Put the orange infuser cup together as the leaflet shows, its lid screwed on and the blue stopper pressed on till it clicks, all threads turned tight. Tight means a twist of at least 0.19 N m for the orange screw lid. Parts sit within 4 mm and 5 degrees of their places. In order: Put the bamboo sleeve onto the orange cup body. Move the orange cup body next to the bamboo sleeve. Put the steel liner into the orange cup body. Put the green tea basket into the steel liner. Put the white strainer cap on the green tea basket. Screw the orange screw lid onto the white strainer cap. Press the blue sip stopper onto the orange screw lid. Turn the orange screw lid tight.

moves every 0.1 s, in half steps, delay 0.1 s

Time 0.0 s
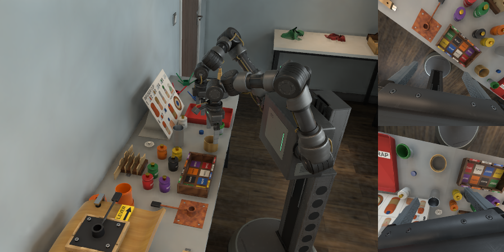C533 R518732649500600500518500402110e555653700 L527714561500600500482500598110e590631528

hold
R500496500 L500496500
R500486500e500486500 L500486500e500486500
R500472500e500472500 L500472500e500470500
R502458499e500458500 L502458499e500458500
R502448499e504452499 L502448499e503454501
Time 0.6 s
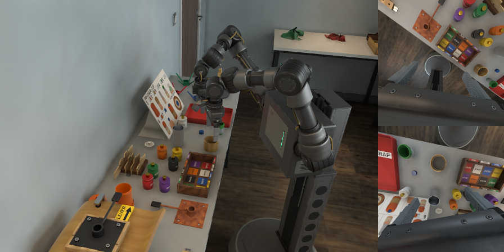C533 R517728649500600500518500402110e555650700 L527710561500600500482500598110e590629528

R502444499e504450499 L502444499e504452501
R500448500e502452499 L500448500e503454501
R500454500e500454500 L500454500e500456500
R500456500e500456500 L500458500e500456500
R500458500e500458500 L500460500e500458500
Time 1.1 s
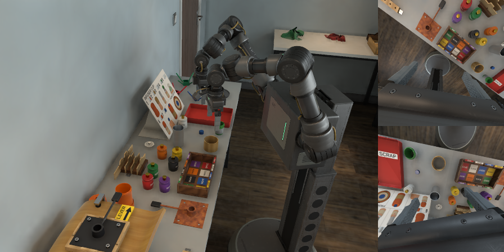C533 R518714649500600500518500402110e556638699 L527696561500600500482500598110e591617528

R500458500e500458500 L500458500e500458500
R500460500e498458501 L500458500e497458499
R500456500e500456500 L500456500e499456498
R500456500e500456500 L500456500e500456500
R500456500e500456500 L500456500e500456500
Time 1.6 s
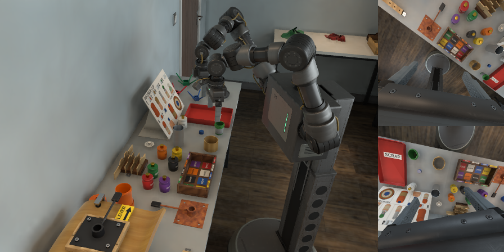C533 R518703649500600500518500402110e556627700 L527685561500600500482500598110e591606528

R500464500e496460501 L502464499e497458499
R500474500e494468502 L500474500e495462498
hold
hold
hold
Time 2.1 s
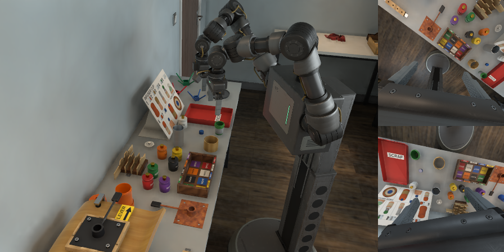C533 R518697650500600500518500402110e555618700 L527679561500600500482500598110e590596528

hold
hold
hold
L508510504500496500482
L514528504500488500500e488504485
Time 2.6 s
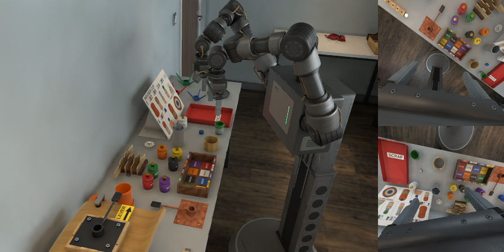C533 R518697650500600500518500402110e555618700 L527679561500600500481500598110e590596528

L523550486500478500500e473514452
L527568461500470500500e458526421
L521570432500464500500e460532408
L512560411500462500500e470532405
L506550401500462500500e478534404
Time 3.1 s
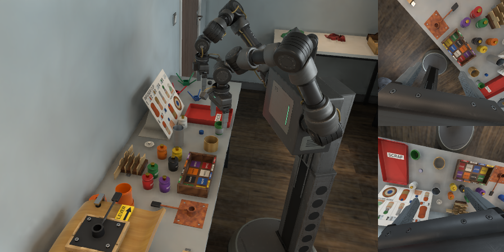C533 R518697650500600500518500402110e555618700 L532693552500600500459500591092e583601514

L504544399500462500500e484538404
L501540398500462500500e489542406
L499536397500462500500e491550406
L494532396498464501500e498548414
L493530394497464499500e501552417
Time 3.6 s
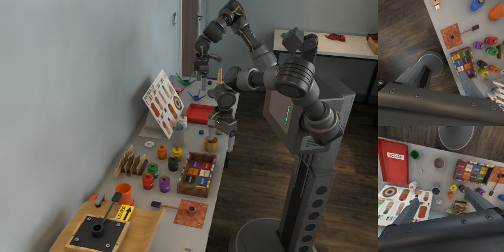C533 R518697650500600500518500402110e555618700 L532704526500600501431499572092e579611489

L491530393499462498500e504556418
L492528395500462500500e510556423
L490528396498462501500
L489526394498464501500
L489526394498464501500
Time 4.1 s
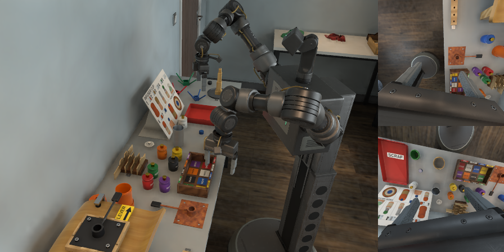C533 R518697649500600500518500402110e555618700 L530712499500600500411500545092e581625469

L487526394498462501500
L487526394500462500500
L485528395500462500500
L485532395498462501500
L486534397498462501500
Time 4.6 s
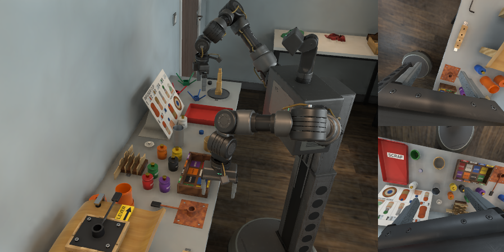C533 R518697649500600500518500402110e555618700 L527719471501600501401501513092e585634458

L487540405498464501500
L488544415498468501500
L490540440498474501500
L491530463498482501500
L497516484e497522491
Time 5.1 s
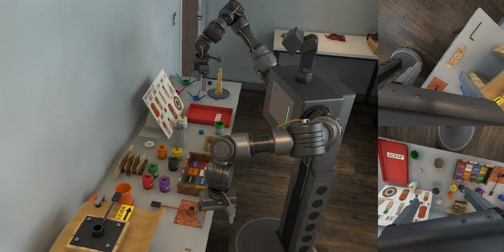C533 R518697649500600500518500402110e555618700 L524729451501600500401501485092e584643453

Le502512493
L501500502501500502500
hold
hold
B504500501
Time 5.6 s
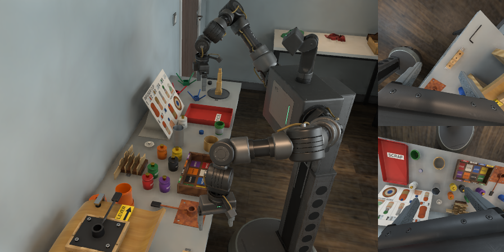C533 R518697649500600500518500402110e555618700 L524731449500600500401500483092e584646452

B516500502
R497500499 B532500504
B545500506
B553500508
B554500508
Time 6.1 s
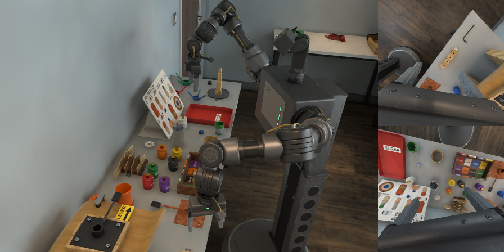C533 R504696646499600500519500402110e543618697 L512730446500600500402500482092e574646449

B547500507
B534500505
L511492503 B516500503
B504500496
B499500484
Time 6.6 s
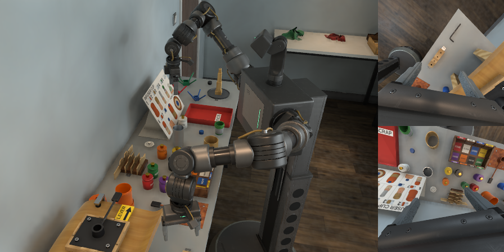C533 R483697639501600500521500402110e520618691 L496731439501600500402501480092e557646444

B499500470
R497502503 L495500504 B499500456
R493504505 B500500445
R498502505 L493500505 B501500436
B501500430
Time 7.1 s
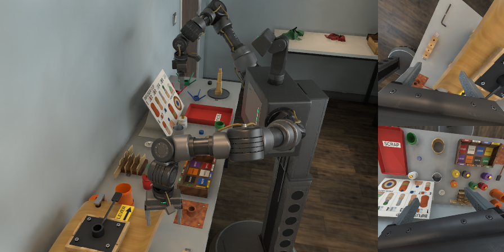C533 R493697656500600500507500400110e534618700 L477731456500600500400500494092e541646451

R505498502 B500500424
L501498502 B499500422
B499500421
B500500423
B500500426
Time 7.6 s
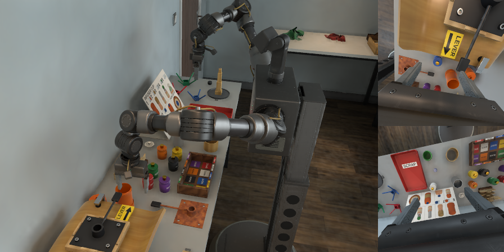C533 R517697684500600500480500402110e567618716 L447730497500600500402500521092e506646474

L501500499 B500500433
B500500441
B500500452
L501500496 B500500464
B500500478
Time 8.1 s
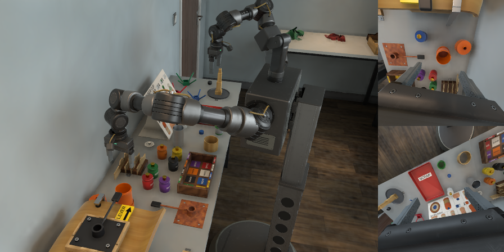C533 R540697701500600500459500409110e598618721 L431730534500600500409500542092e483646500

R498500496 B500500491
R496500495 L501500496
L501500496
hold
hold
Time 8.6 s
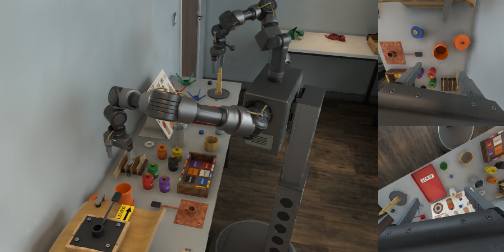C533 R543697702500600500457500410110e603618721 L430731537500600500410500544092e480646504

R500500503
hold
hold
hold
hold
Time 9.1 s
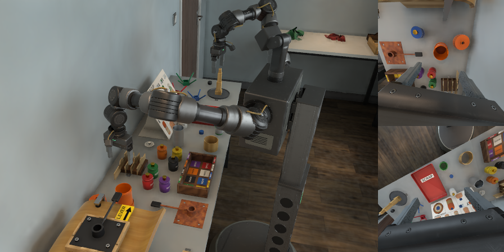C533 R543697703500600500457500410110e603618721 L430730537500600500410500544092e480646504

R502498504
R506498512
R512496518500500503500
R517494524502502504500e531498505
R521492532502502504500e538496502
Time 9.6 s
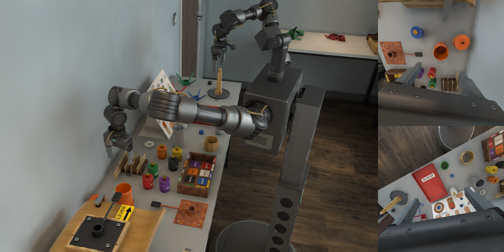C533 R544696705499600500457500410110e604618722 L430731537500600500410500544092e480646504

R527492538502502504500e545496502
R532492542503500507500e553502505
R538494546503500507500e560504508
R543496550501500508500e565508509
R549498552500500507500e570512508
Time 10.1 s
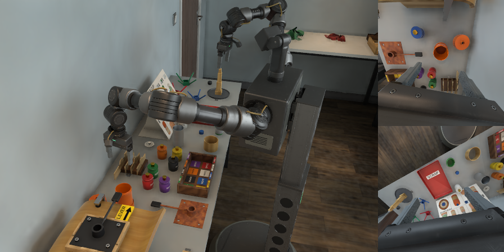C533 R552694716494600502456499410110e617618723 L430730537500600500410500544092e480646504

R552502551500500507500e573518507
R554508548499498509500e576524510
R557514545498496510500e581532510
R557522540496494509500e580542512
R556530535495492511500e577550512
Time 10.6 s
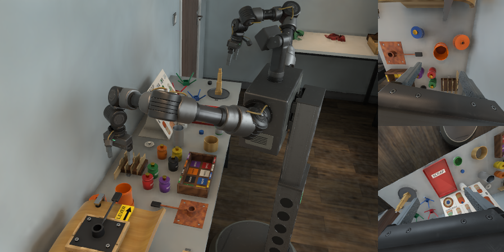C533 R566696728485599500458493409110e637624726 L430731537500600500410500544092e480646504

R552538527495490511500e574556513
R546546518494486513500e567564513
R538554509491482513500e560574515
R527560500491478513500e549580517
R517566490491474513500e537586521
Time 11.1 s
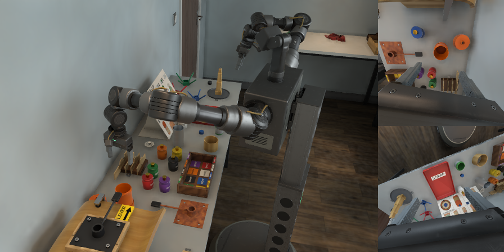C533 R577708733474596490471483406110e656640730 L430730537500600500410500544092e480646504

R505570479490470515500
R492568470491464516500e514592525
R480568459493460517500e499592526
R470564449495456518500e486590527
R460558442495454518500e472586529
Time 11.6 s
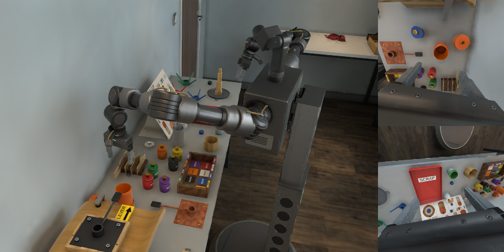C533 R576725726467591474504474404110e661663735 L430730537500600500410500544092e480646504

R455550439497450518500e455576529
R452546432501446520500e444568527
R449538430503444520500e436556526 Le499500502
R450532428506444519500e427544527
R447524426511438520500e411532526
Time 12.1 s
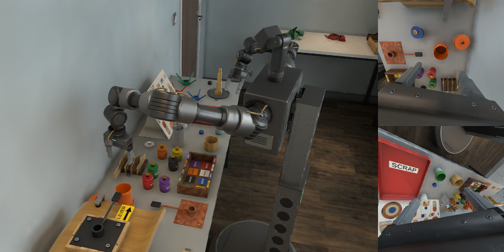C533 R565737710467585458549477416110e650682742 L430730537500600500410500544092e480646504

R451522427512436518500e406518522
R462516439514440515500e410504517
R469512444517440514500e412490511
R476508451520442514500e413478510
R480504462521446512500e419468504
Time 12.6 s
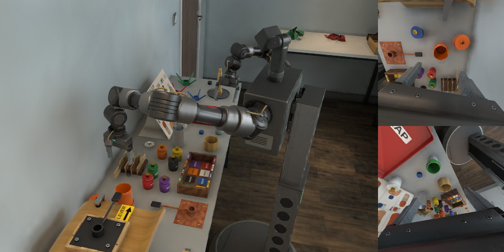C533 R554742693480587454589496454110e627686747 L430731537500600500410500544092e480646504

R485504470522446511500e421460501
R489504480523448509500e427456496
R492502490524452507500e436450494
R497500498524456507500e445444488
R499498504524458504500e450444487
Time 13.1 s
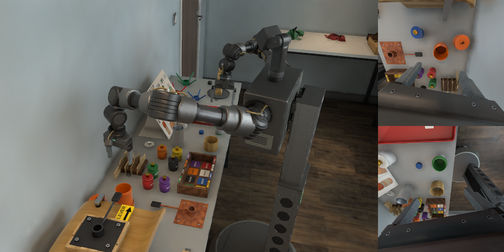C533 R550743687491594466600509500110e607676747 L430731537500600500410500544092e480646504

R500496510525460503500e451442483
R501494516523466502500e461444482
R502492518522470501500e468440480
R503492520520472499500e472448480
R504492522520476499500e475452480
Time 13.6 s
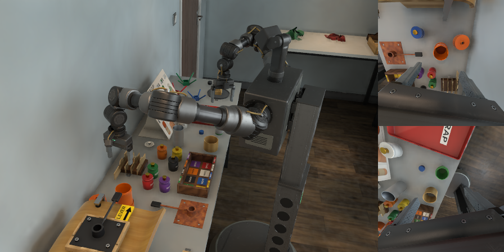C533 R551742691497599484594508533110e597661743 L430731537500600500410500544092e480646504

R504490522517480500500e483458483
R505490521516484499500e486464485
R505492518513486499500e491474489
R502494514510490500500e492474487
R501496508506494499500
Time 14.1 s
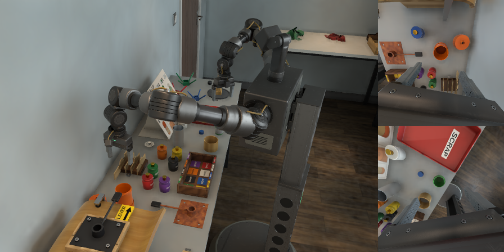C533 R552740696499600498588502548110e592651739 L430731537500600500410500544092e480646504

R501498506504496498500
R502498504
hold
hold
hold
R487508494499500502489 L500516500500494500500
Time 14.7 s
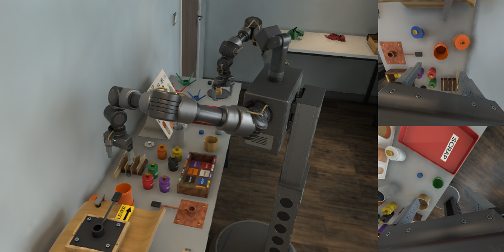C533 R552739697500600500586500550110e592648738 L430730537500600500410500544092e480646504

R475516487 L497536500500488500500
R455530473 L494568501500478500500
R439544458 L493594503500470500500e479566495
R438552439 L496606499500464500500e479578492
R444556427 L498604496500464500500e482580490
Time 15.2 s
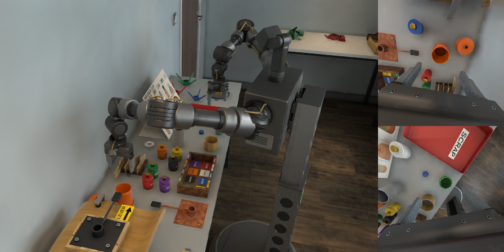C533 R542746691500600500586500550099e580651735 L429745538500600500404500528092e477654504

R458554417 L503578492500472500500e490560490
R472554414 L507550493500482500500e496542488
R483552410 L507522497e499516494
R491550408 Le501506496
R498546408 L502500501502500501500
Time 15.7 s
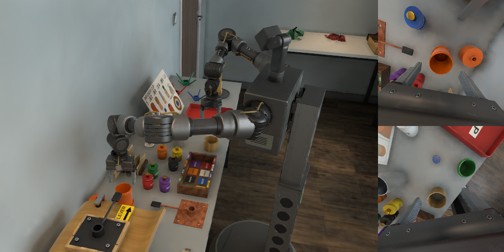C533 R533760669500600500586500550099e555660720 L430761537500600499401500510092e474667502

R505542413
R509534435
R509524460 L500498500
R506512485
R502504497
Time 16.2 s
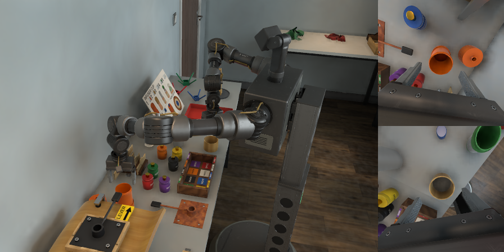C533 R535769652500600500586500550099e540670705 L430761536500600500401500510092e474668502

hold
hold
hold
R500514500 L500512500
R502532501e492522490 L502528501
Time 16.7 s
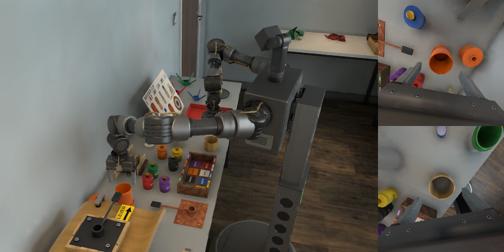C533 R535769652500600500586501550099e540670705 L430761537500600500401500510092e474668502

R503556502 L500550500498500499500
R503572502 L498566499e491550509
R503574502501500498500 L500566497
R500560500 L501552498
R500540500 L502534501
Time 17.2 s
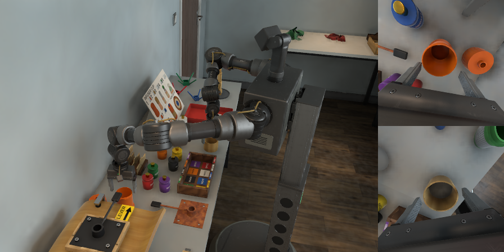C533 R535785652501600500586500550099e538682704 L430774537501600499401501510092e473676503

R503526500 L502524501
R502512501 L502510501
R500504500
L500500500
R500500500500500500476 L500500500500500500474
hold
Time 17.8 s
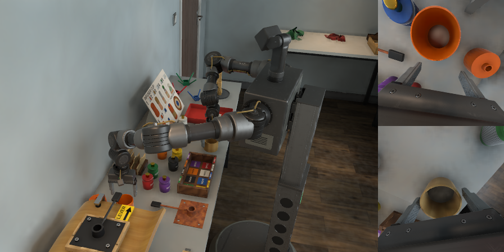C533 R535790652500600500586500551099e538688703 L430779537500600500401500510092e472679504

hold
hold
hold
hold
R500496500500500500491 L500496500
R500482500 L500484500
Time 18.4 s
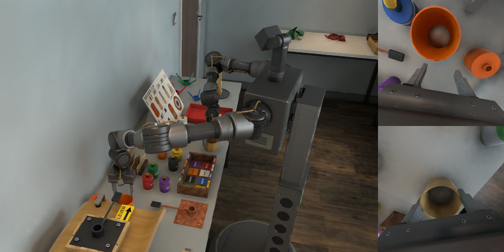C533 R535790652500600500586500551081e538688704 L430779537500600500401500510066e472680504

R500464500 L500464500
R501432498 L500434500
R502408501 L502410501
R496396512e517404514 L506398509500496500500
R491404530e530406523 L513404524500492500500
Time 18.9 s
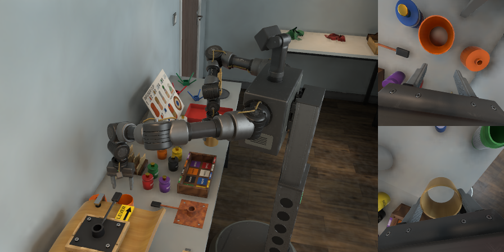C533 R535777652500600500586500551081e539677704 L430767537500600500401500510066e474673502

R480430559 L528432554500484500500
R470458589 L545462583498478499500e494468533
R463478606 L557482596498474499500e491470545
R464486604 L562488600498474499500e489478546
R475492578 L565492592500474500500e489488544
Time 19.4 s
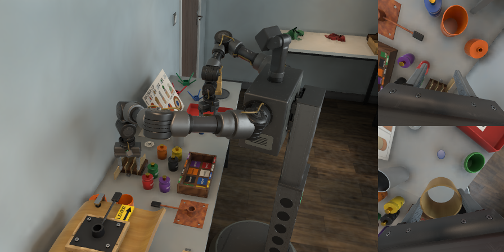C533 R529761669501600500586500551081e551662717 L438751552500600499400500495066e474663506

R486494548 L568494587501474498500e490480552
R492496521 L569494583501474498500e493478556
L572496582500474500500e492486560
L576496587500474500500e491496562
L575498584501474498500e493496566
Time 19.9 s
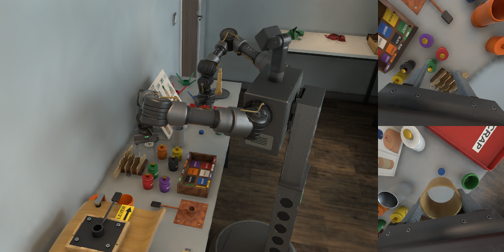C533 R525760681500600500586500551081e558661723 L456749574500600499404500473066e471658520

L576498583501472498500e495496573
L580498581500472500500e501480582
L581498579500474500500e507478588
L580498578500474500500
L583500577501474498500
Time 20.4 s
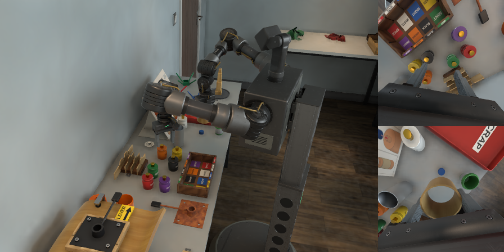C533 R525760681500600500586500551081e558661723 L476749596500600499413500451066e471655540

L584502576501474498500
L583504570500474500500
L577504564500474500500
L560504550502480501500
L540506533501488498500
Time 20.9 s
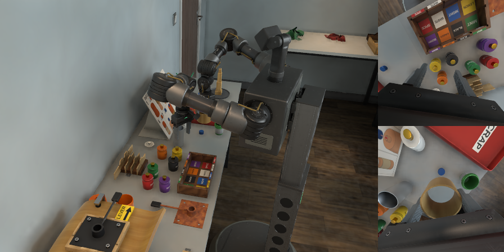C533 R525760681500600500586500551081e558661723 L496750614500600499426500432066e475657563

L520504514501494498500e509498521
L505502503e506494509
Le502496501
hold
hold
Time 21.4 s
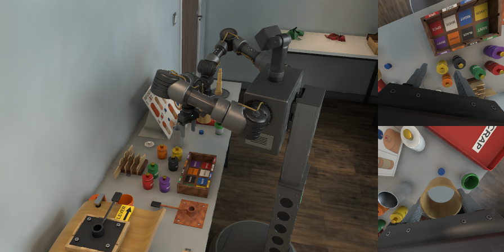C533 R525760681500600500586500551081e558661723 L502750619501600500431500428066e477657569

L492500487500498500526
L481502472500496500500
L463506445500490500500
L450508426500484500500
L440508411500482500500
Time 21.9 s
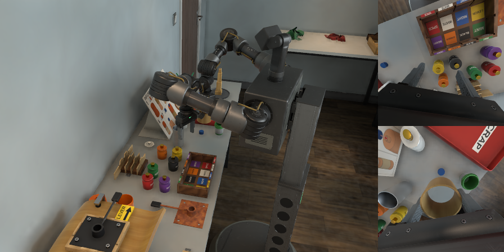C533 R526760681500600500586500551081e558661723 L498751613501600500433500426084e474657563

L438510408499482502500
L439510406499482502500
L441508410500482500500e494506398
L439508409500480500500e501502398
L438508408500480500500
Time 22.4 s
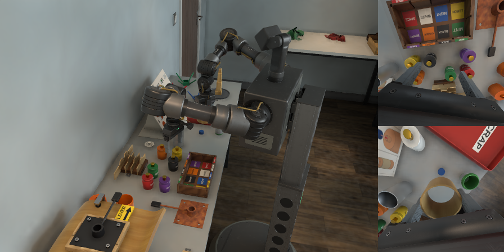C533 R525760681500600500586500551081e558661723 L483753590500600500446500416092e470660536

L439510409500482500500
L438508408499482502500
L437508409499482502500
L437508409500480500500
L439510409500480500500
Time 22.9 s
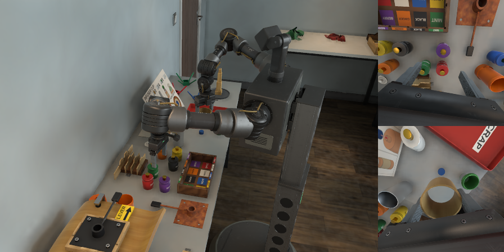C533 R525760681500600500586500551081e558661723 L466756566500600500461500408092e472663511

L441510407499482502500e523508436
L439510409499482502500
L438508410499482502500
L439508409500482500500
L439508409500482500500
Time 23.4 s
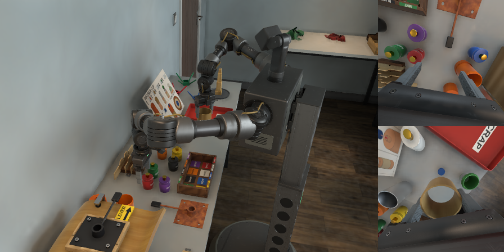C533 R525760681500600500586500551081e558661723 L451758543500600500477500403092e478666494

L440510411499482502500
L444508417499482502500e510504482
L459506437499486502500
L473502459499492502500
L488500482
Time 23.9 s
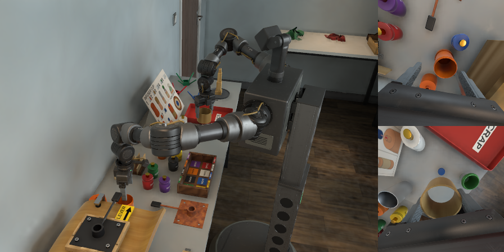C533 R525760681500600500586500551081e558661723 L436760521500600500492500400092e481669487

L496500495
hold
hold
hold
L500512500
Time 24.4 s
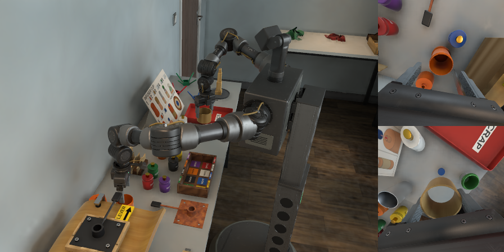C533 R525760681500600500586500551081e558661723 L435761519500600500493500400092e482669487

L498528499
L498550499
L497564500
L497564500e491544509
L498550499
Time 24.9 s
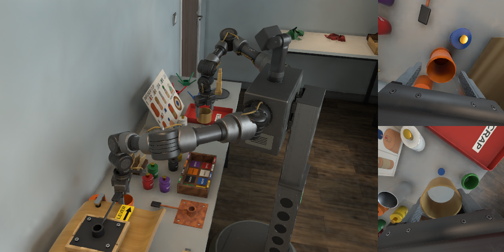C533 R525760681500600500586500551081e558661723 L434772519500600500493500400092e480674488

L501534498
L500522500
L502510501
hold
L500500500
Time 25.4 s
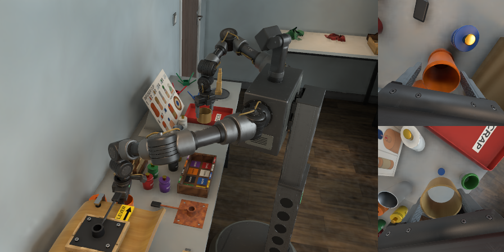C533 R525760681500600500586500551081e558661723 L434779519500600500493500400092e479680489

L500500500500498500474
L500500500
hold
hold
L500496500
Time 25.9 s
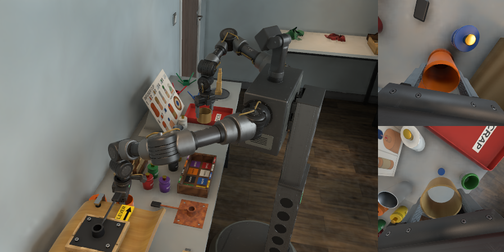C533 R525760681500600500586500551081e558661723 L434779519500600500494500400071e479680489

L500484500
L500464500500500500492
L502434501
L503410502
L506400512500498500500
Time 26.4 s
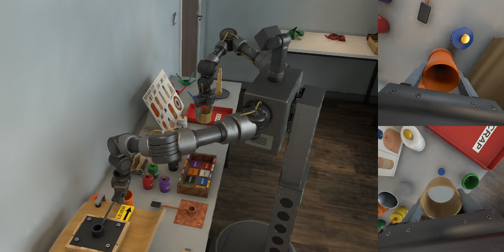C533 R525760681500600500586500551081e558661723 L434769519500600500494500400071e480676488

L514408529500496500500
L526436560500490500500e498460513
L540466586500486500500e488462531
L548484599498484499500e482472539
L551488602501484498500e479482547
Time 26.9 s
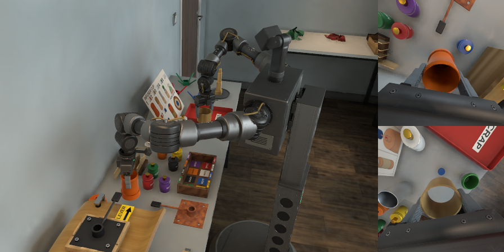C533 R525760681500600500586500551081e558661723 L440753532499600500502500400071e481666489

L552492600501484498500
L552492600501482498500e479478558
L553494598500482500500e478474570
L555492599500482500500e479478571
L556494598500484500500e480488574
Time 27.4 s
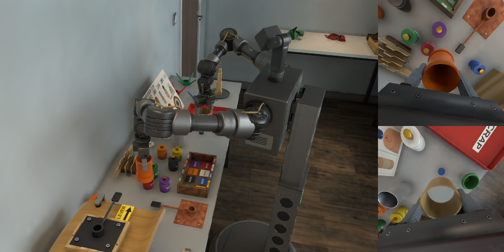C533 R525760681500600500586500551081e558661723 L454751558499600499517499401071e475661503

L557494596501484498500e482492578
L558494595501482498500e484494582
L560496596501482498500e486494586
L561498594500484500500e490496591
L562496592500484500500e496494593
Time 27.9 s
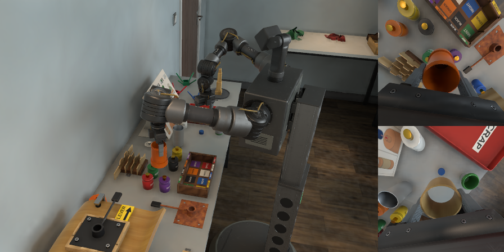C533 R525760681500600500586500551081e558661723 L468750583500600500532500405071e471658524

L565496592500482500500
L568496591500482500500e507488598
L571498587502484501500e518478603
L574500583502484501500e522482598
L575500577501484498500e522496591
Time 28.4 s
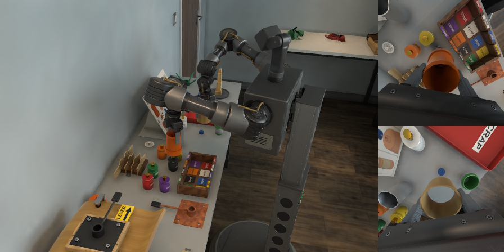C533 R525760681500600500586500551081e558661723 L486749606499600499545500411071e472655550

L575502567501484498500e522506584
L561504545500488500500e518506564
L543506525500492500500e511508540
L520502509e506502516
hold
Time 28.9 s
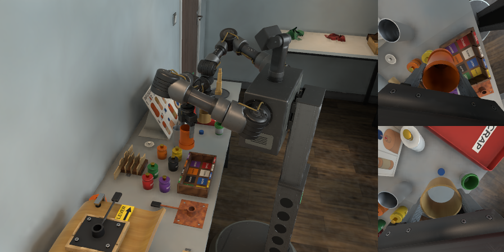C533 R526760681500600500586500551081e558661723 L501750619500600499555500416071e477656568

hold
L500498500
hold
B500500496
B500500484
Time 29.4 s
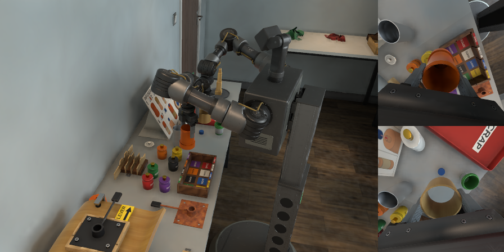C533 R525760681500600500586500551081e558661723 L501750619500600499555500416071e477656569

B500500467
R503500502 B500500450
L504498505 B500500438
R504500505499502502500 B500500430
B500500430
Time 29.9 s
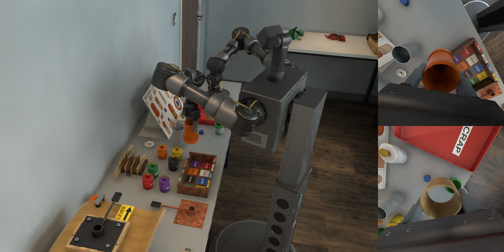C533 R541760692500600500593500536081e576661728 L507750635500600500541500409071e476656586

B500500435
B500500443
L499500497 B500500455
B500500471
L499500498
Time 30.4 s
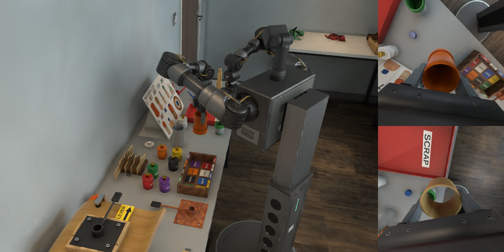C533 R565760703500600500599500516081e609661732 L520750654499600499521500402071e479656615

R497500497500498498500
hold
R497498497
hold
L502498500
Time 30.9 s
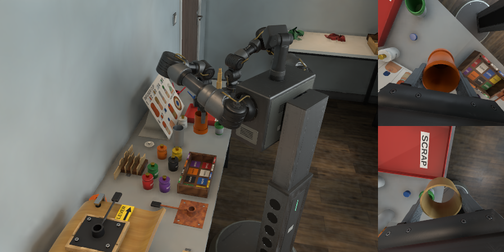C533 R565760703501600500599499516081e611661731 L520750655500600500521500402071e479656617

R502500500
hold
hold
L499512496
L499528496
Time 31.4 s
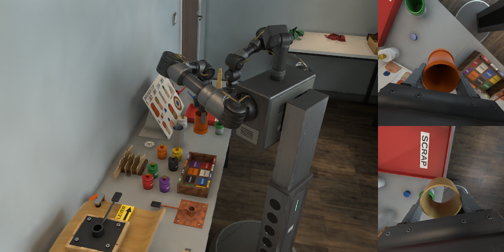C533 R565760704500600500599500516081e611661731 L520750655500600500521500402071e479656617

L501554496
L500572498
L499584498
L498582500
L500572500
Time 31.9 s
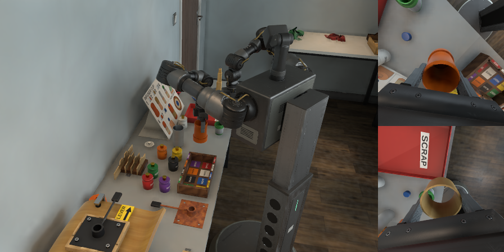C533 R565760704500600500599500516081e611661731 L520767654500600499521499402071e478667620

L502560499e502544509
L502540499e504526507
L500524498
hold
hold
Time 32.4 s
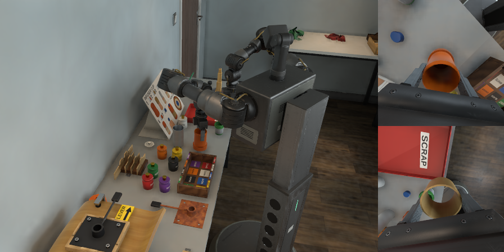C533 R565760704500600500599500516081e611661731 L520779654500600500521500402071e479678622

L500500500
hold
hold
L500500500500500500517
hold
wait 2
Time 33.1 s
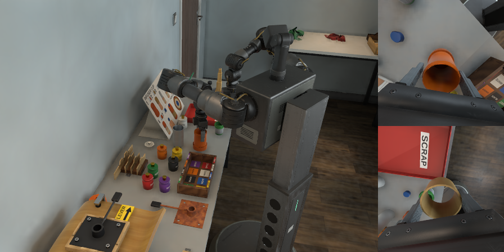C533 R565760704500600500599500516081e611661731 L520779654500600500521500402088e479678622

L500492498
L500478498
R493498494 L495456497
R482496481 L485434492
R462492462 L465434481
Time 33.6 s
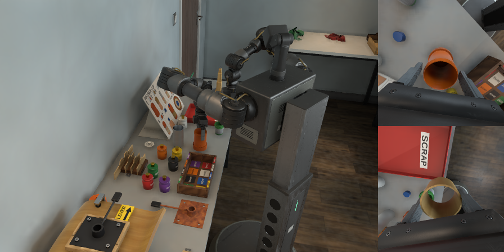C533 R565760703500600500599500516081e610661731 L519774654500600500521500402088e478675621

R438490440 L435452464
R423488426 L413474452500498498500e445472421
R415490418 L402484447
R415490416500502502500e410492439 L404486448
R419490417 L407486451
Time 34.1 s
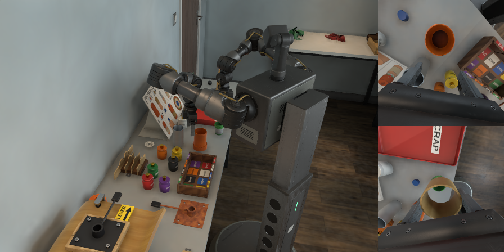C533 R550758688501600500599499516081e592660722 L503763645500600500522500402088e467665605

R423490418 L407486453500498502500
R424492416 L405488452
R422492413 L403488452e474490420
R424494414 L404490454e481490427
R442498424 L406488457500498500500e484492430
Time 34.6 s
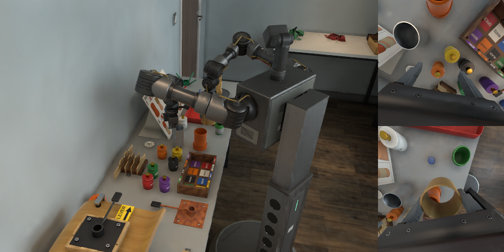C533 R529755667500600500599500515081e571660703 L478760632500600500522500403088e457663582

R465502442 L409488458e488496438
R485502468 L424488465
L448492477
R500500500 L470496489
hold
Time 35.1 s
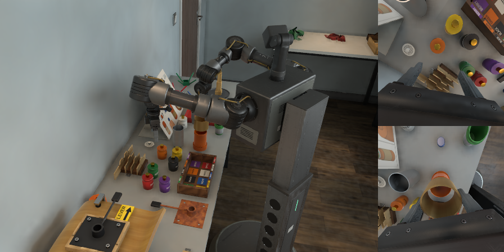C533 R520755654500600500599500515081e562662692 L457758622500600500523500403088e454662568

hold
hold
hold
hold
R500512500
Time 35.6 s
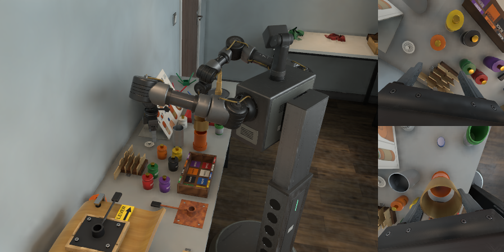C533 R520756654500600500599500515081e562662692 L456757622500600500523500403088e454662567

R498526500
R498534500 L500500500
R498534500
R500542500
R502550500
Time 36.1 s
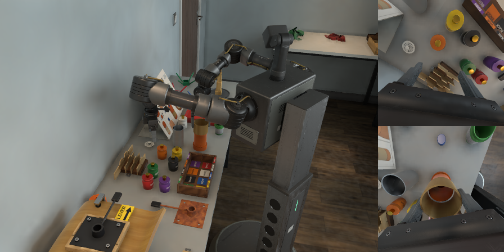C533 R520763654500600500599500515081e561666691 L456757622500600500523500403088e454662567

R502558500
R500562500e489540487
R500562500
R500556500
R502542500500502500500
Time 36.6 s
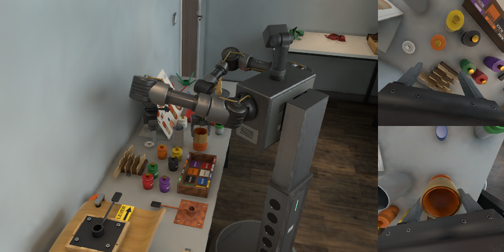C533 R520778654500600500599500515081e559676690 L456757622500600500523500403088e454661567

R502524500
R500510500
hold
hold
hold
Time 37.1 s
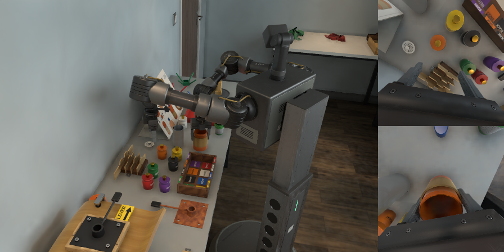C533 R520783654500600500599500514081e558681689 L456757622500600500523500403088e454661567

hold
R502500500500500500516
hold
hold
R500500500
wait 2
R500492500 L504500507500500500494
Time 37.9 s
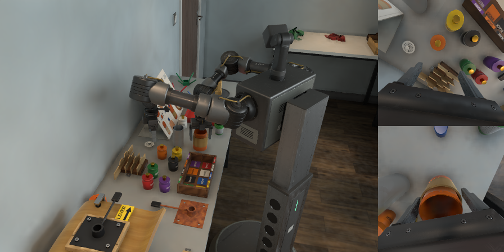C533 R520783654500600500599500514097e558681689 L456757622500600500523500403088e454661567

R500476500 L512500517
R500448500 L528502538
R501420502 L546506558
R516414520500500500486 L558508576
R539432553 L566508584e525502591
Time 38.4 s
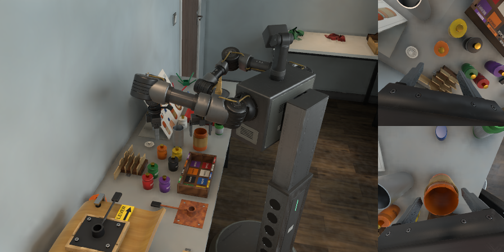C533 R520773654500600500599500514097e559675691 L461758629500600500523500403082e455662574

R560458576e557456571 L570506585
R569480589 L570504585
R571494589 L569500582
R571504587 L568500576
R568512584 L557500561
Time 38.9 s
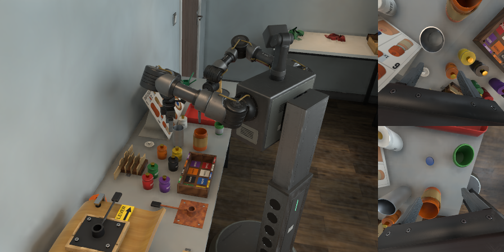C533 R534763672500600500599500514093e574665708 L478760650500600500523500403082e463663597

R569524580 L541502545
R558528566e557510545 L523502524
R543526545
R521516524 L500500500
hold
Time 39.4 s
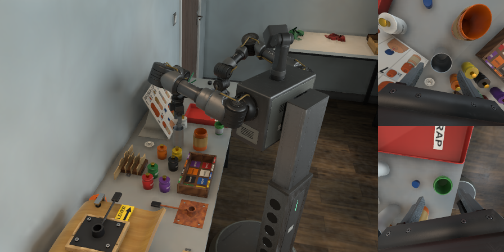C533 R549768690500600500599500514083e590667722 L488760661500600500523500403082e469665608

hold
R500500500
hold
hold
hold
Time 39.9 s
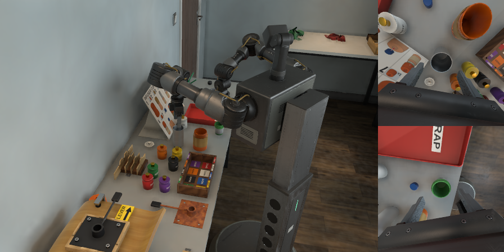C533 R550769691500600500599500514083e591668723 L487760660500600500523500403082e469665608

R500516498 L504512501
R500534498 L506526501
R500552500 L508540502
R500556500 L505544503
R500546500 L504538501e505520512
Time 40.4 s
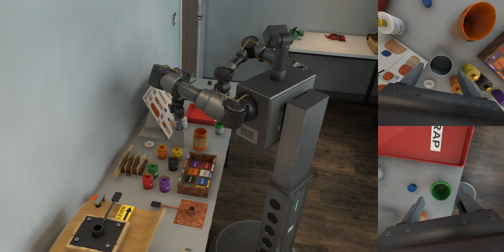C533 R550775691500600500599500514083e590672723 L488764661500600500523500403082e469668609

R500530500 L502526499
R500514500 L500512498
L500504498
hold
R500500500500500500473 L500500500500500500473
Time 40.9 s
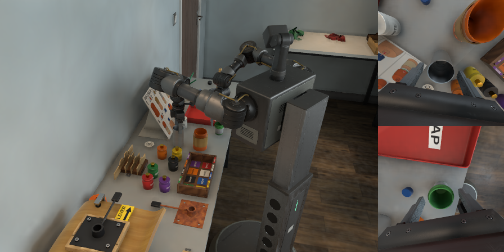C533 R550782691500600500599500514083e589678723 L489771661500600500523500403082e470671611

hold
hold
hold
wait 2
R500496500500500500493 L500496500
R500482500500500500504 L500486500500500500490
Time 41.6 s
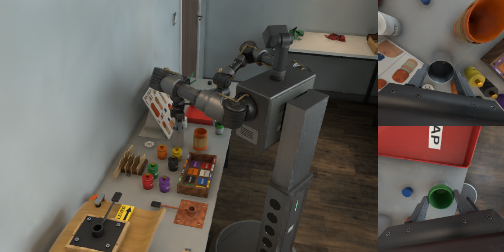C533 R550783691500600500599500514061e589678723 L489771661500600500523500403061e470671611

R500464500 L500468500
R502434499 L502440499
R502408500e515426499 L502414499
R500394508e523414499 L502400499
R503400523e533422502 L509398498
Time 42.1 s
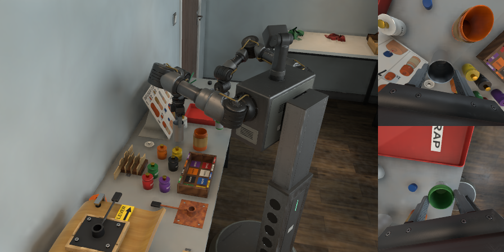C533 R550770691500600500599500514061e591669723 L489760661500600500523500403061e470664609

R509426556e550446514 L532408493
R520458587e562470523 L560424490e525434500
R537478604e573484530 L582444485e533436508
R549488602e577490531 L595460482e534452514
R559492595 L598478478498500500500e530474522
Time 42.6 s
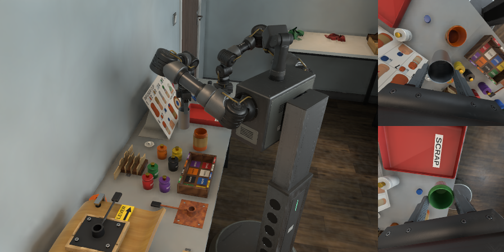C533 R554753707500600500599500514061e604656727 L499738659500600500523500403061e474647607

R562494583 L592490477
R551498560 L569502480
R536500540 L544508488
R518502519 L520506495
L505502497
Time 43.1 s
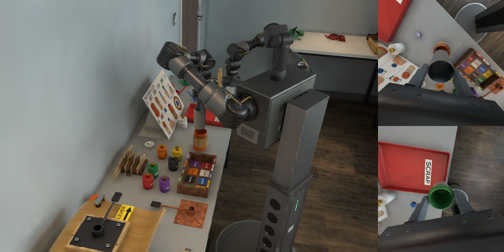C533 R567752726500600500599500514061e622656733 L519736654499600499523500403061e480644612

hold
hold
hold
hold
L501512502
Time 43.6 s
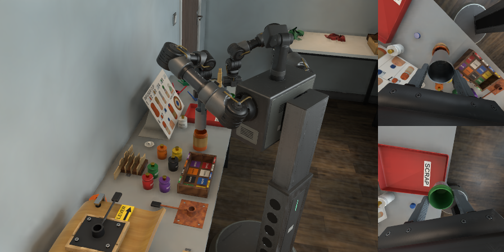C533 R568752726500600500599500514061e622656733 L519736654500600499523499403061e481644612

L503526503
L503534503502500500500
L502534500
L502540500
L502546499
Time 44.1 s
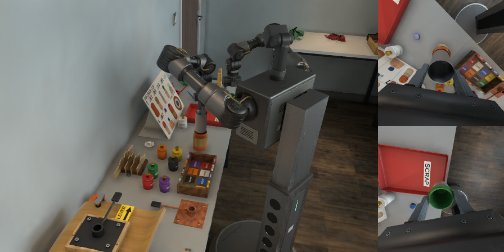C533 R568753726500600500599500514061e622656733 L520742654500600500523500403061e480648615

L500554500
L500562500e498540516
L500564500
L500562498
L500558498
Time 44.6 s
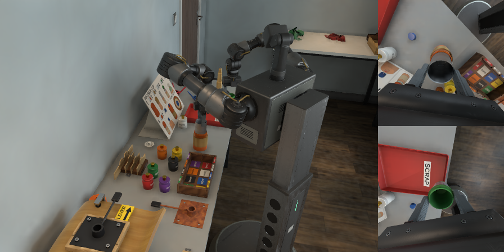C533 R568753726500600500599500514061e622656733 L520757654500600500523500403061e480659619

L500554498
L500540500
L500526500
hold
hold
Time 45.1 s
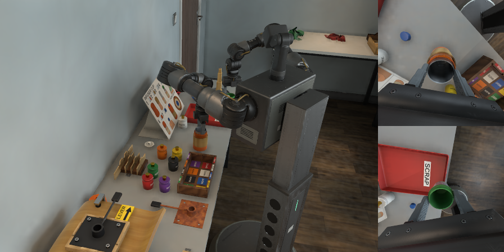C533 R568753726500600500599500514061e622656733 L520769654500600500523500403061e479669621

hold
hold
L500502500500500500517
hold
hold
hold
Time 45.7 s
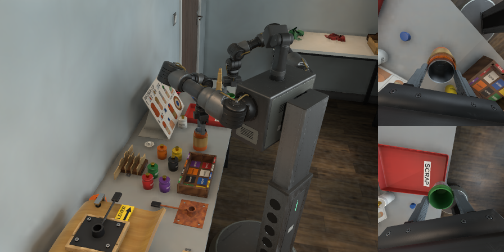C533 R568753726500600500599500514061e622656733 L520769654500600500523500403072e479669621

hold
hold
R494498492 L497494497
R486496480 L492480498500498500500
R471492460 L466474494500494500460
R453490437 L429480487500488500500
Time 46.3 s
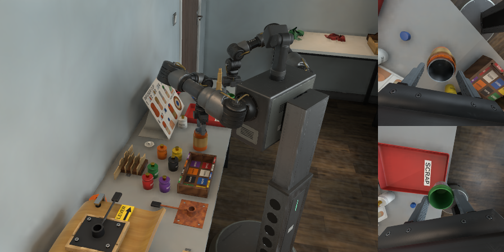C533 R567752725500600500599500514061e621656733 L520768654500600500524500403078e479668621

R440488417e426486474 L399492482500482500500e452486437
R433488410 L385500482500480500500
R432486407 L380504487500480500500
R436490408 L383506488500480500500
R438490409 L384506493502480500500
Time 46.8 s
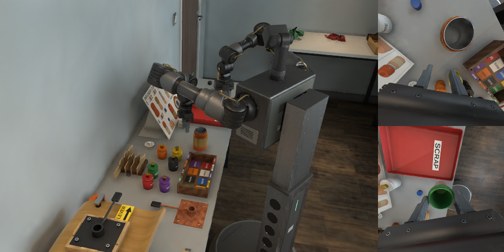C533 R552749705500600500599500514061e603653726 L496766651500600500537500407038e468665606

R440490409e422492448 L386508495501480502500
R438490407e421492442 L385508501500480502500
R437492404e421494436 L384508505500480500500
R438494407 L388508514500480500500
R441494405 L392510523500480502500
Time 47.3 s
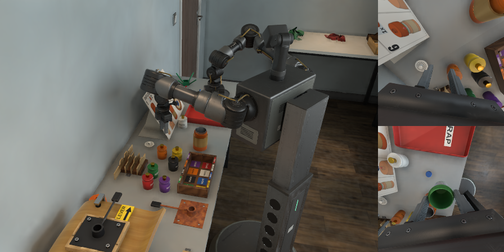C533 R536747681500600500599500514061e582652712 L466767650500600500553500415038e462668597

R444494406 L414508533500482502500
R448496409 L444506536501488502500
R457498422 L473504526501494502500
R471500442 L492500515
R484500465
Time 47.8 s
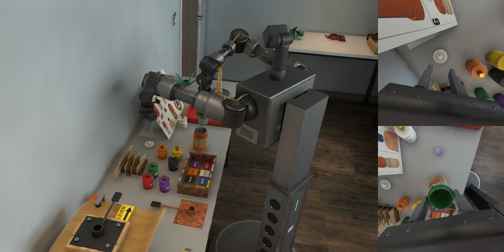C533 R522746658501600500599499514061e566653694 L446769657500600500564500423038e465673603

L503500503500500500500
L501500502
hold
hold
hold
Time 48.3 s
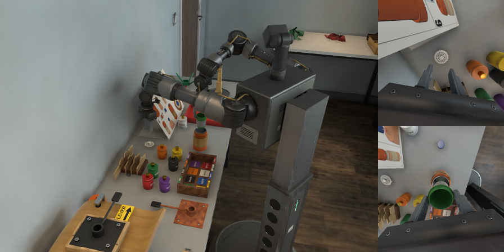C533 R520746654500600500599500514061e564654691 L446769658500600500564500423038e465674604

hold
R500512502 L500516498
R499526504 L502538500
R499550504 L502572500
R500566502e488540499 L501592502
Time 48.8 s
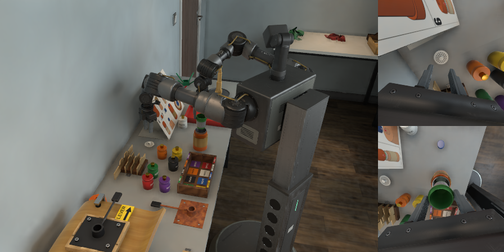C533 R520749654500600500599500514061e563656691 L447773657500600500564500423038e465676605

R500566502 L500594500e511576513
R500552500 L500574500500500500500e512564511
R502542499 L502550499
R502534499 L502530499500500500470
R500524500 L500512500
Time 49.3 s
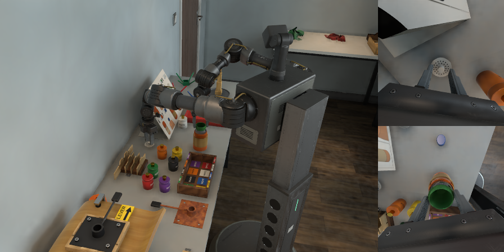C533 R520763654500600500599500514061e560666691 L447793657500600500564499423038e468692608

R500518500
hold
hold
hold
hold
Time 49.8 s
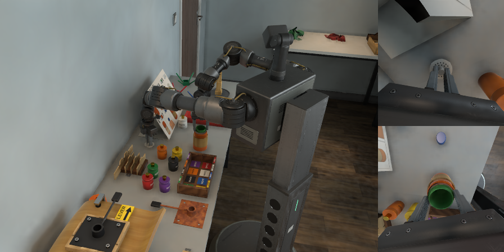C533 R520767654500600500599500514061e560668690 L447795657500600500564500423014e469693609

hold
R500500500500500500518
hold
hold
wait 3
R502492500 L502492500
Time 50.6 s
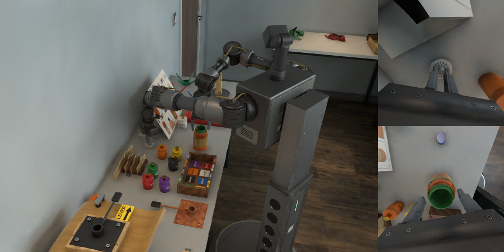C533 R520767654500600500599500514079e560669690 L447795657500600500564500423014e469693609

R501476502 L502476500
R508468525 L500450500
R522474561 L500420500
R535486593 L507402498
R540498608 L517396498
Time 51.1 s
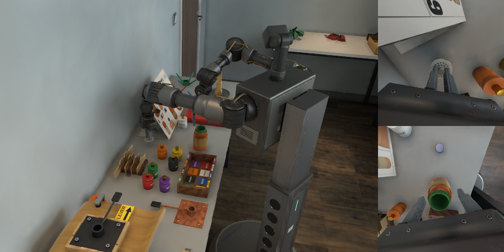C533 R522762662500600500599500514079e563665695 L446782657500600500564500423014e466687606

R541506611e558492567 L541412491
R541510611 L572434484
R540510608 L596456478
R540512608 L606466480e494472482
R539512610 L610472486e502476499
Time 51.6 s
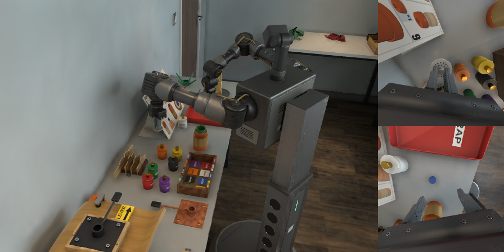C533 R533764690500600500599500514079e579663713 L462764654500600500564500423014e462672598

R541512613 L612474488e508474508
R539510610 L613476490e518464521
R537510604 L611478492e524466530
R530506588 L612480494e526476537
R524504563 L613482499
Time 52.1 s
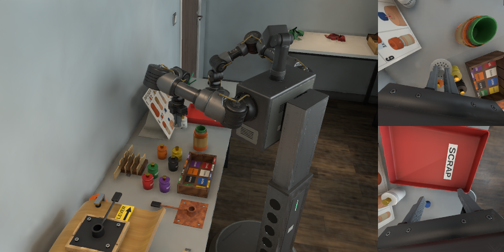C533 R543767718500600500599500514079e594665724 L491758651499600500564500423014e465664601

R511502538 L610486504
R504502515 L607488507
L590494510
R500500498 L566502508
L538504505
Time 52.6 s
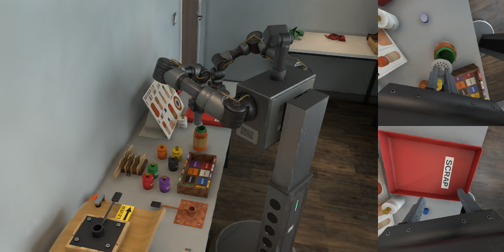C533 R545767725500600500599500514079e598665726 L517755653500600500564500423014e475662614

L514504501500500500500
hold
hold
hold
hold
L500508502
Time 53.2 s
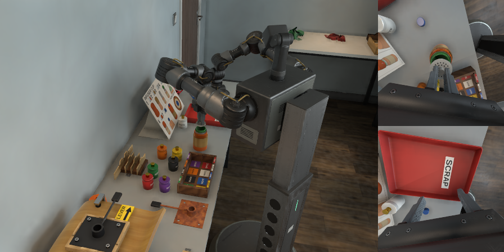C533 R545767725500600500599500514079e598665726 L520755653500600500564500423014e477663617

L499520504
L499530504
L500532502
L501526502
L502518500e503508505
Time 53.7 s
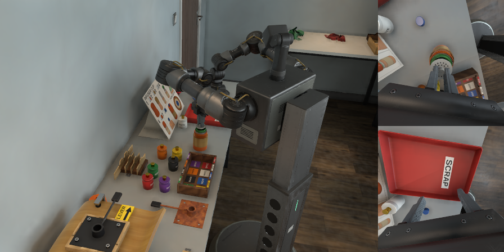C533 R545767725500600500599500514079e598665726 L519761654500600499564500423014e477667619

L500508500
hold
hold
L500500500500500500516
hold
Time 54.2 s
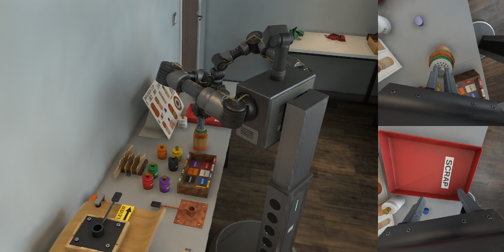C533 R545767725500600500599500514079e598665726 L520763654500600500564500423014e478668619

hold
hold
R499500498500498500472 L500498500
R493498486 L497484497
R485496468 L490472491500496500540
R471496442 L464474471500484500540
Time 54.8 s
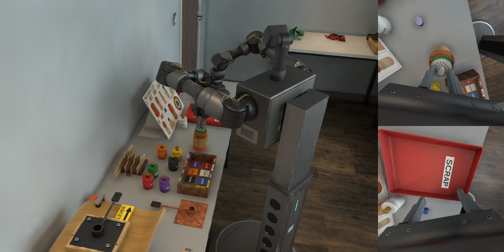C533 R544767724500600500599500515070e597665726 L519762654500600500564500423030e477667619

R458496420 L438486448500470500540
R446500407500498500500 L421496436500462500540
R439504403 L414502430500460500540e443500412
R438508407 L415508428500460500528e445502404
R442508416500498500500 L418508429500460500500e448508399
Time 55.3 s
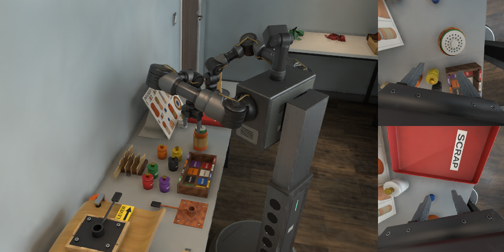C533 R533767705500600500599500516051e585667719 L504759642500600500581500441088e466665603

R457510438 L422508430500460500500e458510401
R471508460 L420508429500460500500e465506399
R486506480 L420510429500460500500
L421510427498460500500
R500500500 L421510425498460500500
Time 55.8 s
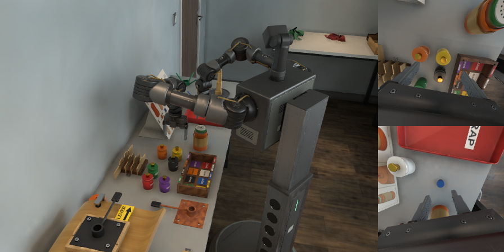C533 R523769690500600500599500517051e574670709 L483761624500600500596500474101e455667576

L421508425500462502500
L423510426500462502500
L423508426500460500500e500508405
L423508426500460500500e505504413
L422508423500460502500
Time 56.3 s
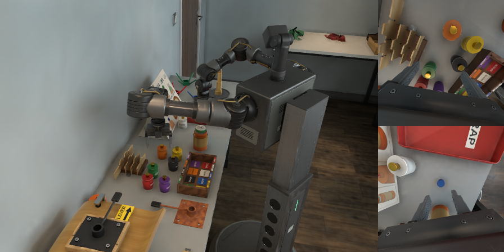C533 R523769690500600500599500517051e574670709 L463764604501600500600499509101e452671550

L426510424500462502500
L426510422500460500500
L424508422500460500500
L426506422500460502500
L426506422498460501500
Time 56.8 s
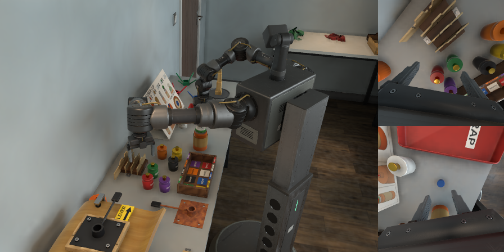C533 R523769690500600500599500517051e574669709 L443766584501600500590499543101e455675530

L427506421500460502500
L427506419500460500500e513504462
L429506419500460500500
L429506419500460502500
L431506418498462501500
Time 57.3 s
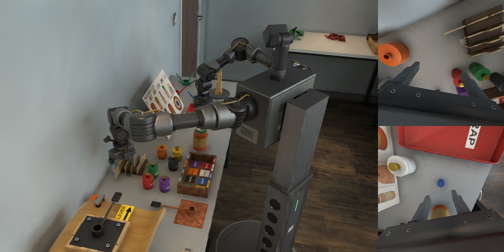C533 R523769690500600500599500517051e573669709 L424768564501600501569499572101e459677519

L431504418498462501500
L431504418500460502500
L435504419500462502500
L439502421500462500500
L453502439500472500500
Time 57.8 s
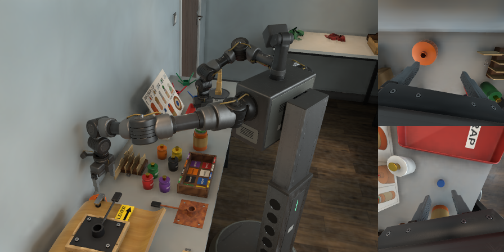C533 R523769690500600500599500517051e573669709 L407769542501600500540499592101e459679518

L471500460498482501500
L486500482498492501500
hold
hold
hold
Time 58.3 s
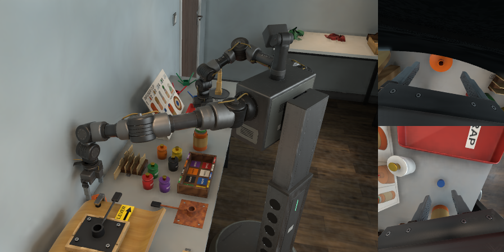C533 R523769690500600500599500517051e573669709 L400769533501600500526500597101e457681523

hold
R500512500 L502512500
R502526500 L502528500
R502552500 L502552500
R500572502 L502570500
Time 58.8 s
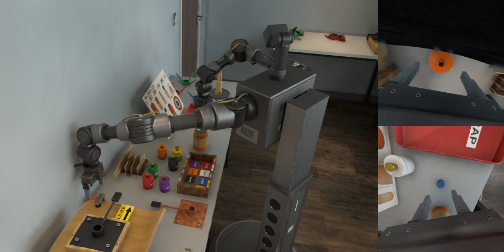C533 R523773690500600500599500517051e573671709 L400773533500600500526500597101e457682524

R500586502 L502580500
R500584500 L500576500
R500570500 L500566500
R500550500 L500550500
R502532500 L500536500
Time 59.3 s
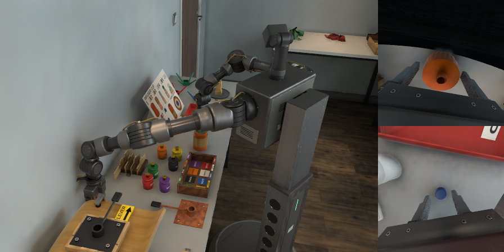C533 R523792691500600500599500517051e571686707 L400792533501600500526500597101e456693529

R502522500 L502524500
L502512500
R500504500
hold
R500500500500500500469 L500498500500498502469
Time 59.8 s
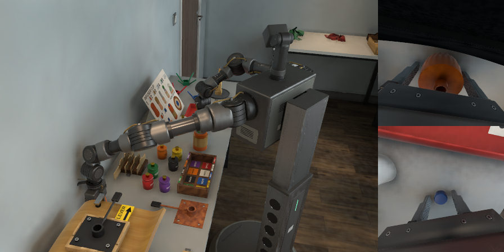C533 R523796691500600500599500517051e570690706 L400796533500600500526500597101e456697531

hold
L500498500500500500500
hold
hold
hold
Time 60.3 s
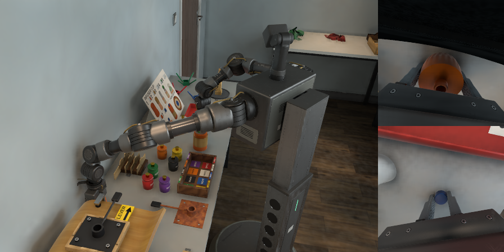C533 R523796691500600500599500517029e570690706 L400796533500600500526500597082e456697531

R502496500 L500498500
R502484500 L500484500
R500464500 L500462500
R500434500 L502430500
R504408501 L504404501
R508396510e519416517 L509394513500504500500
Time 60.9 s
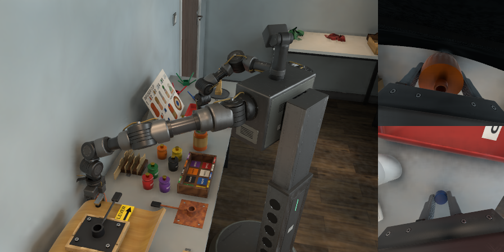C533 R523789691500600500599500517029e571685708 L400789533500600500526500597082e456692528

R517404523 L518402529500508500500e510444465
R534432554 L535434558500514498500e510458476
R549460580 L552466585500518498500e506470483
R561482597 L563490598498522500500
R561486597 L565492598500522500500
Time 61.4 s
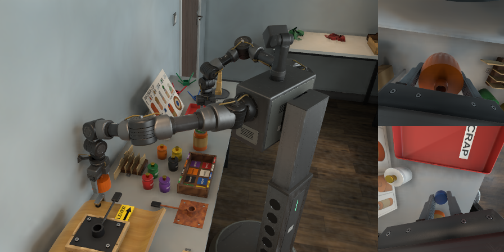C533 R529769700500600500599500517029e580668715 L406770543500600500534500594082e458680519

R557488594 L568494595500522498500
R553490587 L571496591502522499500
R541494568 L573496590502522499500
R528498546 L575494590500522498500
R515500522 L575492590500522498500e486488540
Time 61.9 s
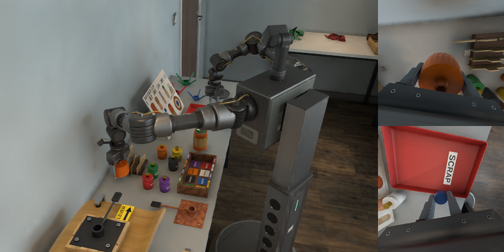C533 R543766723500600500599500517029e596666726 L424768567499600500552500586082e458679521

L575492588500522500500e485486546
L576492584500520500500e485488554
L578490585500522498500e485482562
L579488583500522498500e487476571
L581486583500522498500e488476573
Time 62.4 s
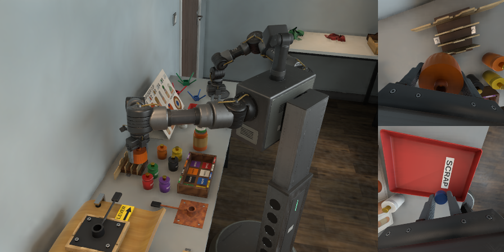C533 R545766725500600500599500517029e598666727 L443766590499600500567501574082e454676535

L583486582500522500500e491480580
L584486578500522500500e494486585
L584484578500522498500e499486590
L584484576500520498500e506474596
L585484574500522498500e513464600
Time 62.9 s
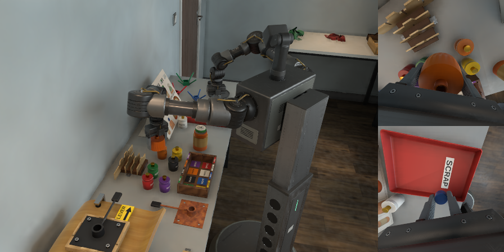C533 R545766725500600500599500517029e598665727 L465763611499600500581501559082e452671556

L587480575500522500500e520468606
L587480573500522500500e525476603
L590480571500522500500
L586480568500522498500
L590478571500522498500
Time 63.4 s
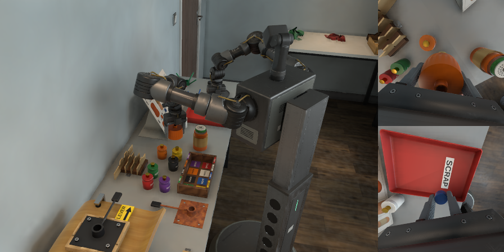C533 R545767725500600500599500517029e598666727 L487758629499600499590501543082e457664583

L591480567500522500500
L593480568502522500500e557480596
L592482563502520500500e561482589
L587486558500518500500e559488580
L568496543500516498500e549498561
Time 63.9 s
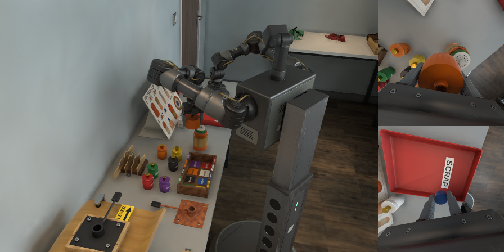C533 R545766725500600500599500517029e598666727 L510753647499600500597501525082e470660608

L544504529500512498500
L520506511
hold
hold
hold
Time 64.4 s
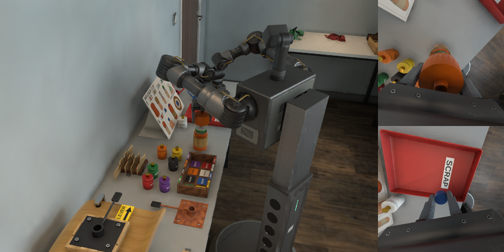C533 R545766725500600500599500517029e598666727 L521753654500600500599500516082e478660618

hold
L498510501
L495524503
L495546503
L498560501
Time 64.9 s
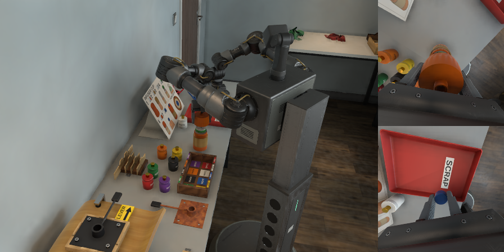C533 R545766725500600500599500517029e598666727 L520755654500600500599500516082e478662618

L500560500
L498550500
L500534500
L500520500
hold
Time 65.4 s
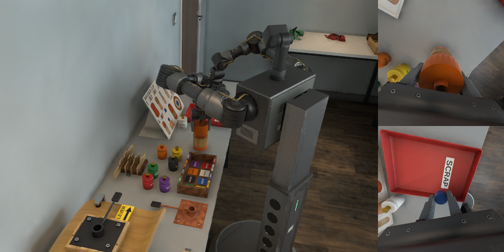C533 R545766725500600500599500517029e598665727 L520769654500600500599500516082e477673620

hold
hold
L500502500500522500500
L500504500500562500500
L500508500500592500500
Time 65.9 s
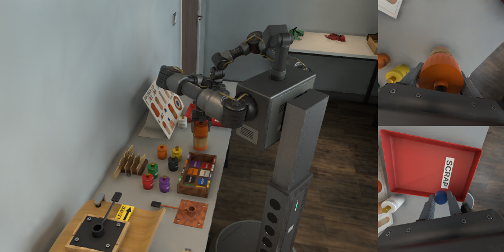C533 R545766725500600500599500517029e598666727 L520770654500600500599500512082e478673620

L500508500500602500500
L500508500500604500500
L500508502500606500500
L500508502500606500500
L500508502500604502500
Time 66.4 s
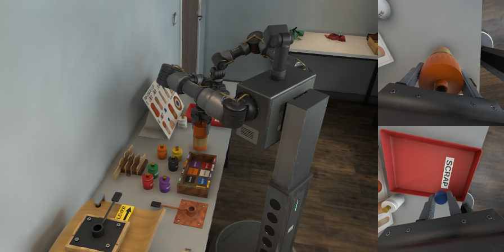C533 R545766725500600500599500517029e598666727 L520770654500600500573500432082e478671621

L500508502500604502500
L500508502500606500500
L500508500500606500500
L500508500500606500500
L500508502500606500500
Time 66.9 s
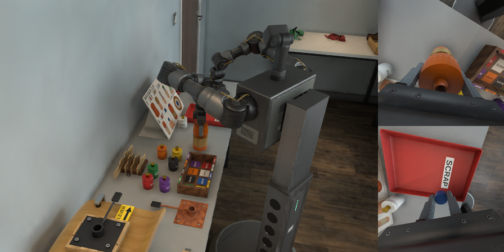C533 R545766725500600500599500517029e598666727 L520770654500600500490500401082e479669621

L500508502500606500500
L500508502502604500500
L500508500502606500500
L500510500500606500500
L500508500500606500500
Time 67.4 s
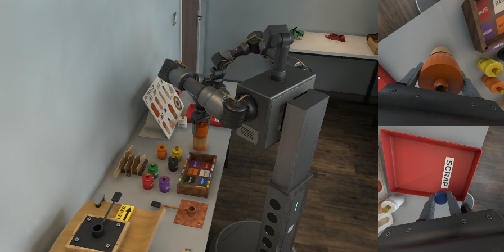C533 R545766725500600500599500517029e598666727 L520770654500600500414500448082e481666622

L500508500500604500500
L502508500500606500500
L502508500500606500500
L502508500500606500500
L502510500500606498500
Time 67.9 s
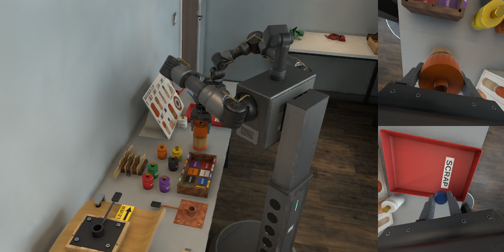C533 R545766725500600500599500517029e598666727 L520770654500600500407500537082e483663623

L502508500500606498500
L502508500500606500500
L502508500500604500500
L502508499500604498500
L500508498500606498500
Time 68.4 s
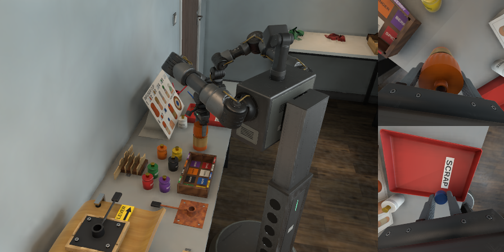C533 R545766725500600500599500517029e598666727 L520770654500600500474500597082e485659625

L502508499500606500500
L500508498500606500500
L500508498500606500500
L500508498500578500500
L500508498500536500500
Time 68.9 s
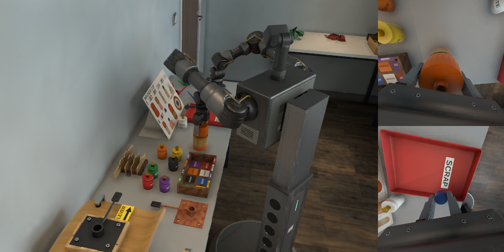C533 R545766725500600500599500517029e598666727 L520771654500600500561500579082e488656626

hold
hold
L500504498
L500502498499502498514
L500500498
hold
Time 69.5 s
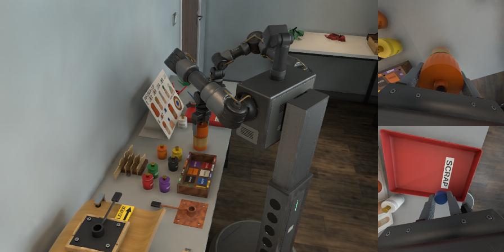C533 R545766725500600500599500517029e598666727 L520771654500600500573500568082e488656626

L500500498500500500500
hold
hold
L500504500
L500522500
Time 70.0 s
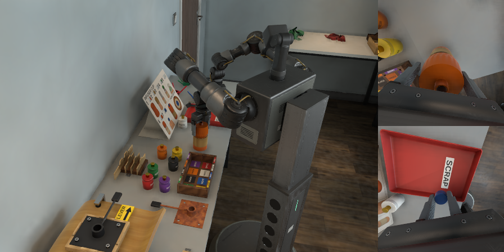C533 R545766725500600500599500517029e598665727 L520771654500600500573500568096e488656626

L502540499500494500500
L502532499500458500500e498530508
L500512500500418500500e483532494
L500500500500396500500e471536485
L500500498500392500500
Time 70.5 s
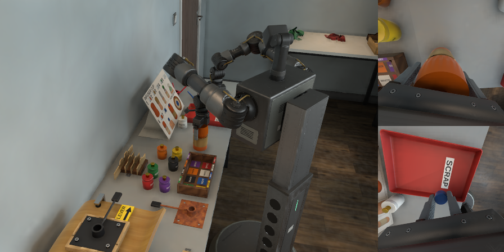C533 R545767725500600500599500517029e598666727 L520776654500600499543500590096e487662627

L500500498500394500500
L502502499500394500500
L502500500500394502500
L502500500500392500500
L500500502500392500500
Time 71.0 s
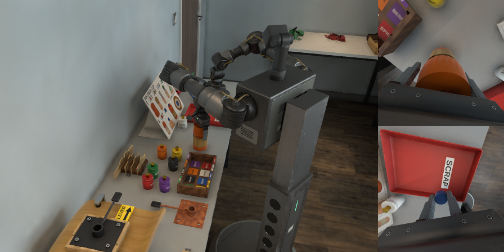C533 R545766725500600500599500517029e598666727 L520776654500600500452500587096e482669624

L500500500500392500500e495514497
L502500500500392502500
L502500500500394500500
L502500500500394500500
L500500502500392500500
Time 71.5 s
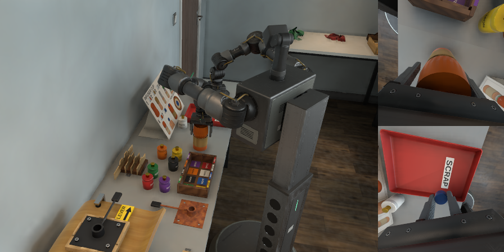C533 R545766725500600500599500517029e598666727 L521776654501600500401501511096e480674622

L498500501500392502500e498514500
L498500500500392500500
L500500500500392500500e497506497
L500500500500394500500
L500498502500392502500e501504502
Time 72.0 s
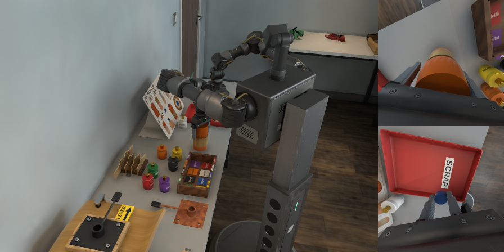C533 R545767725500600500599500517029e598666727 L520776654500600500434500424096e478678621

L500498500500394500500
L500502500500392500500
L498502500500400500500
L498500500500434500500
L500500500500474500500
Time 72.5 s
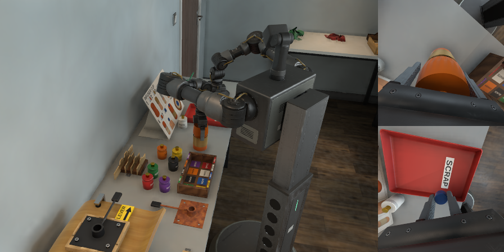C533 R545766725500600500599500517029e598665727 L520776655500600500519500402096e477682621

hold
L502500500500500500474
hold
hold
hold
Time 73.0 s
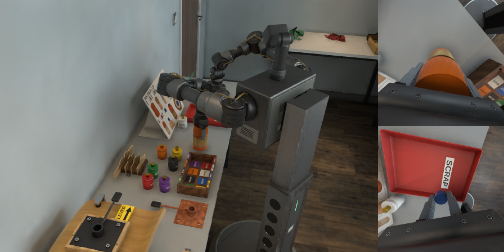C533 R545766725500600500599500517029e598665727 L520776655500600500524500403083e477682620

hold
hold
L499502498500524500500
L500508498500564500500
L500514498500596500500
L500520500500606500500
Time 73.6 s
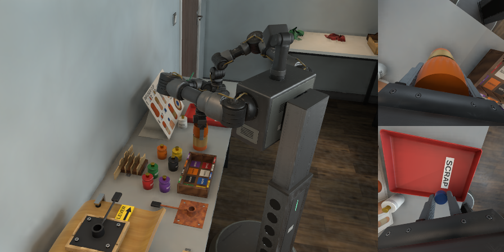C533 R545766725500600500599500517029e598665727 L520776655500600500496500400083e477682621

L500524500500608500500
L502526500500608500500
L502526500500610500500
L502526500500608500500
L502528499499610498500
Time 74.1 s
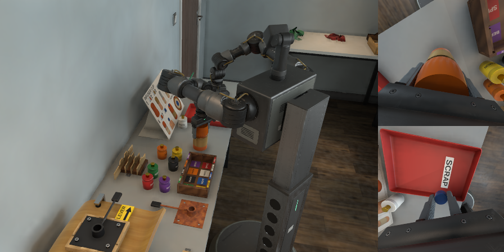C533 R545766725500600500599500517029e598665727 L520777654499600501416500445083e478679622

L504526499499608498500
L504526499498610500500
L504526499498610500500
L504526499498608500500
L505528497498610500500
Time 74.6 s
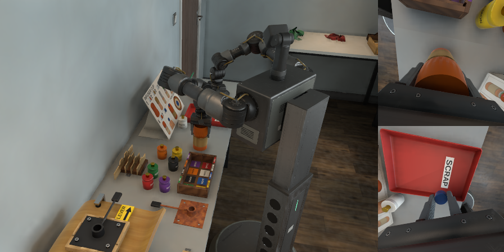C533 R545766725500600500599500517029e598665727 L520777654500600501407499536083e479675622

L505528497498610500500
L505528497498608500500
L505526497498610500500
L505526495498594501500
L505528495498570501500
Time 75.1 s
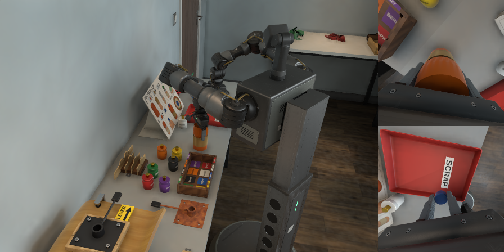C533 R545766725500600500599500517029e598665727 L520777655501600501475500597083e481671623

L503528495498556500500
L503528495500552500500
L503528495500552502500
L503528495500552502500
L499528496500544502500
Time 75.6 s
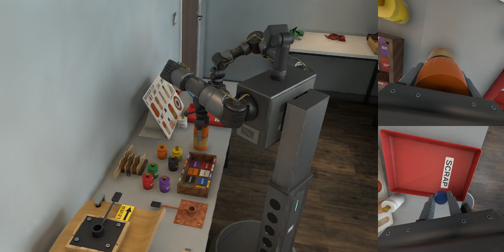C533 R545766725500600500599500517029e598665727 L520777655501600500523500597083e483669624

L497528495500530502500
L497528495500522502500
L498502501500498500500
hold
hold
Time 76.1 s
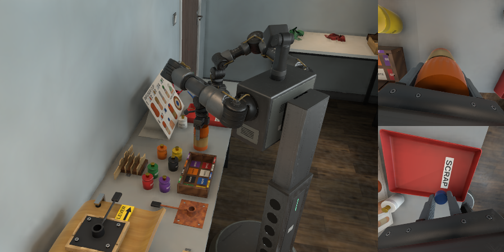C533 R545766725500600500599500517029e598665727 L520777655501600500537500593083e483668625

hold
hold
L500502500500500500513
hold
hold
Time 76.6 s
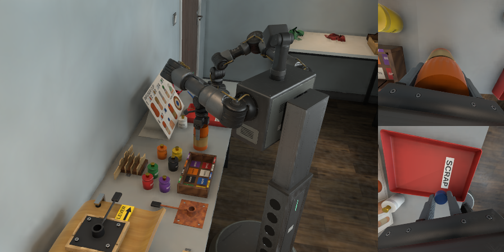C533 R545766725500600500599500517029e598665727 L520777655501600500537500593083e483668625

hold
L500500500
L500488500
L500470500
L500438500
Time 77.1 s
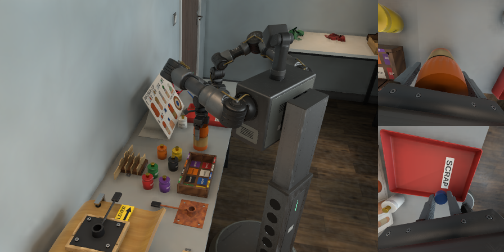C533 R545766725500600500599500517029e598665727 L520776655501600500537500593096e483667625

R500500498 L499412498
R497496485 L487400495500496500500
R491490469 L472410489498492500500
R481480442 L439438481498486500500
R473474417 L410468472500480500500e456472434
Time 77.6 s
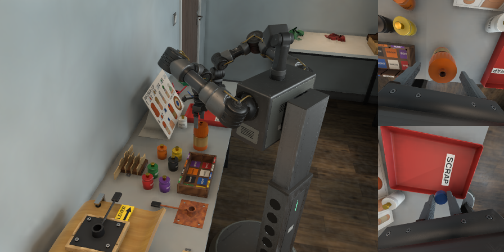C533 R544765721500600500599500517029e597665726 L516754654501600500533500594096e481651617

R465470399 L391488467500476500500
R464470395 L389494465500476500500
R466470395 L391496465500476500500
R466470395e445482454 L393494468500476502500
R466472395e443480447 L395492468500476502500
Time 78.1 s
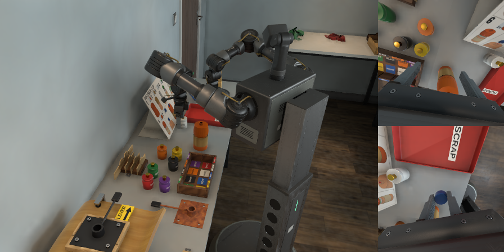C533 R535757696500600500599500517029e587661719 L489751645501600500513500599096e469648599

R462472394e442482443 L393494468500476502500e466516436
R462474394e443486439 L391494467500476502500e468522439
R460476394e442488434 L391494467500474502500e474516444
R461478398e445490431 L394490468500476502500e484506457
R464480403e449492430 L402490472500478502500e490502467
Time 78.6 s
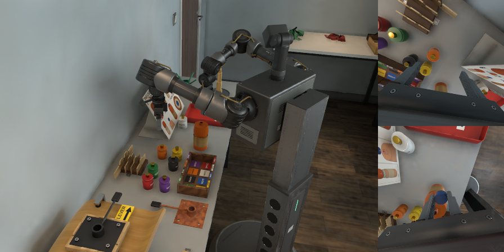C533 R525751669500600500599500517029e572656704 L461749637501600500491500600096e461651583

R473490424 L425490480500482502500
R482498448 L450492486500488500500
R492502475 L475496494500494500500
hold
L501500502500500502500
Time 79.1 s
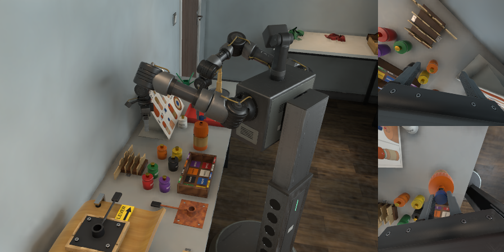C533 R520749654500600500599500517029e563656691 L446747633501600500479500598096e459652578

hold
hold
hold
R500506500504500501500
R500516502510500502500 L500500500
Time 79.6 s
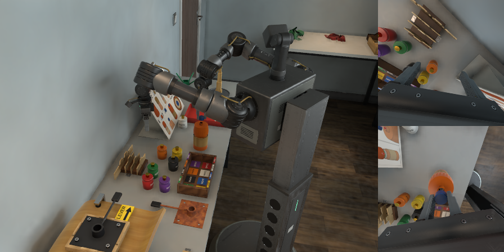C533 R520749654500600500599500517029e563656691 L446747633500600500480500598096e459652578

R500524502514500503500
R501528502514500501500
R501532502
R500530502504500501500
R500526500
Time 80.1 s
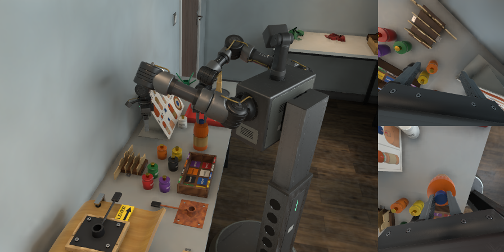C533 R520756655499600509599500517029e560659687 L446747633500600500480500598096e459652578

R500520500
R500518498
R500520498
R500520498
hold
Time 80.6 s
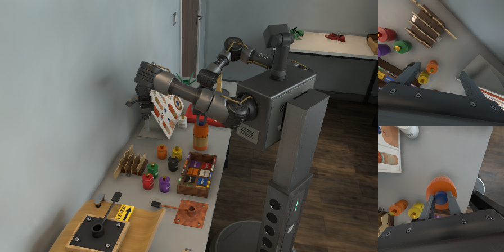C533 R520758655498599510599501516029e559661687 L447747633500600500480500598096e459652578

hold
hold
R500510498
R500504498
R500498498
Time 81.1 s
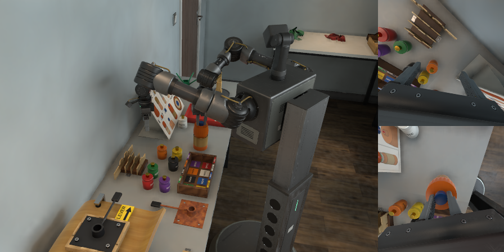C533 R520759655498599510599500516029e559661686 L447747633500600500480500598096e459652578

R500494498
R500492498
hold
hold
hold
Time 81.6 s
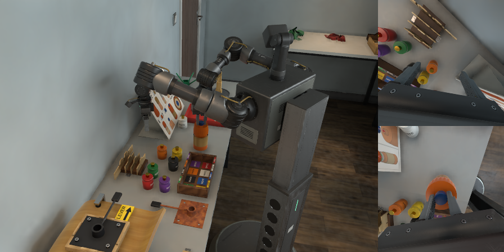C533 R520758655498600510599500517029e559661687 L446747633500600500480500598096e459652578

hold
R500502500
R502504500500500500516
hold
hold
hold
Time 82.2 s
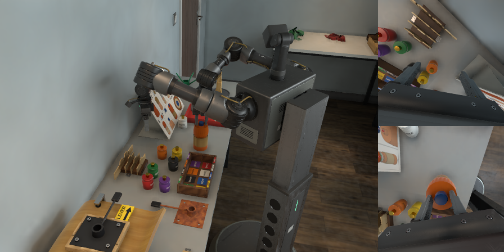C533 R520758655498600510599500517045e559661687 L446747633500600500480500598096e459652578

R500498500
R500488500
R504474501
R524458512498498500500
R547450526494498499500e542456549
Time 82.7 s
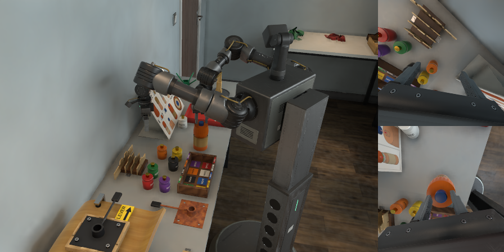C533 R521755655498600509599500517045e560660687 L446748633500600500480500598096e459652578

R569450537492498498500
R580458542490498498500
R582462543490498498500
R573464538492498498500
R555472528494498499500
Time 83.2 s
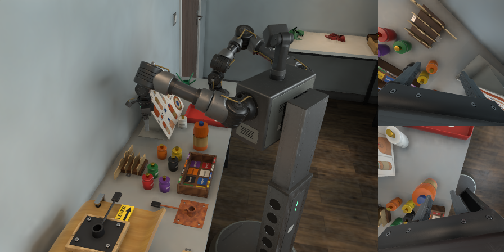C533 R539743664499600502598500519045e574650703 L446747633500600500480500598096e459652578

R535480517
R517490506
hold
R500500500
hold
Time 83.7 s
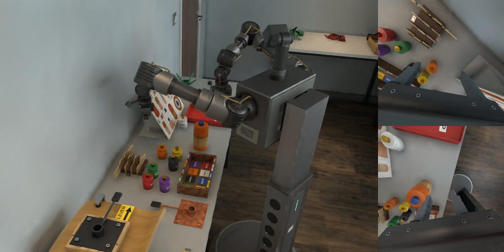C533 R545740667500600500598500520045e583647710 L446747633500600500480500598096e459652578

hold
hold
hold
hold
hold
hold
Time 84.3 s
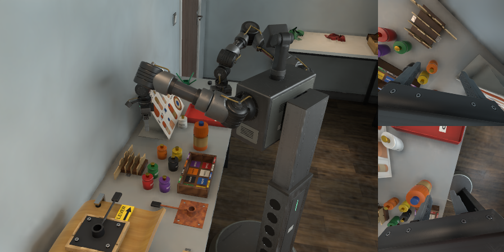C533 R545740668500600500598500520045e583647710 L446747633500600500480500598096e459652578

hold
hold
hold
hold
hold
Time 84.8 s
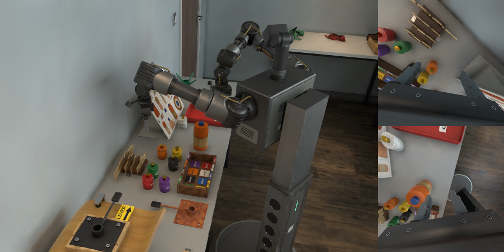C533 R545740668500600500598500520045e583647710 L446747633500600500480500598096e459652578

done
